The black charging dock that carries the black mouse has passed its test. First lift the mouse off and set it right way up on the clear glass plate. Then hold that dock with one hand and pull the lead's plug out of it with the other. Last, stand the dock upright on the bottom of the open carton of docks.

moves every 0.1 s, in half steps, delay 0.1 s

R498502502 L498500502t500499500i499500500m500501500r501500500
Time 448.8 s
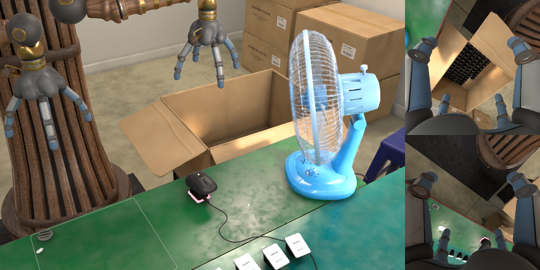C534 R392658500500600500593500538196t500390679i609500679m500609679r391500679e288593511 L508649571500600500408500462195t500610679i610500679m500390679r390500679e407586546

R498502500500500498500 L498500496500498500500t500497501i496500501m500504501r504500501
R498504496499500494500 L497500488498496500500t500490503i485500504m500515504r515500504
R495508492501502486500 L496498476498492500500t500496500i496500500m500504500r504500500
R495512486502504480500 L493496465496488498500t500496501i494500502m500506502r506500502
R492516483502504474500 L491494449494484499500t500491502i487500503m500513503r513500503
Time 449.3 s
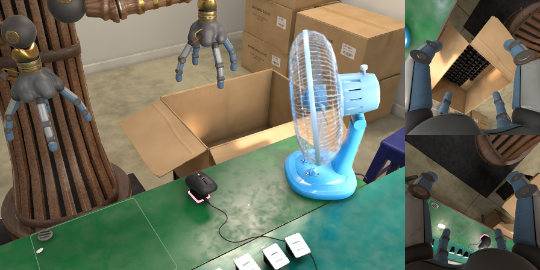C534 R392660498509600501593491536196t500390679i609500679m500609679r391500679e282595514 L507648565500600498410499456185t500603680i601500681m500399681r399500681e406583543

R492520479503504470500 L490492435494480499500t500499499i500500498m500500498r500500498
R494522476503504466500 L489490425494476499500t500500498i503500497
R492522475503504466500 L489490421494474501500t500501497i506500496m500494496r494500496
R492520477503504466500 L489492421492474501500t500497498i500500498m500500498r500500498
R494522478503504466500 L491492421492476499500t500495500i496500500m500504500r504500500
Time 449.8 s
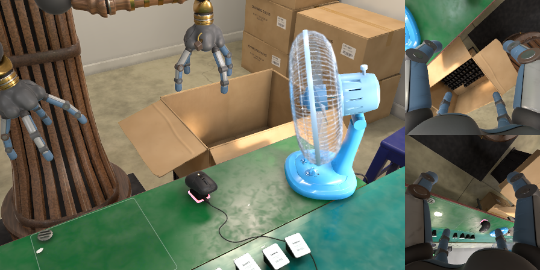C534 R391665491540592503586461532196t500390679i609500679m500609679r391500679e266598526 L505646544502600492423496437178t500598679i599500679m500401679r401500679e401573533

R494522478503504464500 L489490421492476499500t500495500i495500500m500505500r505500500
R494522476503506464500 L489490421492474499500t500496501i495500501m500505501r505500501
R492524477503506466500 L489490421492474499500t500490501i486500502m500514502r514500502
R494524476503504466500 L489492421492476499500t500501500i498500500m500502500r502500500e479456472
R494524476503504466500 L491492421492476499500t500500499i498500499m500503499r503500499e481456474
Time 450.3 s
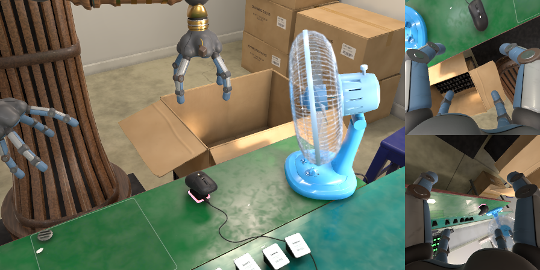C534 R391670485568573502570434528196t500390679i609500679m500609679r391500679e255598534 L502643521505599486440492420158t500589680i588500680m500412680r412500680e396561525

R494524478503504466500 L490490419492474499500t500500499i499500499m500501499r501500499e482460478
R494524478503504466500 L489490421492474499500e480462480
R494524476503506466500 L489492421492476499500t500495500i496500500m500504500r504500500
R494524476501506466500 L489492423492476499500t500494500i496500500m500504500r504500500
R496524476501504466500 L491492427494476499500i496500500m500504500r504500500
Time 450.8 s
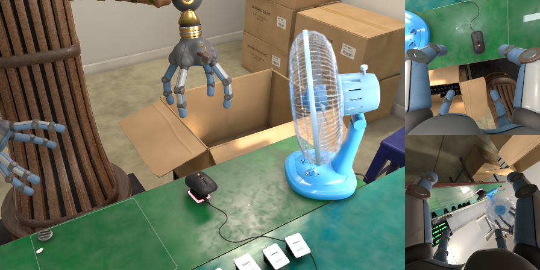C534 R390676477588547500546414523196t500390679i609500679m500609679r391500679e257602542 L499640498510598481462486409153t500587679i586500679m500414679r414500679e391551519

R498522480501504468500 L492492436494480499500i496500500m500504500r504500500
R500518482501504472500 L493494448494484499500t500497500i496500500m500504500r504500500
R501514488500504480500 L495496462494488499500t500492500i496500500m500504500r504500500
R499510494501502488500 L496498474496492498500t500497500i496500500m500505500r505500500
R500506498501500494500 L497498488498496500500t500498500i496500500m500505500r505500500
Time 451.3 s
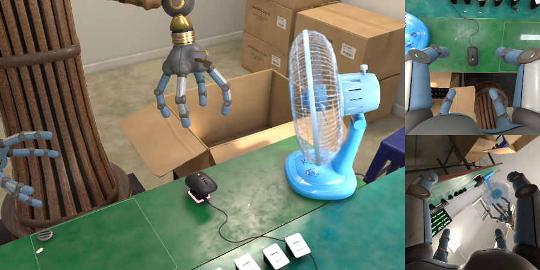C534 R390679473597525498525405520196t500390679i609500679m500609679r391500679e274608549 L498638484514597478476482405139t500579679i580500679m500420679r420500679e389546518

R500502500500500498500 Lt500499500i496500500
L500502502500500500500t500498500
L500502502t500497500
Lt500495501i491500500m500509500r509500500
Lt500489500i482500499m500519499r519500499
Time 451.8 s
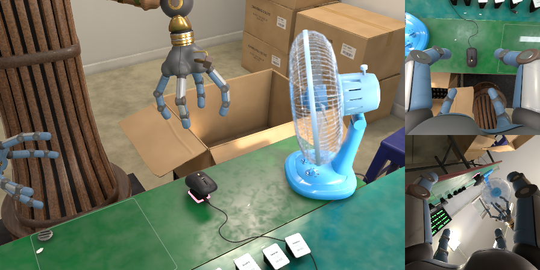C534 R390680472597524498524405520196t500390679i609500679m500609679r391500679e275608549 L498638483514597478476482405132t500577679i576500679m500425679r425500679e389546517

Lt500498500i497500500m500503500r503500500
R500502504 L501502506t500503500i506500500m500493500r493500500
Li511500500
Lt500503500
hold
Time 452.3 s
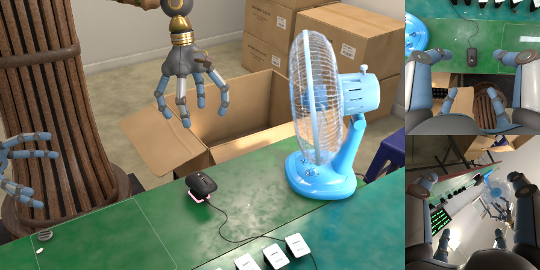C534 R390680473597524498524405520196t500390679i609500679m500609679r391500679e275608549 L498638484514597478476482405131t500576679i574500679m500426679r426500679e389546517

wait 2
L500504502
Re490506501 L500508502e502502498
R498498502 L500514502e502508498
Re486516503 L500518502e502514498
Re484520503 L500522502e502520498
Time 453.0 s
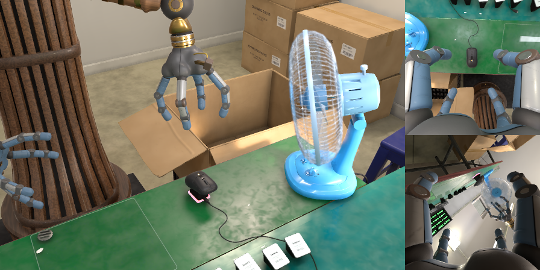C534 R390680472597524498524405520196t500390679i609500679m500609679r391500679e273610550 L498640484514597478476482405132t500576679i576500679m500424679r424500679e389548517

Re482524502 L500526502e500526500
R500500502e480524502 L500528502e500528500
Re478528500 L498532502e500532500
Re476530500 L500536502e500536500
Re474532498 L500540502e502538500
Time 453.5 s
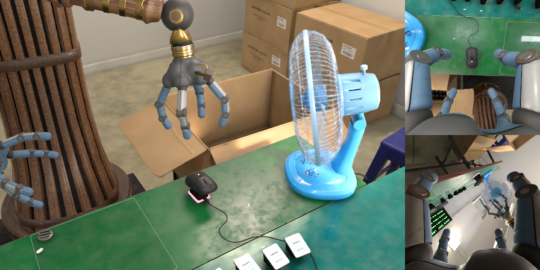C534 R390680473597525498525405520196t500390679i609500679m500609679r391500679e266618550 L498648484514597478476482405132t500576679i576500679m500424679r424500679e389557517

Re474532498 L500542502e502538500
Re476532496 L500542504e500540500
Re476532496 L500542504e500540500
Re478532496 L500544502e500540500
Re478532496 L500544502e502540500
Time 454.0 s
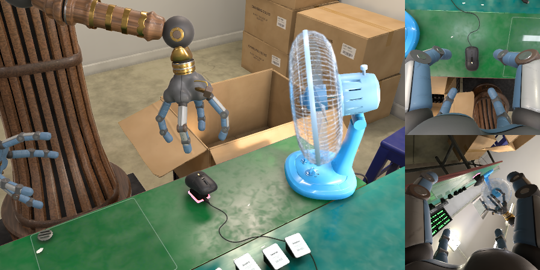C534 R390680473597525498525405520196t500390679i609500679m500609679r391500679e259627549 L498660484514597478476482405132t500576679i576500679m500424679r424500679e389568517

Re477532494 L500542502e500542500
Re477532492 L500542502e500542500
Re479532492 L500540502e500540500
Re481530492 L500536502e500538498
Re483528494 L500534502e500534498
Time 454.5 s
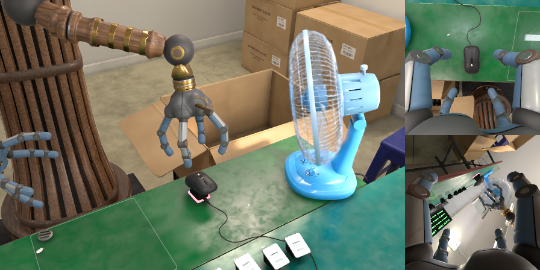C534 R390680472597525498525405520196t500390679i609500679m500609679r391500679e253635547 L498672484514597478476482405132t500576679i576500679m500424679r424500679e389580517

Re485524493 L500532502e500530498
R500502502e489520495 L500528502e500526500
Re492516497 L500522502e500520500
Re494514497 L500518502e502516500
L500516502e502512500
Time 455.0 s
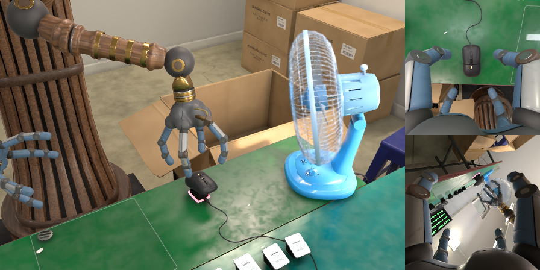C534 R390680473597524498524405520196t500390679i609500679m500609679r391500679e249641546 L498679484514597478476482405132t500576679i576500679m500424679r424500679e389587517

L500510502e502508500
R500502502 L500506502
hold
hold
L502506502t500498500i498500500m500502500r502500500
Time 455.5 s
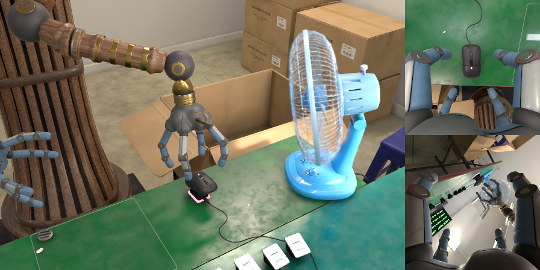C534 R390680473597524498524405520196t500390679i609500679m500609679r391500679e249641546 L498681484514597478476482405132t500576679i576500679m500424679r424500679e389588517

L502510502i496500500m500504500r504500500
L502514500t500492499i488500499m500512499r512500499
L504518500t500496500i496500500m500504500r504500500
L506522499t500495500i496500500m500504500r504500500
L506526497t500496500i494500500m500506500r506500500
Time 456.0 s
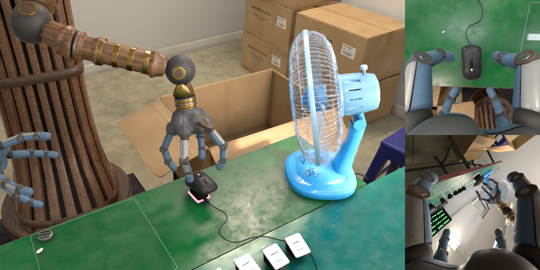C534 R390680473597524498524405520196t500390679i609500679m500609679r391500679e249641546 L499684483514597478476482405119t500570679i568500678m500432679r432500679e390589518

L506526495t500491499i486500499m500514499r514500499
L506524497t500496500i497500500m500503500r503500500
L504524498t500496500i496500500m500504500r504500500
L504526498t500501501i505500501m500495501r495500501
L506528495
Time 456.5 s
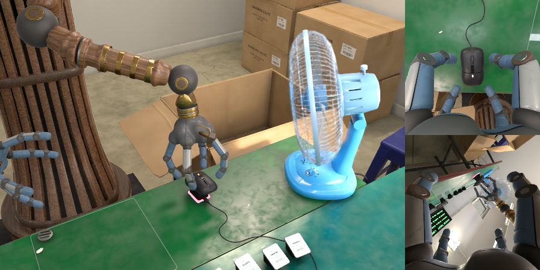C534 R390680473597524498524405520196t500390679i609500679m500609679r391500679e249641546 L500691481513597478476482405105t500563679i561500678m500439679r439500679e394593519

L506526495m500496500r496500500
L504520498
L502514500
L500508500
hold
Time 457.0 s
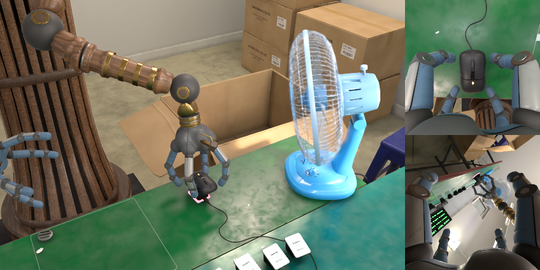C534 R390680473597524498524405520196t500390679i609500679m500609679r391500679e249641546 L501696480514597478476482405110t500564679i564500679m500435679r435500679e396595520

hold
Lt500495500i495500500m500505500r505500500
hold
Lt500494500i495500500m500505500r505500500
Lt500494500i495500500m500505500r505500500
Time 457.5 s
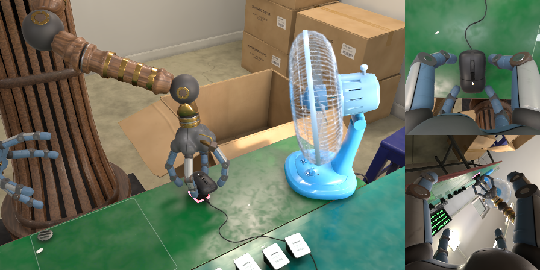C534 R390680473597524498524405520196t500390679i609500679m500609679r391500679e249641546 L501696480514597478476482405101t500560679i560500679m500439679r439500679e396595520

Lt500494500i495500500m500505500r505500500
Lt500494500i495500500m500505500r505500500
Lt500494500i495500500m500505500r505500500
Lt500494500i495500500m500505500r505500500
Lt500500499i499500500m500505500r505500500
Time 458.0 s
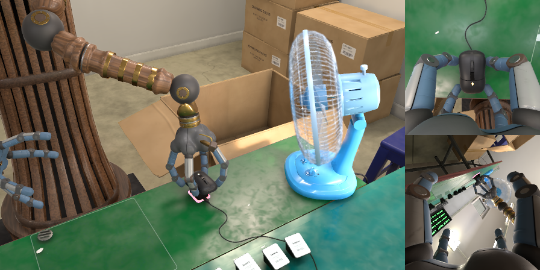C534 R390680473597524498524405520196t500390679i609500679m500609679r391500679e249641546 L501696480514597478476482405086t500552680i555499679m500446679r446500679e396595520

Lm500501500r501500500
Lt500492498i490501498m500508498r508500498
Lt500485496i481501494m500516495r516500495
Lt500481495i475501492m500523493r523500493
hold
Li479504494m498521494r520498494
Li479506494
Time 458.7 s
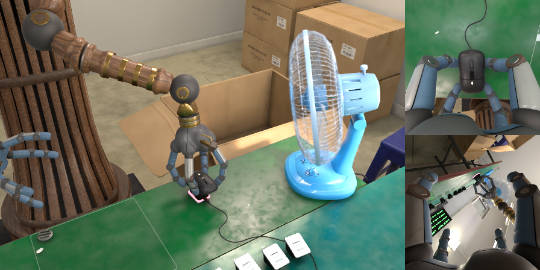C534 R390680473597524498524405520196t500390679i609500679m500609679r391500679e249641546 L501696480514597478476482405079t500549679i551496678m502450678r450502678e396595520

Lr519496494
hold
Li479508494m496520494
L500502502500500498500
L500502500501500494500
L498500500507498489500i479509494r519495494
L496502500510498483500
L492502499514498477500
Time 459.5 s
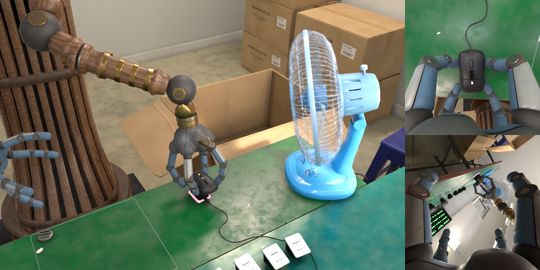C534 R390680473597524498524405520196t500390679i609500679m500609679r391500679e249641546 L501696480520596482476487404079t500549679i551497678m502450678r450502678e391597522

L490502497516498472500i479510493m495520494r519494494e450518519
L492504497517498468500e452522523
L492504497519498468500
L492504497517498468500
L492506497517498466500i479511493m494520493r519494494
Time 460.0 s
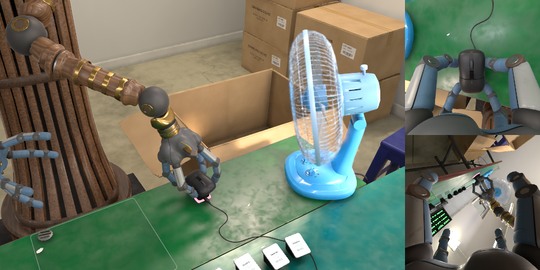C534 R390680473597524498524405520196t500390679i609500679m500609679r391500679e249642545 L499696480545589497477508403079t500549679i551497678m502450678r450501678e378604529

L492504497515498466500
L492504499513498469500
L492498499512498475500i479512493m493520494r519493494
L492490497508498481500
L489482493505500486500
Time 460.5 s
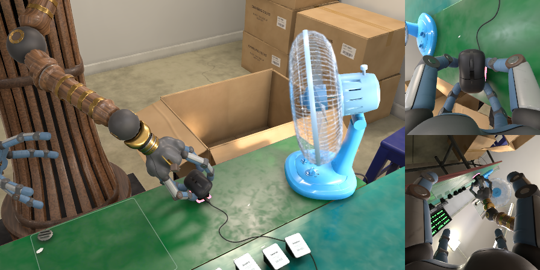C534 R390680473597524498524405520196t500390679i609500679m500609679r391500679e249642545 L498695479568573509484526405080t500549679i551498678m502450678r450501678e374614538

L489478495503500492500i479513493m492519494r519492494e490498503
L492482497
L494488499
L498494502
Li479514493m491520494
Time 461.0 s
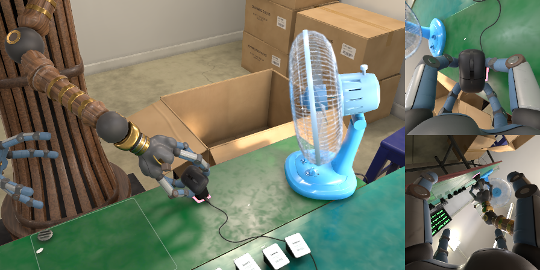C534 R390680473597524498524405520196t500390679i609500679m500609679r391500679e249642546 L495690477571569510485529405080t500549679i551498678m502450678r450501678e372614539

L500500502
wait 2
Ri502500499r498500499 Lm490519493r519491494
Ri512500495r488500495
Ri521500490r479500490
Ri529500483r471500483
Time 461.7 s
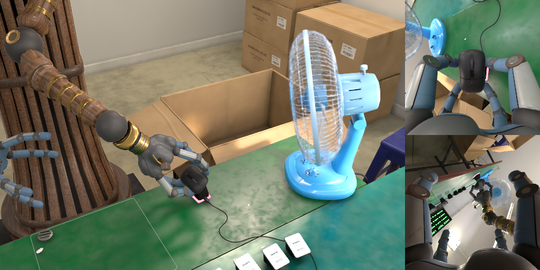C534 R390680473597524498524405520196t500390679i620500675m500609679r380500675e249642546 L495690477571569510486529405080t500549679i551498678m502450678r450501678e372613539

Ri521500487r479500487
Ri514500490r486500490 Lm489519493
Ri508500494r492500494
Ri506500495r494500495
hold
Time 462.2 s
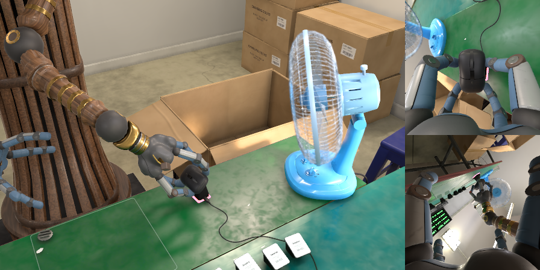C534 R390680473597524498524405520196t500390679i644500659m500609679r356500659e249641546 L495690477571569510486529405080t500549679i551498678m502450678r450501678e372613538

Rt500502501m500497501 L496502500500500502500
Rt500509503i497500503m500486504r503500503 L487502493501502506500
Rt500505500i501500500m500495500r499500500 L474502484499504512500m488519493r519490494
L460502476498506520500
Rt500500498m500502498 L447504467499506528500e491448463
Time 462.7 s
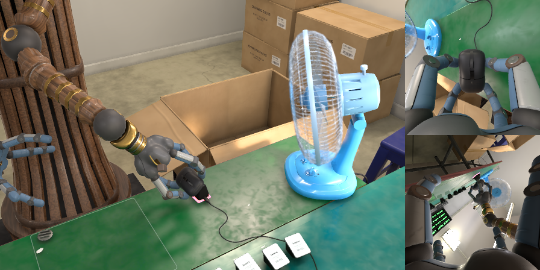C534 R390680473597524498524405520186t500396680i646500658m500602680r354500658e249642546 L489690473565576508480527406080t500549679i551498678m501450678r450501678e370609536

Rt500502499m500499499 L438504458499508532500e496438454
Rt500503499m500497499 L431506454499508536500e502438458
Rt500504500m500497500 L429506454499508536500e510442461
Rt500504500m500496500 L431506454497510536500e517446462
Rt500504500m500496500 L429506454498510538500t501484495m487519493r519489494e525450464
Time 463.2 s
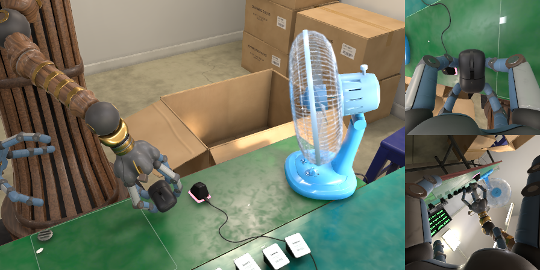C534 R390680473597524498524405520179t500401679i645500659m500599679r355500659e249641546 L469692460537593503465517408080t500549679i551498678m501450678r450501678e370594525

Rm500496500 L432506456498508538500e533454465
Rt500502500m500496500 L432508456499508536500e539460468
Rt500502500m500496500 L436514458499508532500e544470472
Rt500503500m500496500 L440522461499506528500
Rt500508500m500496500 L449530469498504522500
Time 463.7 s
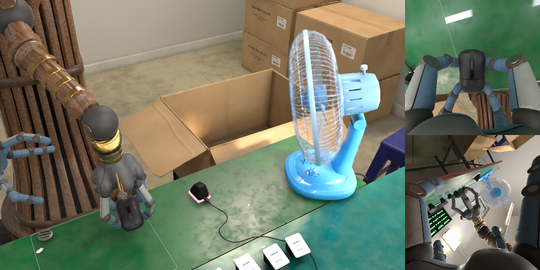C534 R390680472597524498524405520168t500405679i645500659m500593679r355500659e249642546 L450696447507600501454504411080t500549679i551498678m501450678r450501678e380585518

Rt500503500m500496500 L462538475497504514500
Rt500507500m500496500 L475538486499502508500t501484495r520488493
Rt500501500m500496500 L487534493
Rt500507500m500496500 L496524498
Rt500501500m500496500 L498516502
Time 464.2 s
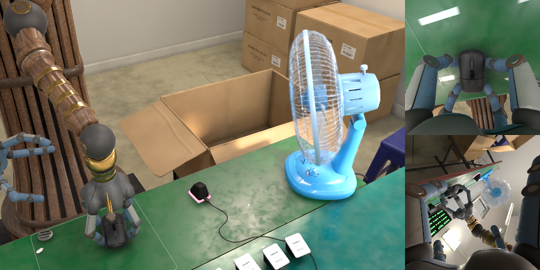C534 R390680473597524498524405520156t500412679i645500659m500588679r355500659e249641546 L443704443500600501453501412080t500549679i551498678m501450678r450501678e386588518

Rt500502500m500496500
Rt500501500m500495500 L500508504
Rt500503500
Rt500503500m500498500
Ri501500499m500495500r499500499
Rt500501500m500499500 Lt500492498i489504497m496510497r510496497
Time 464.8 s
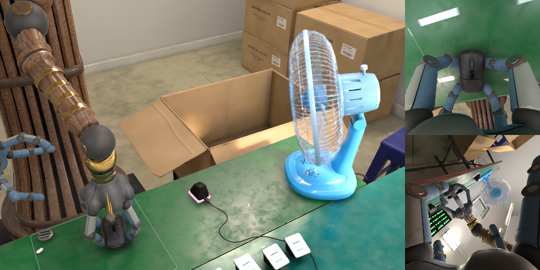C534 R390680473597524498524405520145t500417679i645500659m500581679r355500659e249642546 L443705443500600500453500412080t500549679i551498678m501450678r450501678e386589518

Rt500503500m500494500 Lt500501500i499500500m500501500r501500500
Rt500501500i502500498m500502500r498500498 Li501500500m500499500r499500500
Lt500502500i502501500m500499500r498499500
Lt500502500i502501500m499498500r498499500
Ri503500497r497500497 Lt500503500i503502500m499497500r497499500
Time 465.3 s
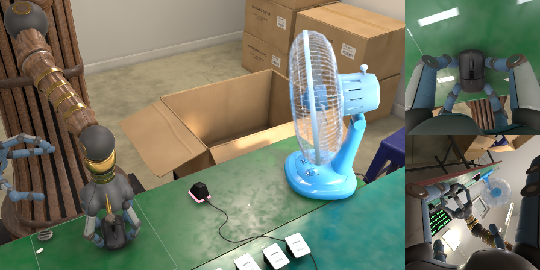C534 R390680473597524498524405520143t500419679i644500660m500581679r356500660e249642546 L442705443500600500453500412083t500551679i553496678m502449678r448502678e387589518

Lt500511500i510503500m498490500r490498500
Lt500512500i511504501m498488501r488498501
Lt500512500i512504501m498487501r488498501
Li509503501m499490501r490499501
Rt500502500i502500498m500497500r498500498 L502502504t500499500i507502501m499492501
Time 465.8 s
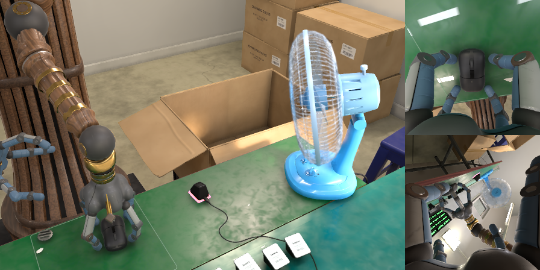C534 R390680473597524498524405520144t500418679i643500660m500581679r357500660e249642546 L442705443500600500453500412108t500565678i563501678m500437678r437500678e387589518

Rt500509500i500500499m500488500r500500499 L502492504
Rt500505500i503500497m500495500r497500497 L505476506t500496500i497499500m500503500r503500500
Rt500505500i503500497m500493500r497500497 L509458509498498500500t500496500e479472492
Rt500510499i501500499m500486499r499500499 L518452516498496500500t500495500m501510500r510500500e479466490
Rt500499500i505500496m500499500r495500496 L532454525498494498500i495499500m501505500r505500500
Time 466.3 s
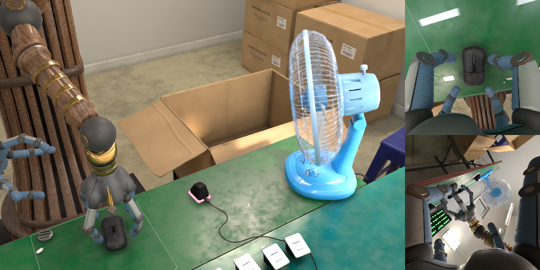C534 R390680473597524498524405520124t500427679i641500662m500571679r359500662e249642546 L445697444500600499454499411103t500560679i563501679m499437679r438500679e382584517

Rt500502500m500499500 L549464536498492498500t500496500i495499500m501505500r505500500
Ri505500496m500504500r495500496 L562476544496490498500t500496500i495500500m500505500r505500500
Ri504500496m500496500r496500496 L573486551494488497500t500496500i495500500m500505500e506492495
Rt500509499i500500499m500485498r500500499 L577492555494486497500t500496500i495500500m500505500r505500500e512492495
Rt500505500i502500498m500496500r498500498 L580494557496486496500t500496500i495500500m500505500r505500500e522498494
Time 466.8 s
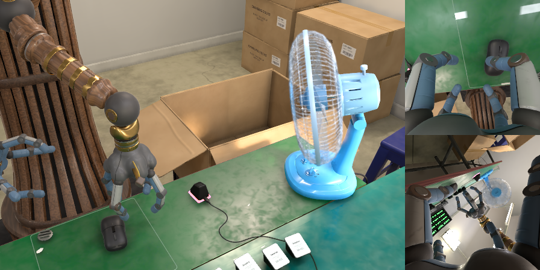C534 R390680473597524498524405520116t500430679i644500659m500565679r356500659e249642546 L462690456503600494463495407089t500553679i556500679m500445679r445500679e381580516

Rt500505500 L580494557496488496500t500496500i495500500m500505500r505500500e526500494
Rt500506500i500500501m500493500r500500501 L578494557494488497500t500496500i495500500m500505500r505500500
Rt500502500i501500500m500499500r499500500 L578496557494486497500t500496500i495500500m500505500r505500500
Rt500505500m500496500 L577500555496488498500t500496500i495500500m500505500r505500500
Rt500504500i499500500m500495500r501500500 L579504555496492498500t500499500i499500500m500502500r501500500e550502493
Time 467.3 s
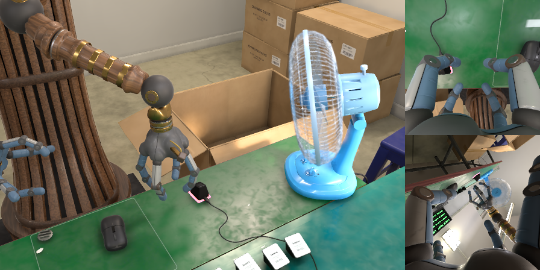C534 R390680473597524498524405520102t500438678i645500658m500560678r355500658e249642546 L484689471506599489475491404075t500547678i549500679m500452679r452500679e389582514

Rt500510498i495500504m500486497r505500504 L571508550498494498500t500496499i493500498m500508498r507500498
Rt500503500i501500499m500498500r499500500 L560508541t500499500i498500500m500501500r501500500
Rt500504501m500499501 L547508532t500497499i494500498m500506498r506500498
Rt500502501i502500499m500498501r498500499 L532508523t500501501i501500501m500498501r498500501
Rt500508498i495500504m500487497r505500505 L517506514
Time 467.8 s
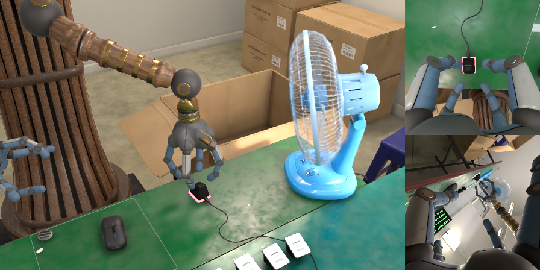C534 R390680473597524498524405520088t500446679i646500658m500553679r354500658e249642546 L499691481507599489477490403067t500544678i544500677m500457678r457500678e400584514

Rt500502500i500500501m500498500r499500500
Rt500499501i501500499m500504501
Rm500508502
hold
L500506502
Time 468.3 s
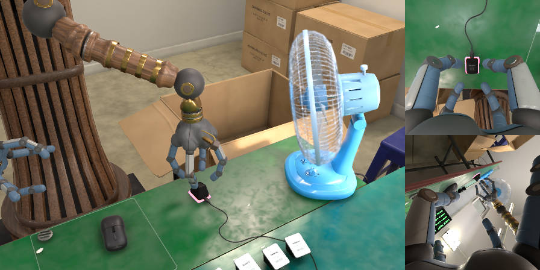C534 R390680473597524498524405520086t500447679i645500658m500552679r355500659e249642546 L500691482507599489477490403071t500546679i545500679m500455679r454500679e401584514

L502512500498498500500
L504520500
L504528498500498500500
L504534498500496500500
L504534500
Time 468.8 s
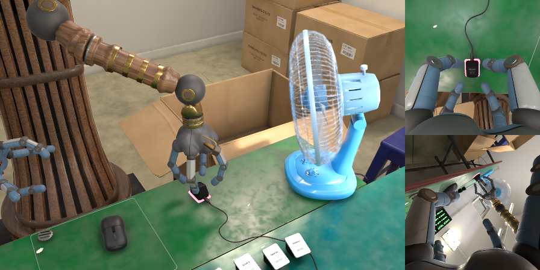C534 R390680473597524498524405520087t500447679i646500658m500553679r355500659e249642546 L501696481507599488479490403071t500546679i545500679m500455679r454500679e402586515

L502532500
L502526498
L502522498e510504503
L500516500
L500508502
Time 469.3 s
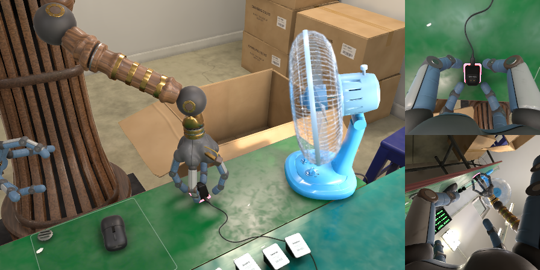C534 R390680473597524498524405520087t500447679i646500658m500553679r355500659e249641546 L501703480507599488480490403071t500546679i545500679m500455679r454500679e406590517

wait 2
Lt500497500i498500500m500503500r503500500
Lt500495500i495500500m500505500r505500500
Lt500495500m500505500
Lt500495500i495500500m500505500r505500500
Lt500495500i495500500m500505500r505500500
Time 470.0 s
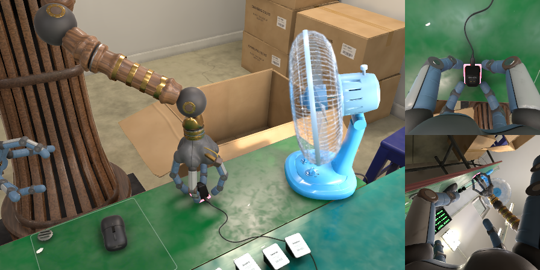C534 R390680473597524498524405520087t500447679i646500658m500553679r355500659e249641546 L501704480508599488480490403062t500541679i541500679m500459679r459500679e406590517

Lt500495500i495500500m500505500r505500500
Lt500495500i495500500m500501500r500501500
Lt500495500i495500500r499500500
Lt500495500i495500500
Lt500501500i495500500
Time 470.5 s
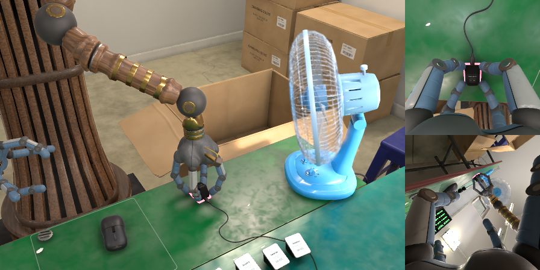C534 R390680473597524498524405520087t500447679i646500658m500553679r355500659e249641546 L501704480508599488480490403053t500534679i535500679m501461679r460501679e406590517

Lt500496498i495500498m499507497r506500498
Lt500489495i486501494m500518493r516500494
Lt500482492i478501489m500525489r526500489
Lt500482491i476501487m499525488r527499487
Lm497523489r524497489
Li477503487r521496490
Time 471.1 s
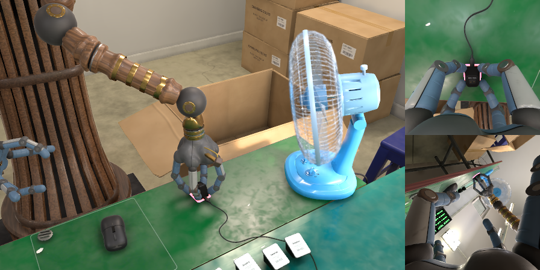C534 R390680473597524498524405520087t500447679i646500658m500553679r355500659e249641546 L501704480508599488480490403045t500530678i531498678m502466678r466503677e406590517

hold
Li477504488r521495490
hold
Rt500502500m500498500
R508500501t500505499i499500501m500495499r500500499 L500496502
R516500503t500503500i501500500m500498500r499500499 L500490502500502500500i477505488r521494490
R528500503t500502500m500498500 L500484500498506500500
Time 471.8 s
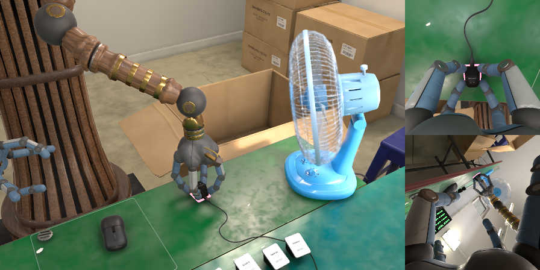C534 R391680473597524498524405520082t500450679i645500658m500551678r356500660e250642545 L501703480508599488480490403045t500530677i530498677m502466678r466503677e406590517

R540500502t500507498i497500503m500490498r499500499 L500480500498510500500
R555500503t500502500i499500500m500499500r497500497 L502476502496516500500i477506488m496523489r521493490
R564500502500502500500t500504500m500496500 L502478502494522501500
R573498503t500502501m500498501e546510476 L502482502492528501500
R577498503t500504501m500497501e550508473 L502486502492532501500
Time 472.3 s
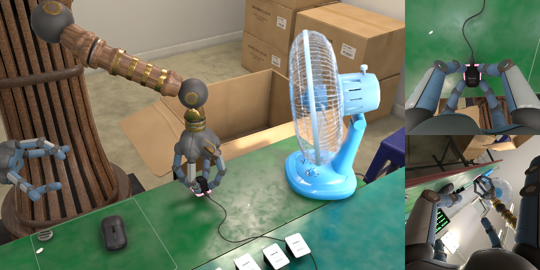C534 R405679473597524498524405520073t500454679i641500662m500546678r358500661e261645540 L501697480505598484465486407045t500530678i530499677m502466678r466502677e405588516

R577498503t500504500m500496500e556508475 L504486502492534503500i477507487
R579498503t500505500m500496500e558506477 L504486502492534503500
R579498503t500505500m500495500e558504473 L504488504492532501500m495523489r520492490
R579498503t500505500e555500469 L504488504492532501500
R579498503t500505500m500496500e553496465 L502488504490534503500
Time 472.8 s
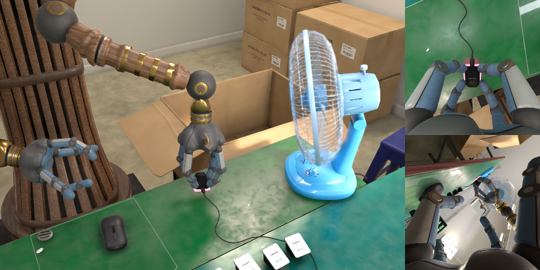C534 R427679473597524498524405520059t500461679i640500663m500540679r358500661e277646533 L502693480498597476438480424045t500530678i530499677m502466678r466502677e408589516

R577498503t500505500m500495500e553492461 L502488502490534503500i477508487
R576498501t500505500e552488459 L504488502492532503500
R576498501t500505500m500496500e556484457 L504486502492534503500
R576498501t500505500m500495500e558480456 L504486502492534501500
R576496501t500505500e560478458 L504486502492532501500t501484492m494523489r520491490
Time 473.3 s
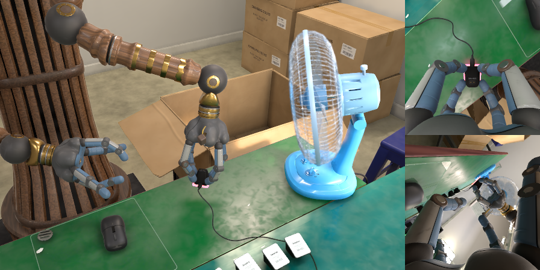C534 R449678473597524498524405520046t500469679i640500663m500535679r358500661e292642521 L503689480487595471417474451045t500530678i530499677m502466678r466502677e415590517

R577496503t500505500m500495500e563478462 L502488500490532503500
R574498501t500505500m500495500e567478468 L502488502490534503500
R570500500t500504500m500495500e568480476 L504486502492534501500
R566502500t500504500m500495500e567480482 L504486502492532501500t501485492i477509487m493523489
R560504500t500503500m500495500e565482488 L502486502492532503500
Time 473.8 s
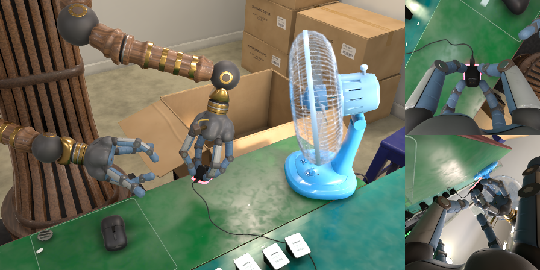C534 R468678474597524498524405520033t500476679i640500663m500528679r358500661e307638515 L504686480478592469407470479045t500530678i530499677m502466678r466502677e421591518

R554508501m500495500e564484496 L502486500492532503500
R548508498t500504498i505500495m500495498r497500497e560484500 L500490500492530501500
R542508496t500509496i502500498m500488494r500500499e554486501 L500492502494524501500
R534508499t500499500i506500495m500499500r495500496e546488502 L500492502496516500500t501484492i477509487r520490490
R526506500t500497502r497500497e536490503 L500494500496510500500
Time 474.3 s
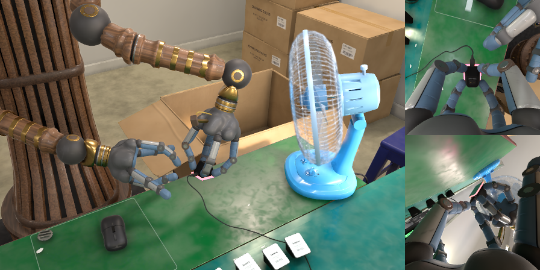C534 R485680473597524498524405520014t500484677i639500663m500518676r360500663e325633515 L504682480468590471405469510045t500530677i530500677m502466678r466502677e429592520

R516502501i508500493r494500494e526490502
R510502501i503500497e518492502
Rr497500497e510496501 L498500500500500500500
Lt501485493i477510487m492523489r520490491
Rr497500497 Lt501485493
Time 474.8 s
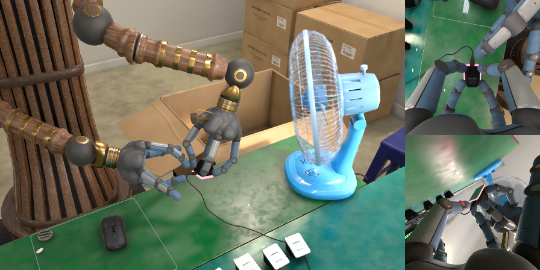C534 R489681473597524498524405520023t500479679i645500658m500521678r360500663e329632515 L505682480466590471406469513045t500530677i530500677m502466678r466501677e430592520

Rr497500497 L496498502t501485493m491523489r520489491
Rr497500498 Lt501484492i477510487
Rr496500497
Rr495500496 Lt501484492
Rr495500495 L498500500t501484492
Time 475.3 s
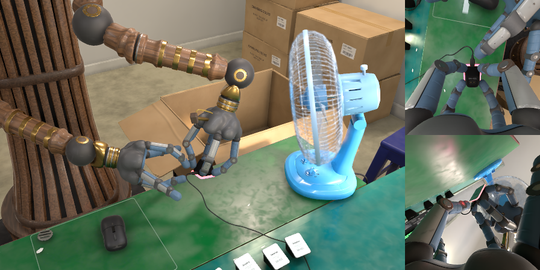C534 R488681473597524498524405520023t500479679i646500658m500521678r359500662e329632515 L504682480466590471406469513045t500530678i530500677m502466678r466501678e429592520

R496500500r496500496 Lt501484492
Rr496500496 L496498500t501484492i477511487
Lt501484492
Lt501484492m490523489
Lt501484492
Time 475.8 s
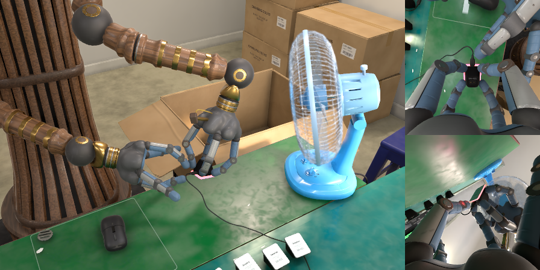C534 R488681473597524498524405520023t500479679i646500658m500521678r358500661e329632515 L504682479466590471406469513045t500530678i530500677m502466678r466501678e429591520

Lt501484492
Lt501484492
R502500502498500500500r495500496 Lt502484492r521488490
R510502501 Lt502484492
R516502503498500500500 Lt502484492
R518504504496500502500r499500499 Lt502484492m489523489
R520504502496500502500 Lt502484492
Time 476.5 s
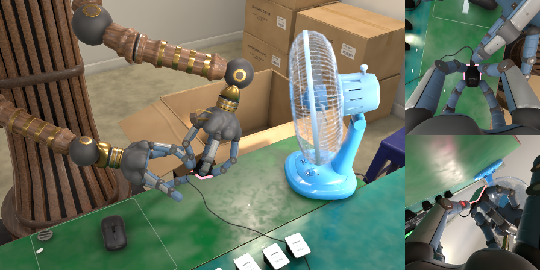C534 R492682473597525497525406522023t500479679i646500658m500521678r354500657e333631516 L504682479466590471406469513045t500530678i530500677m502466678r466501678e429591520

R518502502496500502500 Lt502484492
R510502501 Lt502484492
R504502502 Lt502484492
Lt502484492
Lt502484492
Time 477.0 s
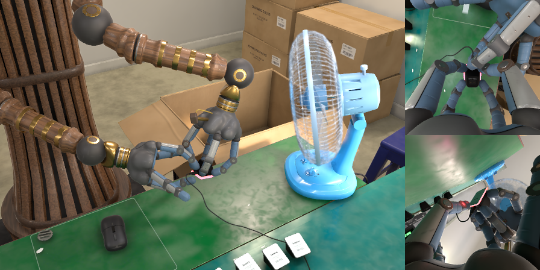C534 R495682473596526497526406523023t500479679i646500658m500521679r354500657e338629516 L504682479466590471406469513045t500530678i530501677m502466678r466501678e429591520

Rt500504499m500498500 Lt502484492
Rt500506499m500496500 Lt502484492
Lt502484492m488523489
Rt500504500m500495500 Lt502484492
Rt500504500m500495500 Lt502484492i477511487
Rt500504500m500495500 Lt502484492
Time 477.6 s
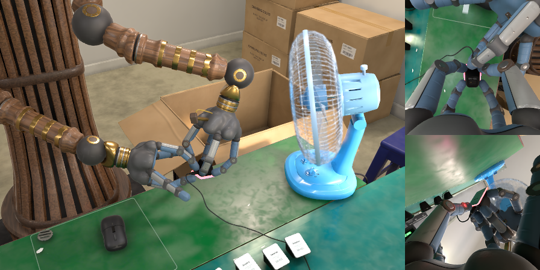C534 R495682473596526497526406523012t500485679i646500658m500517679r354500657e338629516 L504682479466590471406469513045t500530678i530501677m501466678r465501678e429591520

Rt500504500m500495500 Lt502485492
Rt500504500m500495500 Lt502485492r521487490
Rt500499500m500495500 Lt502485492
R498498502t500501499m500498499 Lt502485492
Rt500509494i497500503m500486491r503500503 Lt502485492m488524488
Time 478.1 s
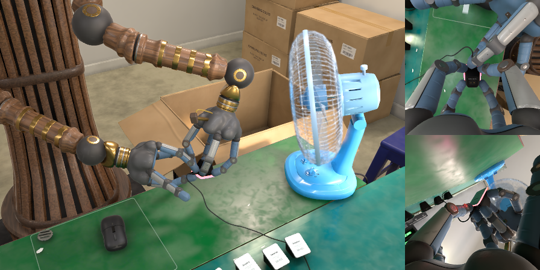C534 R495682473596526497526406523004t500488679i646500658m500512680r354500657e337629516 L504682479466590471406469513045t500530677i530501677m501465678r465501678e429591520

Rt500519489i492500506m500476483r507500506 Lt502485492
Rt500524484m500469476r507500506 Lt502485493
Ri492500506m500470477r508500506 Lt502485493i478510488
Rt500522485i492500506r508500506 Lt502485493
Ri492500505r508500506 Lt502485492
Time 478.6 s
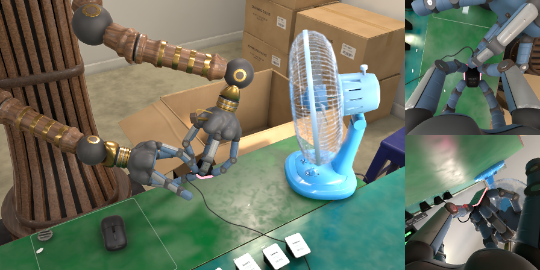C534 R495682473596526497526406523000t500490678i636500665m500510678r363500665e338629516 L504682479466590471406469513045t500530677i530501677m501465678r465501678e429591520

Ri492500505r508500505 Lt502485492i478509487
Ri492500505r508500505 Lt502485493m487524488
R496498500i492500505r508500505 Lt502485493i478509488
R494498499i492500505r508500505 Lt502485493
R489496495i491500504r508500504 Lt502485493r522488489
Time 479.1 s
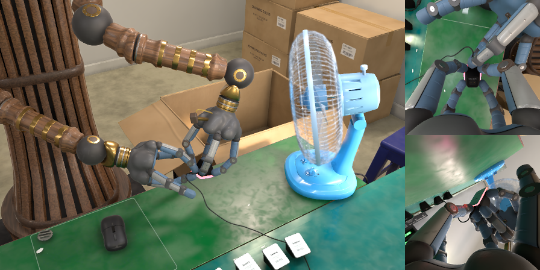C534 R495682473596526497526406523000t500490678i623500673m500510678r375500673e337629516 L504682479466590471406469513045t500530677i530501677m501465678r465501678e429591520

R485494491 Lt502485492
R481492488i495500502 Lt502485492i478508488
R476490484r504500502 Lt502484492
R476490480 Lt502484492
R479494488e485498485 Lt502485492
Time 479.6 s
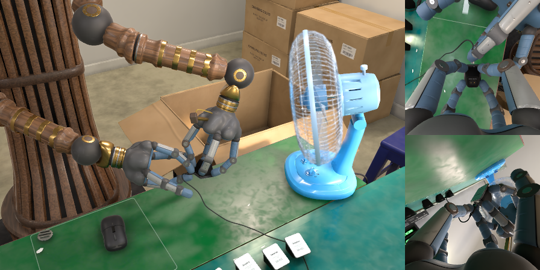C534 R491680470596526497526406523000t500490678i616500676m500510678r383500677e333630514 L504682480466590471406469513045t500530677i529501677m501466678r465501678e429591520

R485494493e489496487 Lt502485493
R489494495 Lt502485493
Lt502485493
Lt502485493r522487489
Lt502485493m487524488
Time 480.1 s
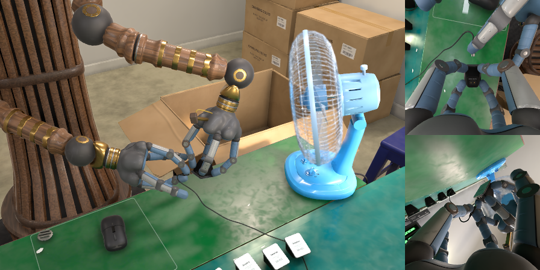C534 R489680469596526497526406523000t500490678i616500677m500510678r384500677e331629512 L504682479466590471406469513045t500530677i529501677m501466678r465501678e429591520

Lt502485493i479507489
Lt502485493
Re507504507 Lt502485493
Lt502485493
Re510508519 Lt502485493
Re510512525 Lt502485493
Re510510521 Lt502485493
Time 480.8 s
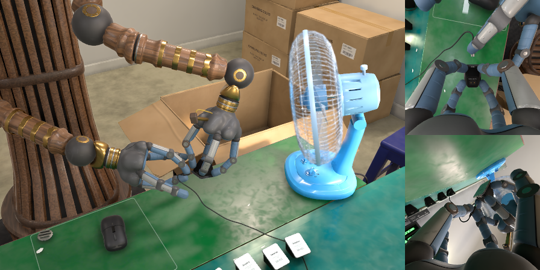C534 R489679469596526497526406523000t500490678i616500677m500510678r384500677e332631516 L504682479466590471406469513045t500530678i529501677m501466678r465501678e429591520

R498500500e510508519 Lt502485493
Re512506519 Lt502485493
Re512506519 Lt502485493m486524488
L502500504500498500500t502485493i479507489m486524487
R496500500 L507500511500496500500t502485493
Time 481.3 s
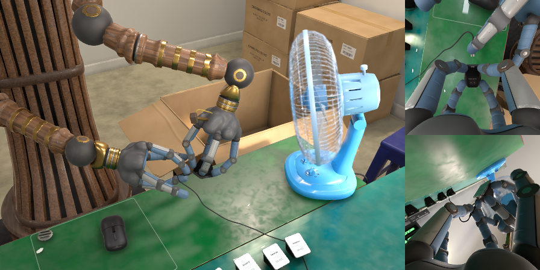C534 R489680469596526497526406523000t500490678i616500677m500510678r384500677e334634521 L504682479466590471406469513045t500530678i529501677m501465678r465501678e429591520

L512498521502492500500t502485493
R494498499 L513496529504488498500t502486492e500496498
R494496499 L514496539508484495500t502486492m487525487e490498497
R494498499500502502500 L515496551509480493500t502486493e484500496
R496502500502504504500 L516496561513476491500t502486493
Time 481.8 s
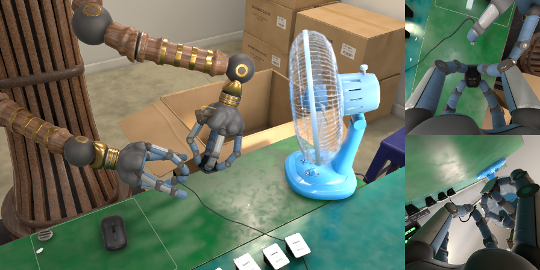C534 R489679468596526497526406523000t500490678i616500677m500510678r384500677e333634521 L509681487472592471404471500045t500529677i529501677m500465678r465501678e427591520

R498506502505506506500 L512494569517474490500t502486493r523486488
R500512504505508512500m498470478 L509496573519472490500t502486493
R503514506507512515500e506496497 L505496576521472488500t502486493
R507516507509514515500e513496505 L503496576523474488500t502486493
R507520511510514517500e517496506 L505496576523474488500t502486493
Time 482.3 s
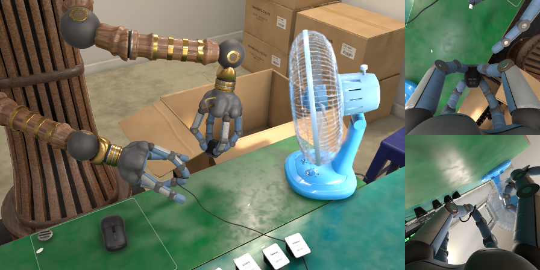C534 R489683468593536491537408515000t500490678i616500677m500510678r384500677e333634521 L512680507488597481406483472045t500529677i529501677m500465678r465501678e417595520

R507520507510514517500e521496508 L507500578521472490500t502486493
R509520507510514517500 L511500577517470490500t502486493
R509520507510514519500 L517502579513470493500t502486493
R507520507510514519500 L526506584512470495500t502486493e516508504
R507520507510516519500 L532510587508468495500t502486493e529506505
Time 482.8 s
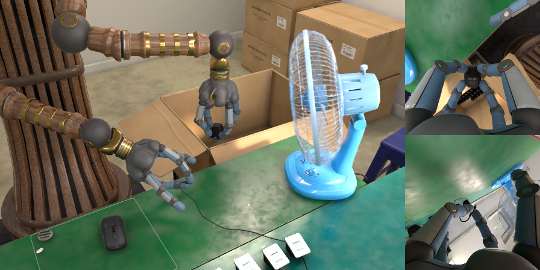C534 R491688470585551484552414503000t500490678i616500677m500510678r384500677e338633523 L516680527498600495415496447045t500529677i529501677m500465678r465501678e414598521

R507520507510516517500 L534510585504466496500t502486493i480507489e539506508
R507520507510516517500 L540510589502464496500t502486493e549504512
R507522507510514519500 L542512588500464498500t502486494i480507490e557504513
R509520507510514519500 L543514590500464498500t502486494e562504514
R509520509510514517500 L543514590500464496500t502486493m487525486e564502518
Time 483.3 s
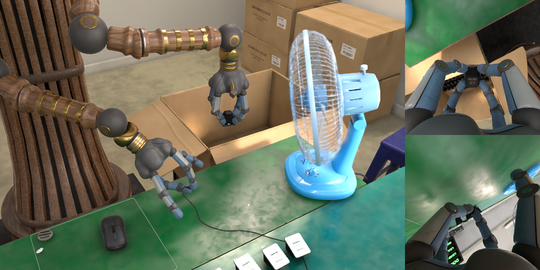C534 R494695472571567478566426485000t500490678i616500677m500510678r384500677e350627525 L528683554502600498440500420045t500529677i529501677m500465678r465501678e430600525

R507518507510512517500 L545512590500464496500t502486493
R505518506509510515500 L543510590500464496500t502486493r523485488
R503520506507508511500 L543512590498464496500t502486493
R500520504503506508500 L542512588498464496500t502486493
R500518502500504504500 L543512590498464496500t502486493
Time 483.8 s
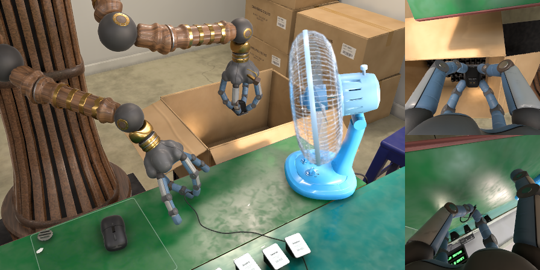C534 R495701473559578478573437472000t500490678i616500677m500510678r384500677e360620526 L541687580505600498472499404045t500529678i529501677m500465678r465501678e449600533

R498516502 L543512590499464494500t502486493e570496536
R498510500 L543512590499464494500t502486493i480506490e568494538
R498506500 L542512588497466494500t502486493e564496542
Rt500511493m500484490 L542512588497466492500t502486493e563498546
R496502502t500499500m500499500 L542512588497464492500t502487494e561496549
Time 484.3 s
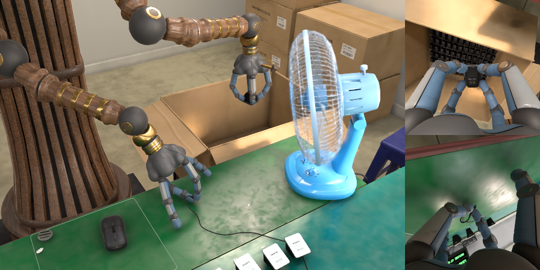C534 R496705473558578477573438472000t500490678i616500677m500510678r384500677e362618526 L554691605510600498506498400045t500529677i529500677m500465678r465501678e468599545

R496500502m500501500 L542512588497464492500t502487494e559496553
R498498500t500499500m500501500 L542512588497464492500t502487493m487526486e557496555
R498494500t500499499m500502499 L544512588499464492500t502487493e556494557
R496492502t500498499m500502499 L544512588499464492500t502487493
R494490503t500491500i512500494m500510500r488500493 L540512589497466494500t502487493
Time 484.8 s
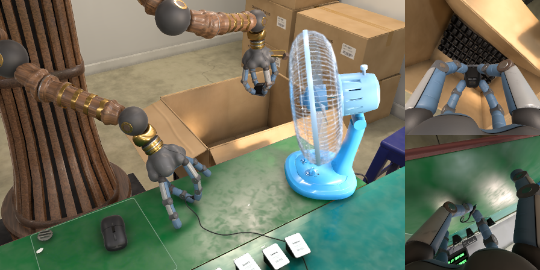C534 R496704473558578477573438472006t500487678i616500677m500512678r384500677e362619526 L567695630516599500540494409045t500529677i529500677m500465678r465501678e485598561

R490484503t500490500i517500491m500510500r483500491 L536514589497466494500t502487493
R482472506t500493501i517500490r483500490 L530518590497464494500t502487493
R475464510i516500489m500504501r484500489 L522522588498464496500t502487493
R465458513500500496500i513500490r487500490 L514524591498464498500t502487494e537496579
R454456520497500492500i510500493r489500491 L508528592496464500500t502487494e534496583
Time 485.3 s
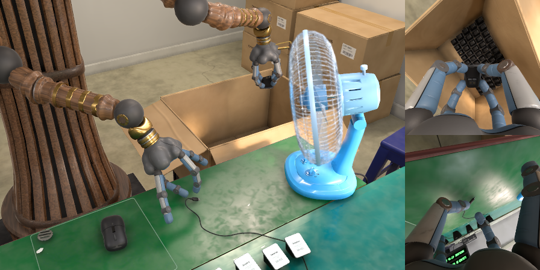C534 R492697475558578477573438472025t500478679i637500665m500522678r364500665e352627527 L576700655518598503569490428045t500529677i529500677m500465678r465501678e497597583

R440456524495500488500i507500495r493500494 L503532592496466502500t502487494e528502590
R426458529495500484500 L497534593496466504500t502487493i481506490r524486487e523506596
R419460534494500480500i501500499 L494532587496466504500t502487493e517504595
R417464534492500479500 L493532579496470502500t502487493
R421468531490500481500 L494528567496474502500t502487494
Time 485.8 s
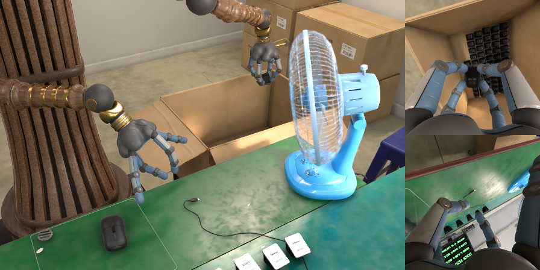C534 R475685481567570474565429474025t500478679i646500658m500523679r355500658e331642536 L576708678512599504588491453045t500529677i529500677m500465678r465501678e502597605

R430472529492500483500i502500498 L495522555498478502500t502487494
R448480523495500486500 L498514542500484500500t502487494
R465488513497500490500 L499510528500490500500t502487494
R479492508497500494500i503500497 L497506516500494500500t502487494
Lt502487494
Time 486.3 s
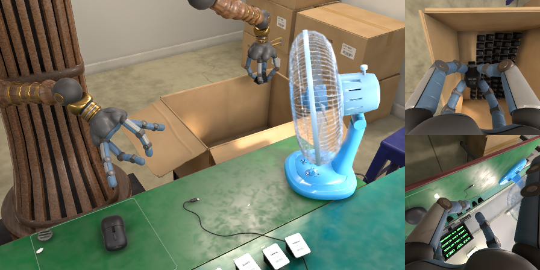C534 R459678487576558470554419479025t500478679i644500660m500523679r355500658e313651553 L575714692509600504595492470045t500529677i529500677m500465678r465501678e503599623

L498500502t502487494
Lt502487494
Lt502487494
Lt502487494
Lt502487494
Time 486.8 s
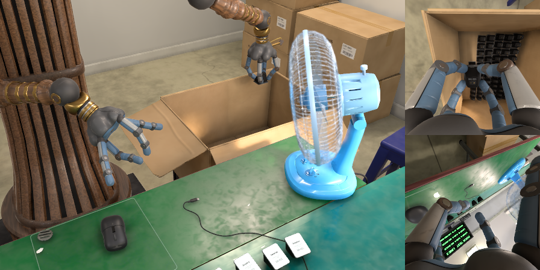C534 R458677488576558470554418479025t500478679i643500660m500523679r355500658e312652555 L575714693509599504596492471045t500529678i529500677m500465678r465501678e502599623

Lt502487494
Lt502487494
Lt502487494
L498502500t502487494
L498504500t502487494i481506491
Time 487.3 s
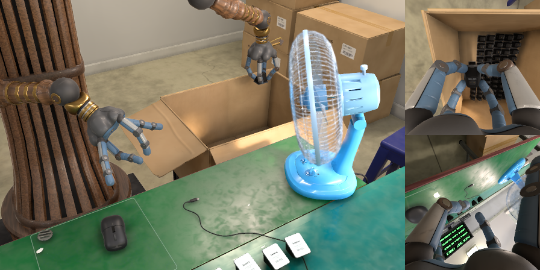C534 R458677488576558470554418479025t500478679i643500660m500523679r355500658e312652555 L575714693509599504595492471045t500529678i529500677m500465678r465501678e502599623

Re502510498 L498508500t502487494m487527486e502506502
Ri504500496e502516496 L498512500t502487493e504510500
Re502518496 L498514500t502487493e502514500
Re504516496 L498516500t502487493e500516502
Re503520494 L498520500t502487493e500520502
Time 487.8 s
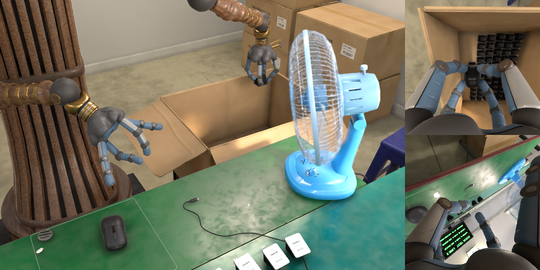C534 R458677488576558470554418479025t500478679i643500660m500523679r355500658e313655554 L575718693509599504595492471045t500529677i529500677m500465678r465501678e503603623

Re503524494 L498524502t502487493e500524502
Re505526493 L498526500t502488493e500526502
Re505526491 L498528500t502488494e500528502
Re505530491 L498530500t502488494e500532502
R498498500e507532491 L498532500t502488494e500534502
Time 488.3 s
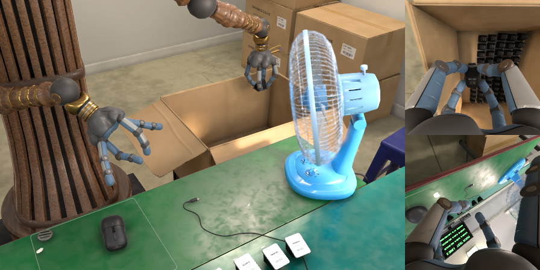C534 R458677488576558470554418479025t500478679i643500660m500523679r355500658e313661553 L575724693509599504595492471045t500529677i529500677m500465678r465501678e503608624

Re509534489 L498534500t502488494e500536500
Re509534487 L498536500t502488494e500538502
Re509534487 L498538502t502488494e500538502
Re509534487 L498540502t502488494e500538504
Re509534485 L498542500t502488494e500540504
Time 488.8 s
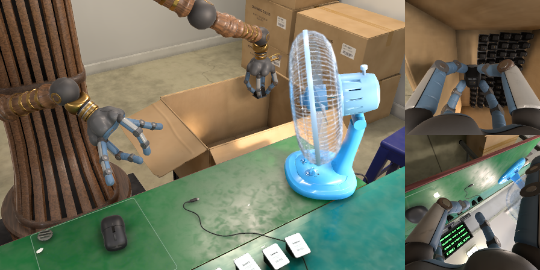C534 R458677488576558470554418479025t500478679i643500660m500523679r355500658e316672550 L575736693509599504595492471045t500529677i529500677m500465678r465501678e503621624

Re511534485 L498542500t502488494e498540504
Re511534485 L498544500t502488494e498542504
Re513534485 L498544500t502488494m488527485e498542504
Re512534483 L498542500t502488494e498542504
Re512532483 L498540500t502488494e500540502
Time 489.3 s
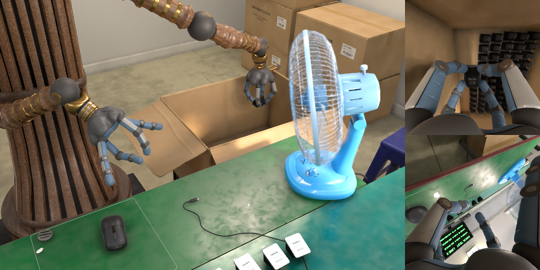C534 R458677488576558470554418479025t500478679i643500660m500523679r355500658e318682546 L575748693509599504596492471045t500529677i529500677m500465678r465501678e502633625

Re512532483 L498538500t502488494e500538502
Re512530483 L498538502t502488494r524487487e500538502
Re514530481 L498536502t502488494e500538502
Re514530481 L498538500t502488494e500538500
Re514530481 L498538500t502488494e500538500
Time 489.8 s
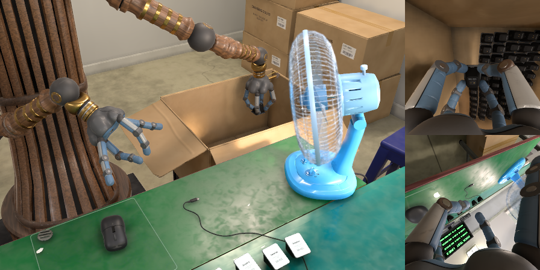C534 R458677488576558470554418479025t500478679i643500660m500523679r355500658e322691542 L575759693509599504596492471045t500529677i529500677m500465678r465501678e502644625

Re516530480 L498538500t502488494e500538502
Re516528480 L498538500t502488494e500538502
Re516528480 L498538500t502488494e500538502
Re516528480 L498536500t502488494e500538500
Re516528480 L498536500t502488494e502538500
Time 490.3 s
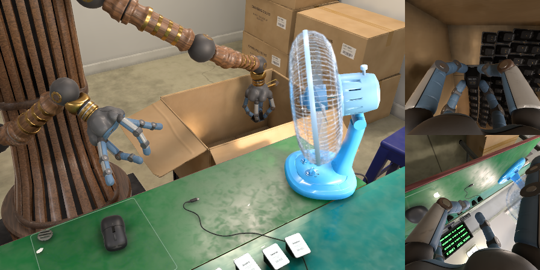C534 R458677488576557470554418479025t500478679i643500660m500523679r355500658e326699537 L575770693509599504596492471045t500529677i529500677m500465678r465501678e502654624

Re516526478 L498534500t502488494e502536498
Re516526478 L498530500t502488494e502534498
Re516524480 L500528500t502488494e504534498
R498502500e514520483 L500526500t502488494e502530500
Re513516485 L498524500t502488495i482505491e500524502
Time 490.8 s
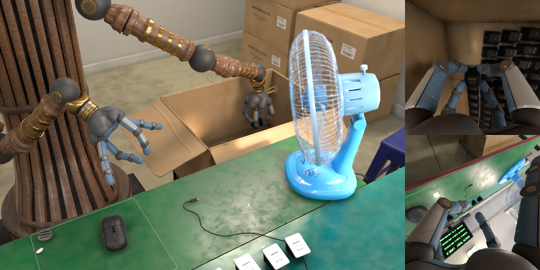C534 R458677488576557470554418479025t500478679i643500660m500523679r355500658e330706532 L575779693509599504596492471045t500529677i529500677m500465678r465501678e503664623

Re511512487 L498520500t502488495e500520502
Re509512489 L498518502t502488494e500518502
Re507510491 L498516500t502488494e500516502
L498512500t502488494e500512502
L498508500t502488494e500510504
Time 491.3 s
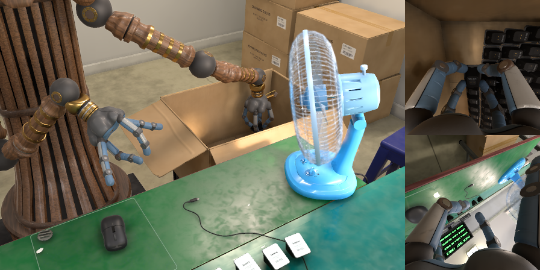C534 R458677488576558470554418479025t500478679i643500660m500523679r355500658e332709529 L575784693509599504595492471045t500529678i529500677m500465678r465501678e503668623

R498502502 L498506500t502488494e502506504
Lt502488494e502504502
Lt502488494
Lt502488494
Lt502488494
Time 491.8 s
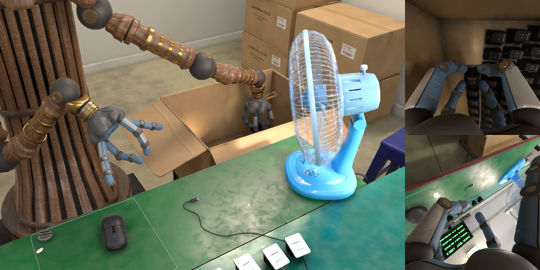C534 R458677488576558470554418479025t500478679i643500660m500523679r355500658e332709529 L575785693509599504595492471045t500529678i529500677m500465678r465501678e503669623

Lt502488494
Lt502488494
L498504504t502488494
L497510508t502488494
L495518511t502488494
L495524511t502488494
L495532511500502498500t502488494
L495538509t502488494
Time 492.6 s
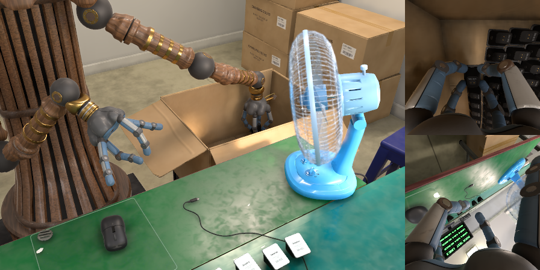C534 R458677488576558470554418479025t500478679i643500660m500523679r355500658e332709529 L575789695509599504595492471045t500529678i529500677m500465678r465501678e501672629

L495540507t502488494
L498536502t502488494
L498532500t502488494
L500526500t502488494
L498518500t502488494
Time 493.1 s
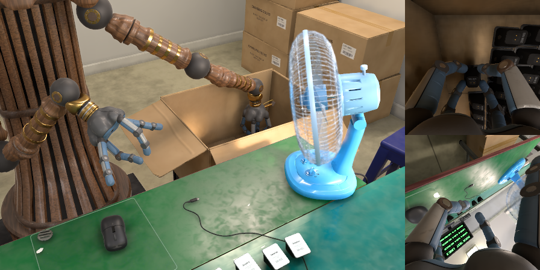C534 R458677488576558470554418479025t500478679i643500660m500523679r355500658e332709529 L574799696509599504595492470045t500529678i529500677m500465678r465501678e496676639

L498514500t502488494
L498510500t502488494
L498506502t502489494
L498506500498500500500t502489494
Lt502489494
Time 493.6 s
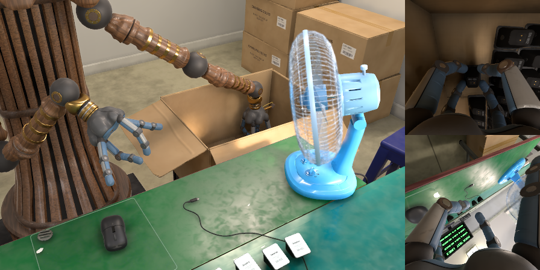C534 R458677488576558470554418479025t500478679i643500660m500523679r355500658e332709529 L574802696510599504595492470045t500529677i529500677m500465678r465501678e495676643

Lt502488495
R498500500 Lt502488495
Lt501491496i486504493m494523489r521492490
Lt500497499i494502498m496509497r508496497
Lt500501500i501500500m500499500r499500500
Lt500501500
Lt500502500i501500500m499498500r498499500
Lt500502500i502500500m499498500r498499500
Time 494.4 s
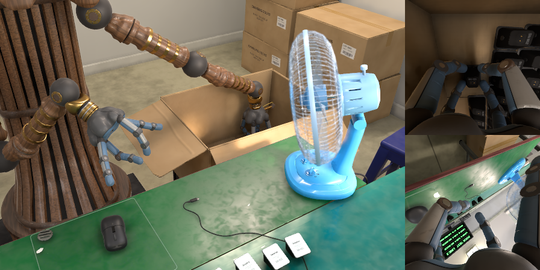C534 R458677488576558470554418479025t500478679i643500660m500523679r355500658e332709529 L574802696510599504595492470048t500531678i531500677m501463678r463502678e495676643

Lt500506500i506500500m499495500r495499500
Lt500507501i509500501m499494501r494498501
Lt500506501m498493501r493497501
Lt500504501m499496501r497498501
Li502500501m500501500r501500500
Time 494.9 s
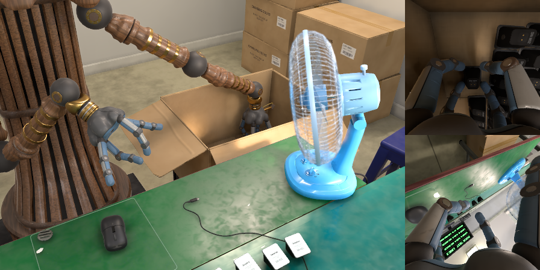C534 R458677488576558470554418479025t500478679i643500660m500523679r355500658e332709529 L574802696510599504595492471062t500539679i539500678m500457679r456500679e495677644

L500494500m500503500r503501500
L500484500
L498472500r502500500
L498460500m500501500
L502446496e527474447
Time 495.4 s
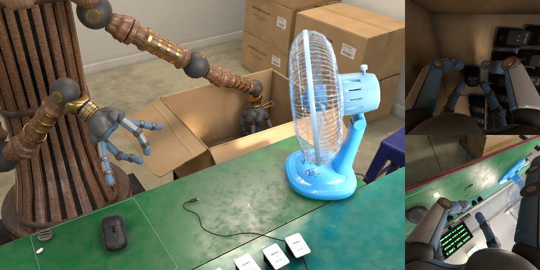C534 R458677488576558470554418479025t500478679i643500660m500523679r355500658e332709529 L574798696510599503595492471062t500540679i540500679m500459679r459500679e498675635

L509434493e529466447
L517424486e527464449
L523416484e526460453
L524406482e524456456
L522402480e524454456
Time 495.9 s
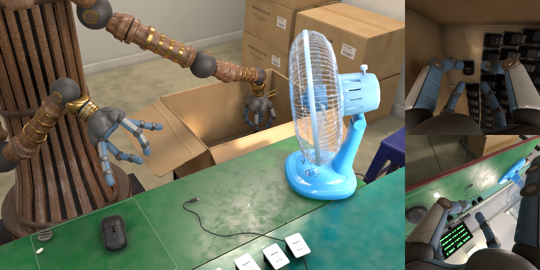C534 R458677488576558470554418479025t500478679i643500660m500523679r355500658e332709529 L578780693510599504595491471061t500540679i540500679m500459679r459500679e504667623

L518400480e522452456
L513398485e520452458
L509398487e519450462
L507398487e515452464
L507396487e513452469
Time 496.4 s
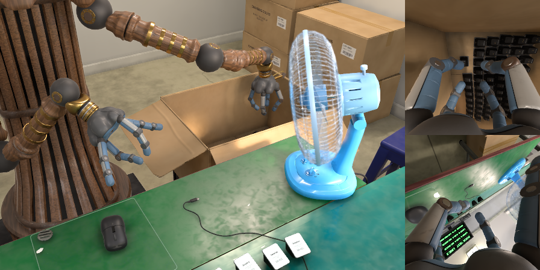C534 R458677488576558470554418479025t500478679i643500660m500523679r355500658e332709529 L583749688510599504595491471061t500540679i540500679m500459679r459500679e511651607

L507396487500500502500e514448473
L507396487e514444477
L507398487e510448479
L505408489e509454485
L505424489e507460489
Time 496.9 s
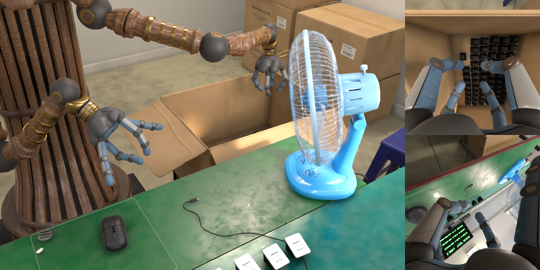C534 R458677488576558470554418479025t500478679i643500660m500523679r355500658e332709529 L585720684510599504595491471061t500540679i540500679m500459679r459500679e514637599

L503446494
L502464496
L498484500
hold
hold
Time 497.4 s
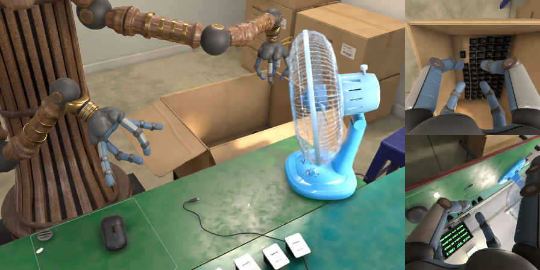C534 R458677488576558470554418479025t500478679i643500660m500523679r355500658e332709529 L585709682510599504595492471061t500540679i540500679m500459679r459500679e514632598

hold
hold
hold
hold
hold
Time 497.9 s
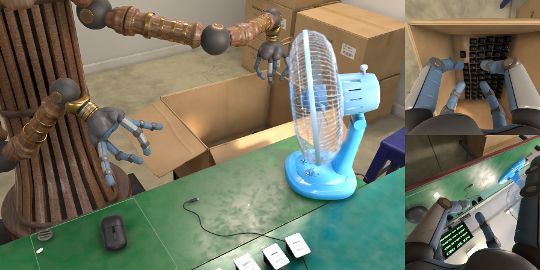C534 R458677488576558470554418479025t500478679i643500660m500523679r355500658e332709529 L585709682509599504595492471061t500540679i540500679m500459679r459500679e514632598

hold
hold
hold
hold
hold
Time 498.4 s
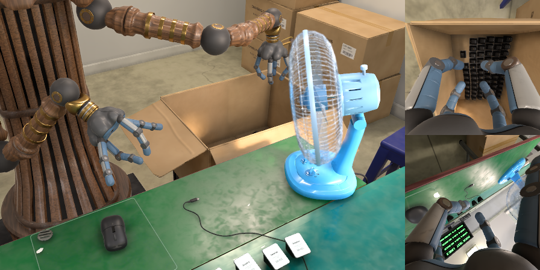C534 R458677488576558470554418479025t500478679i643500660m500523679r355500658e332709529 L585709682509599504595492471061t500540679i540500679m500459679r459500679e514632598

done
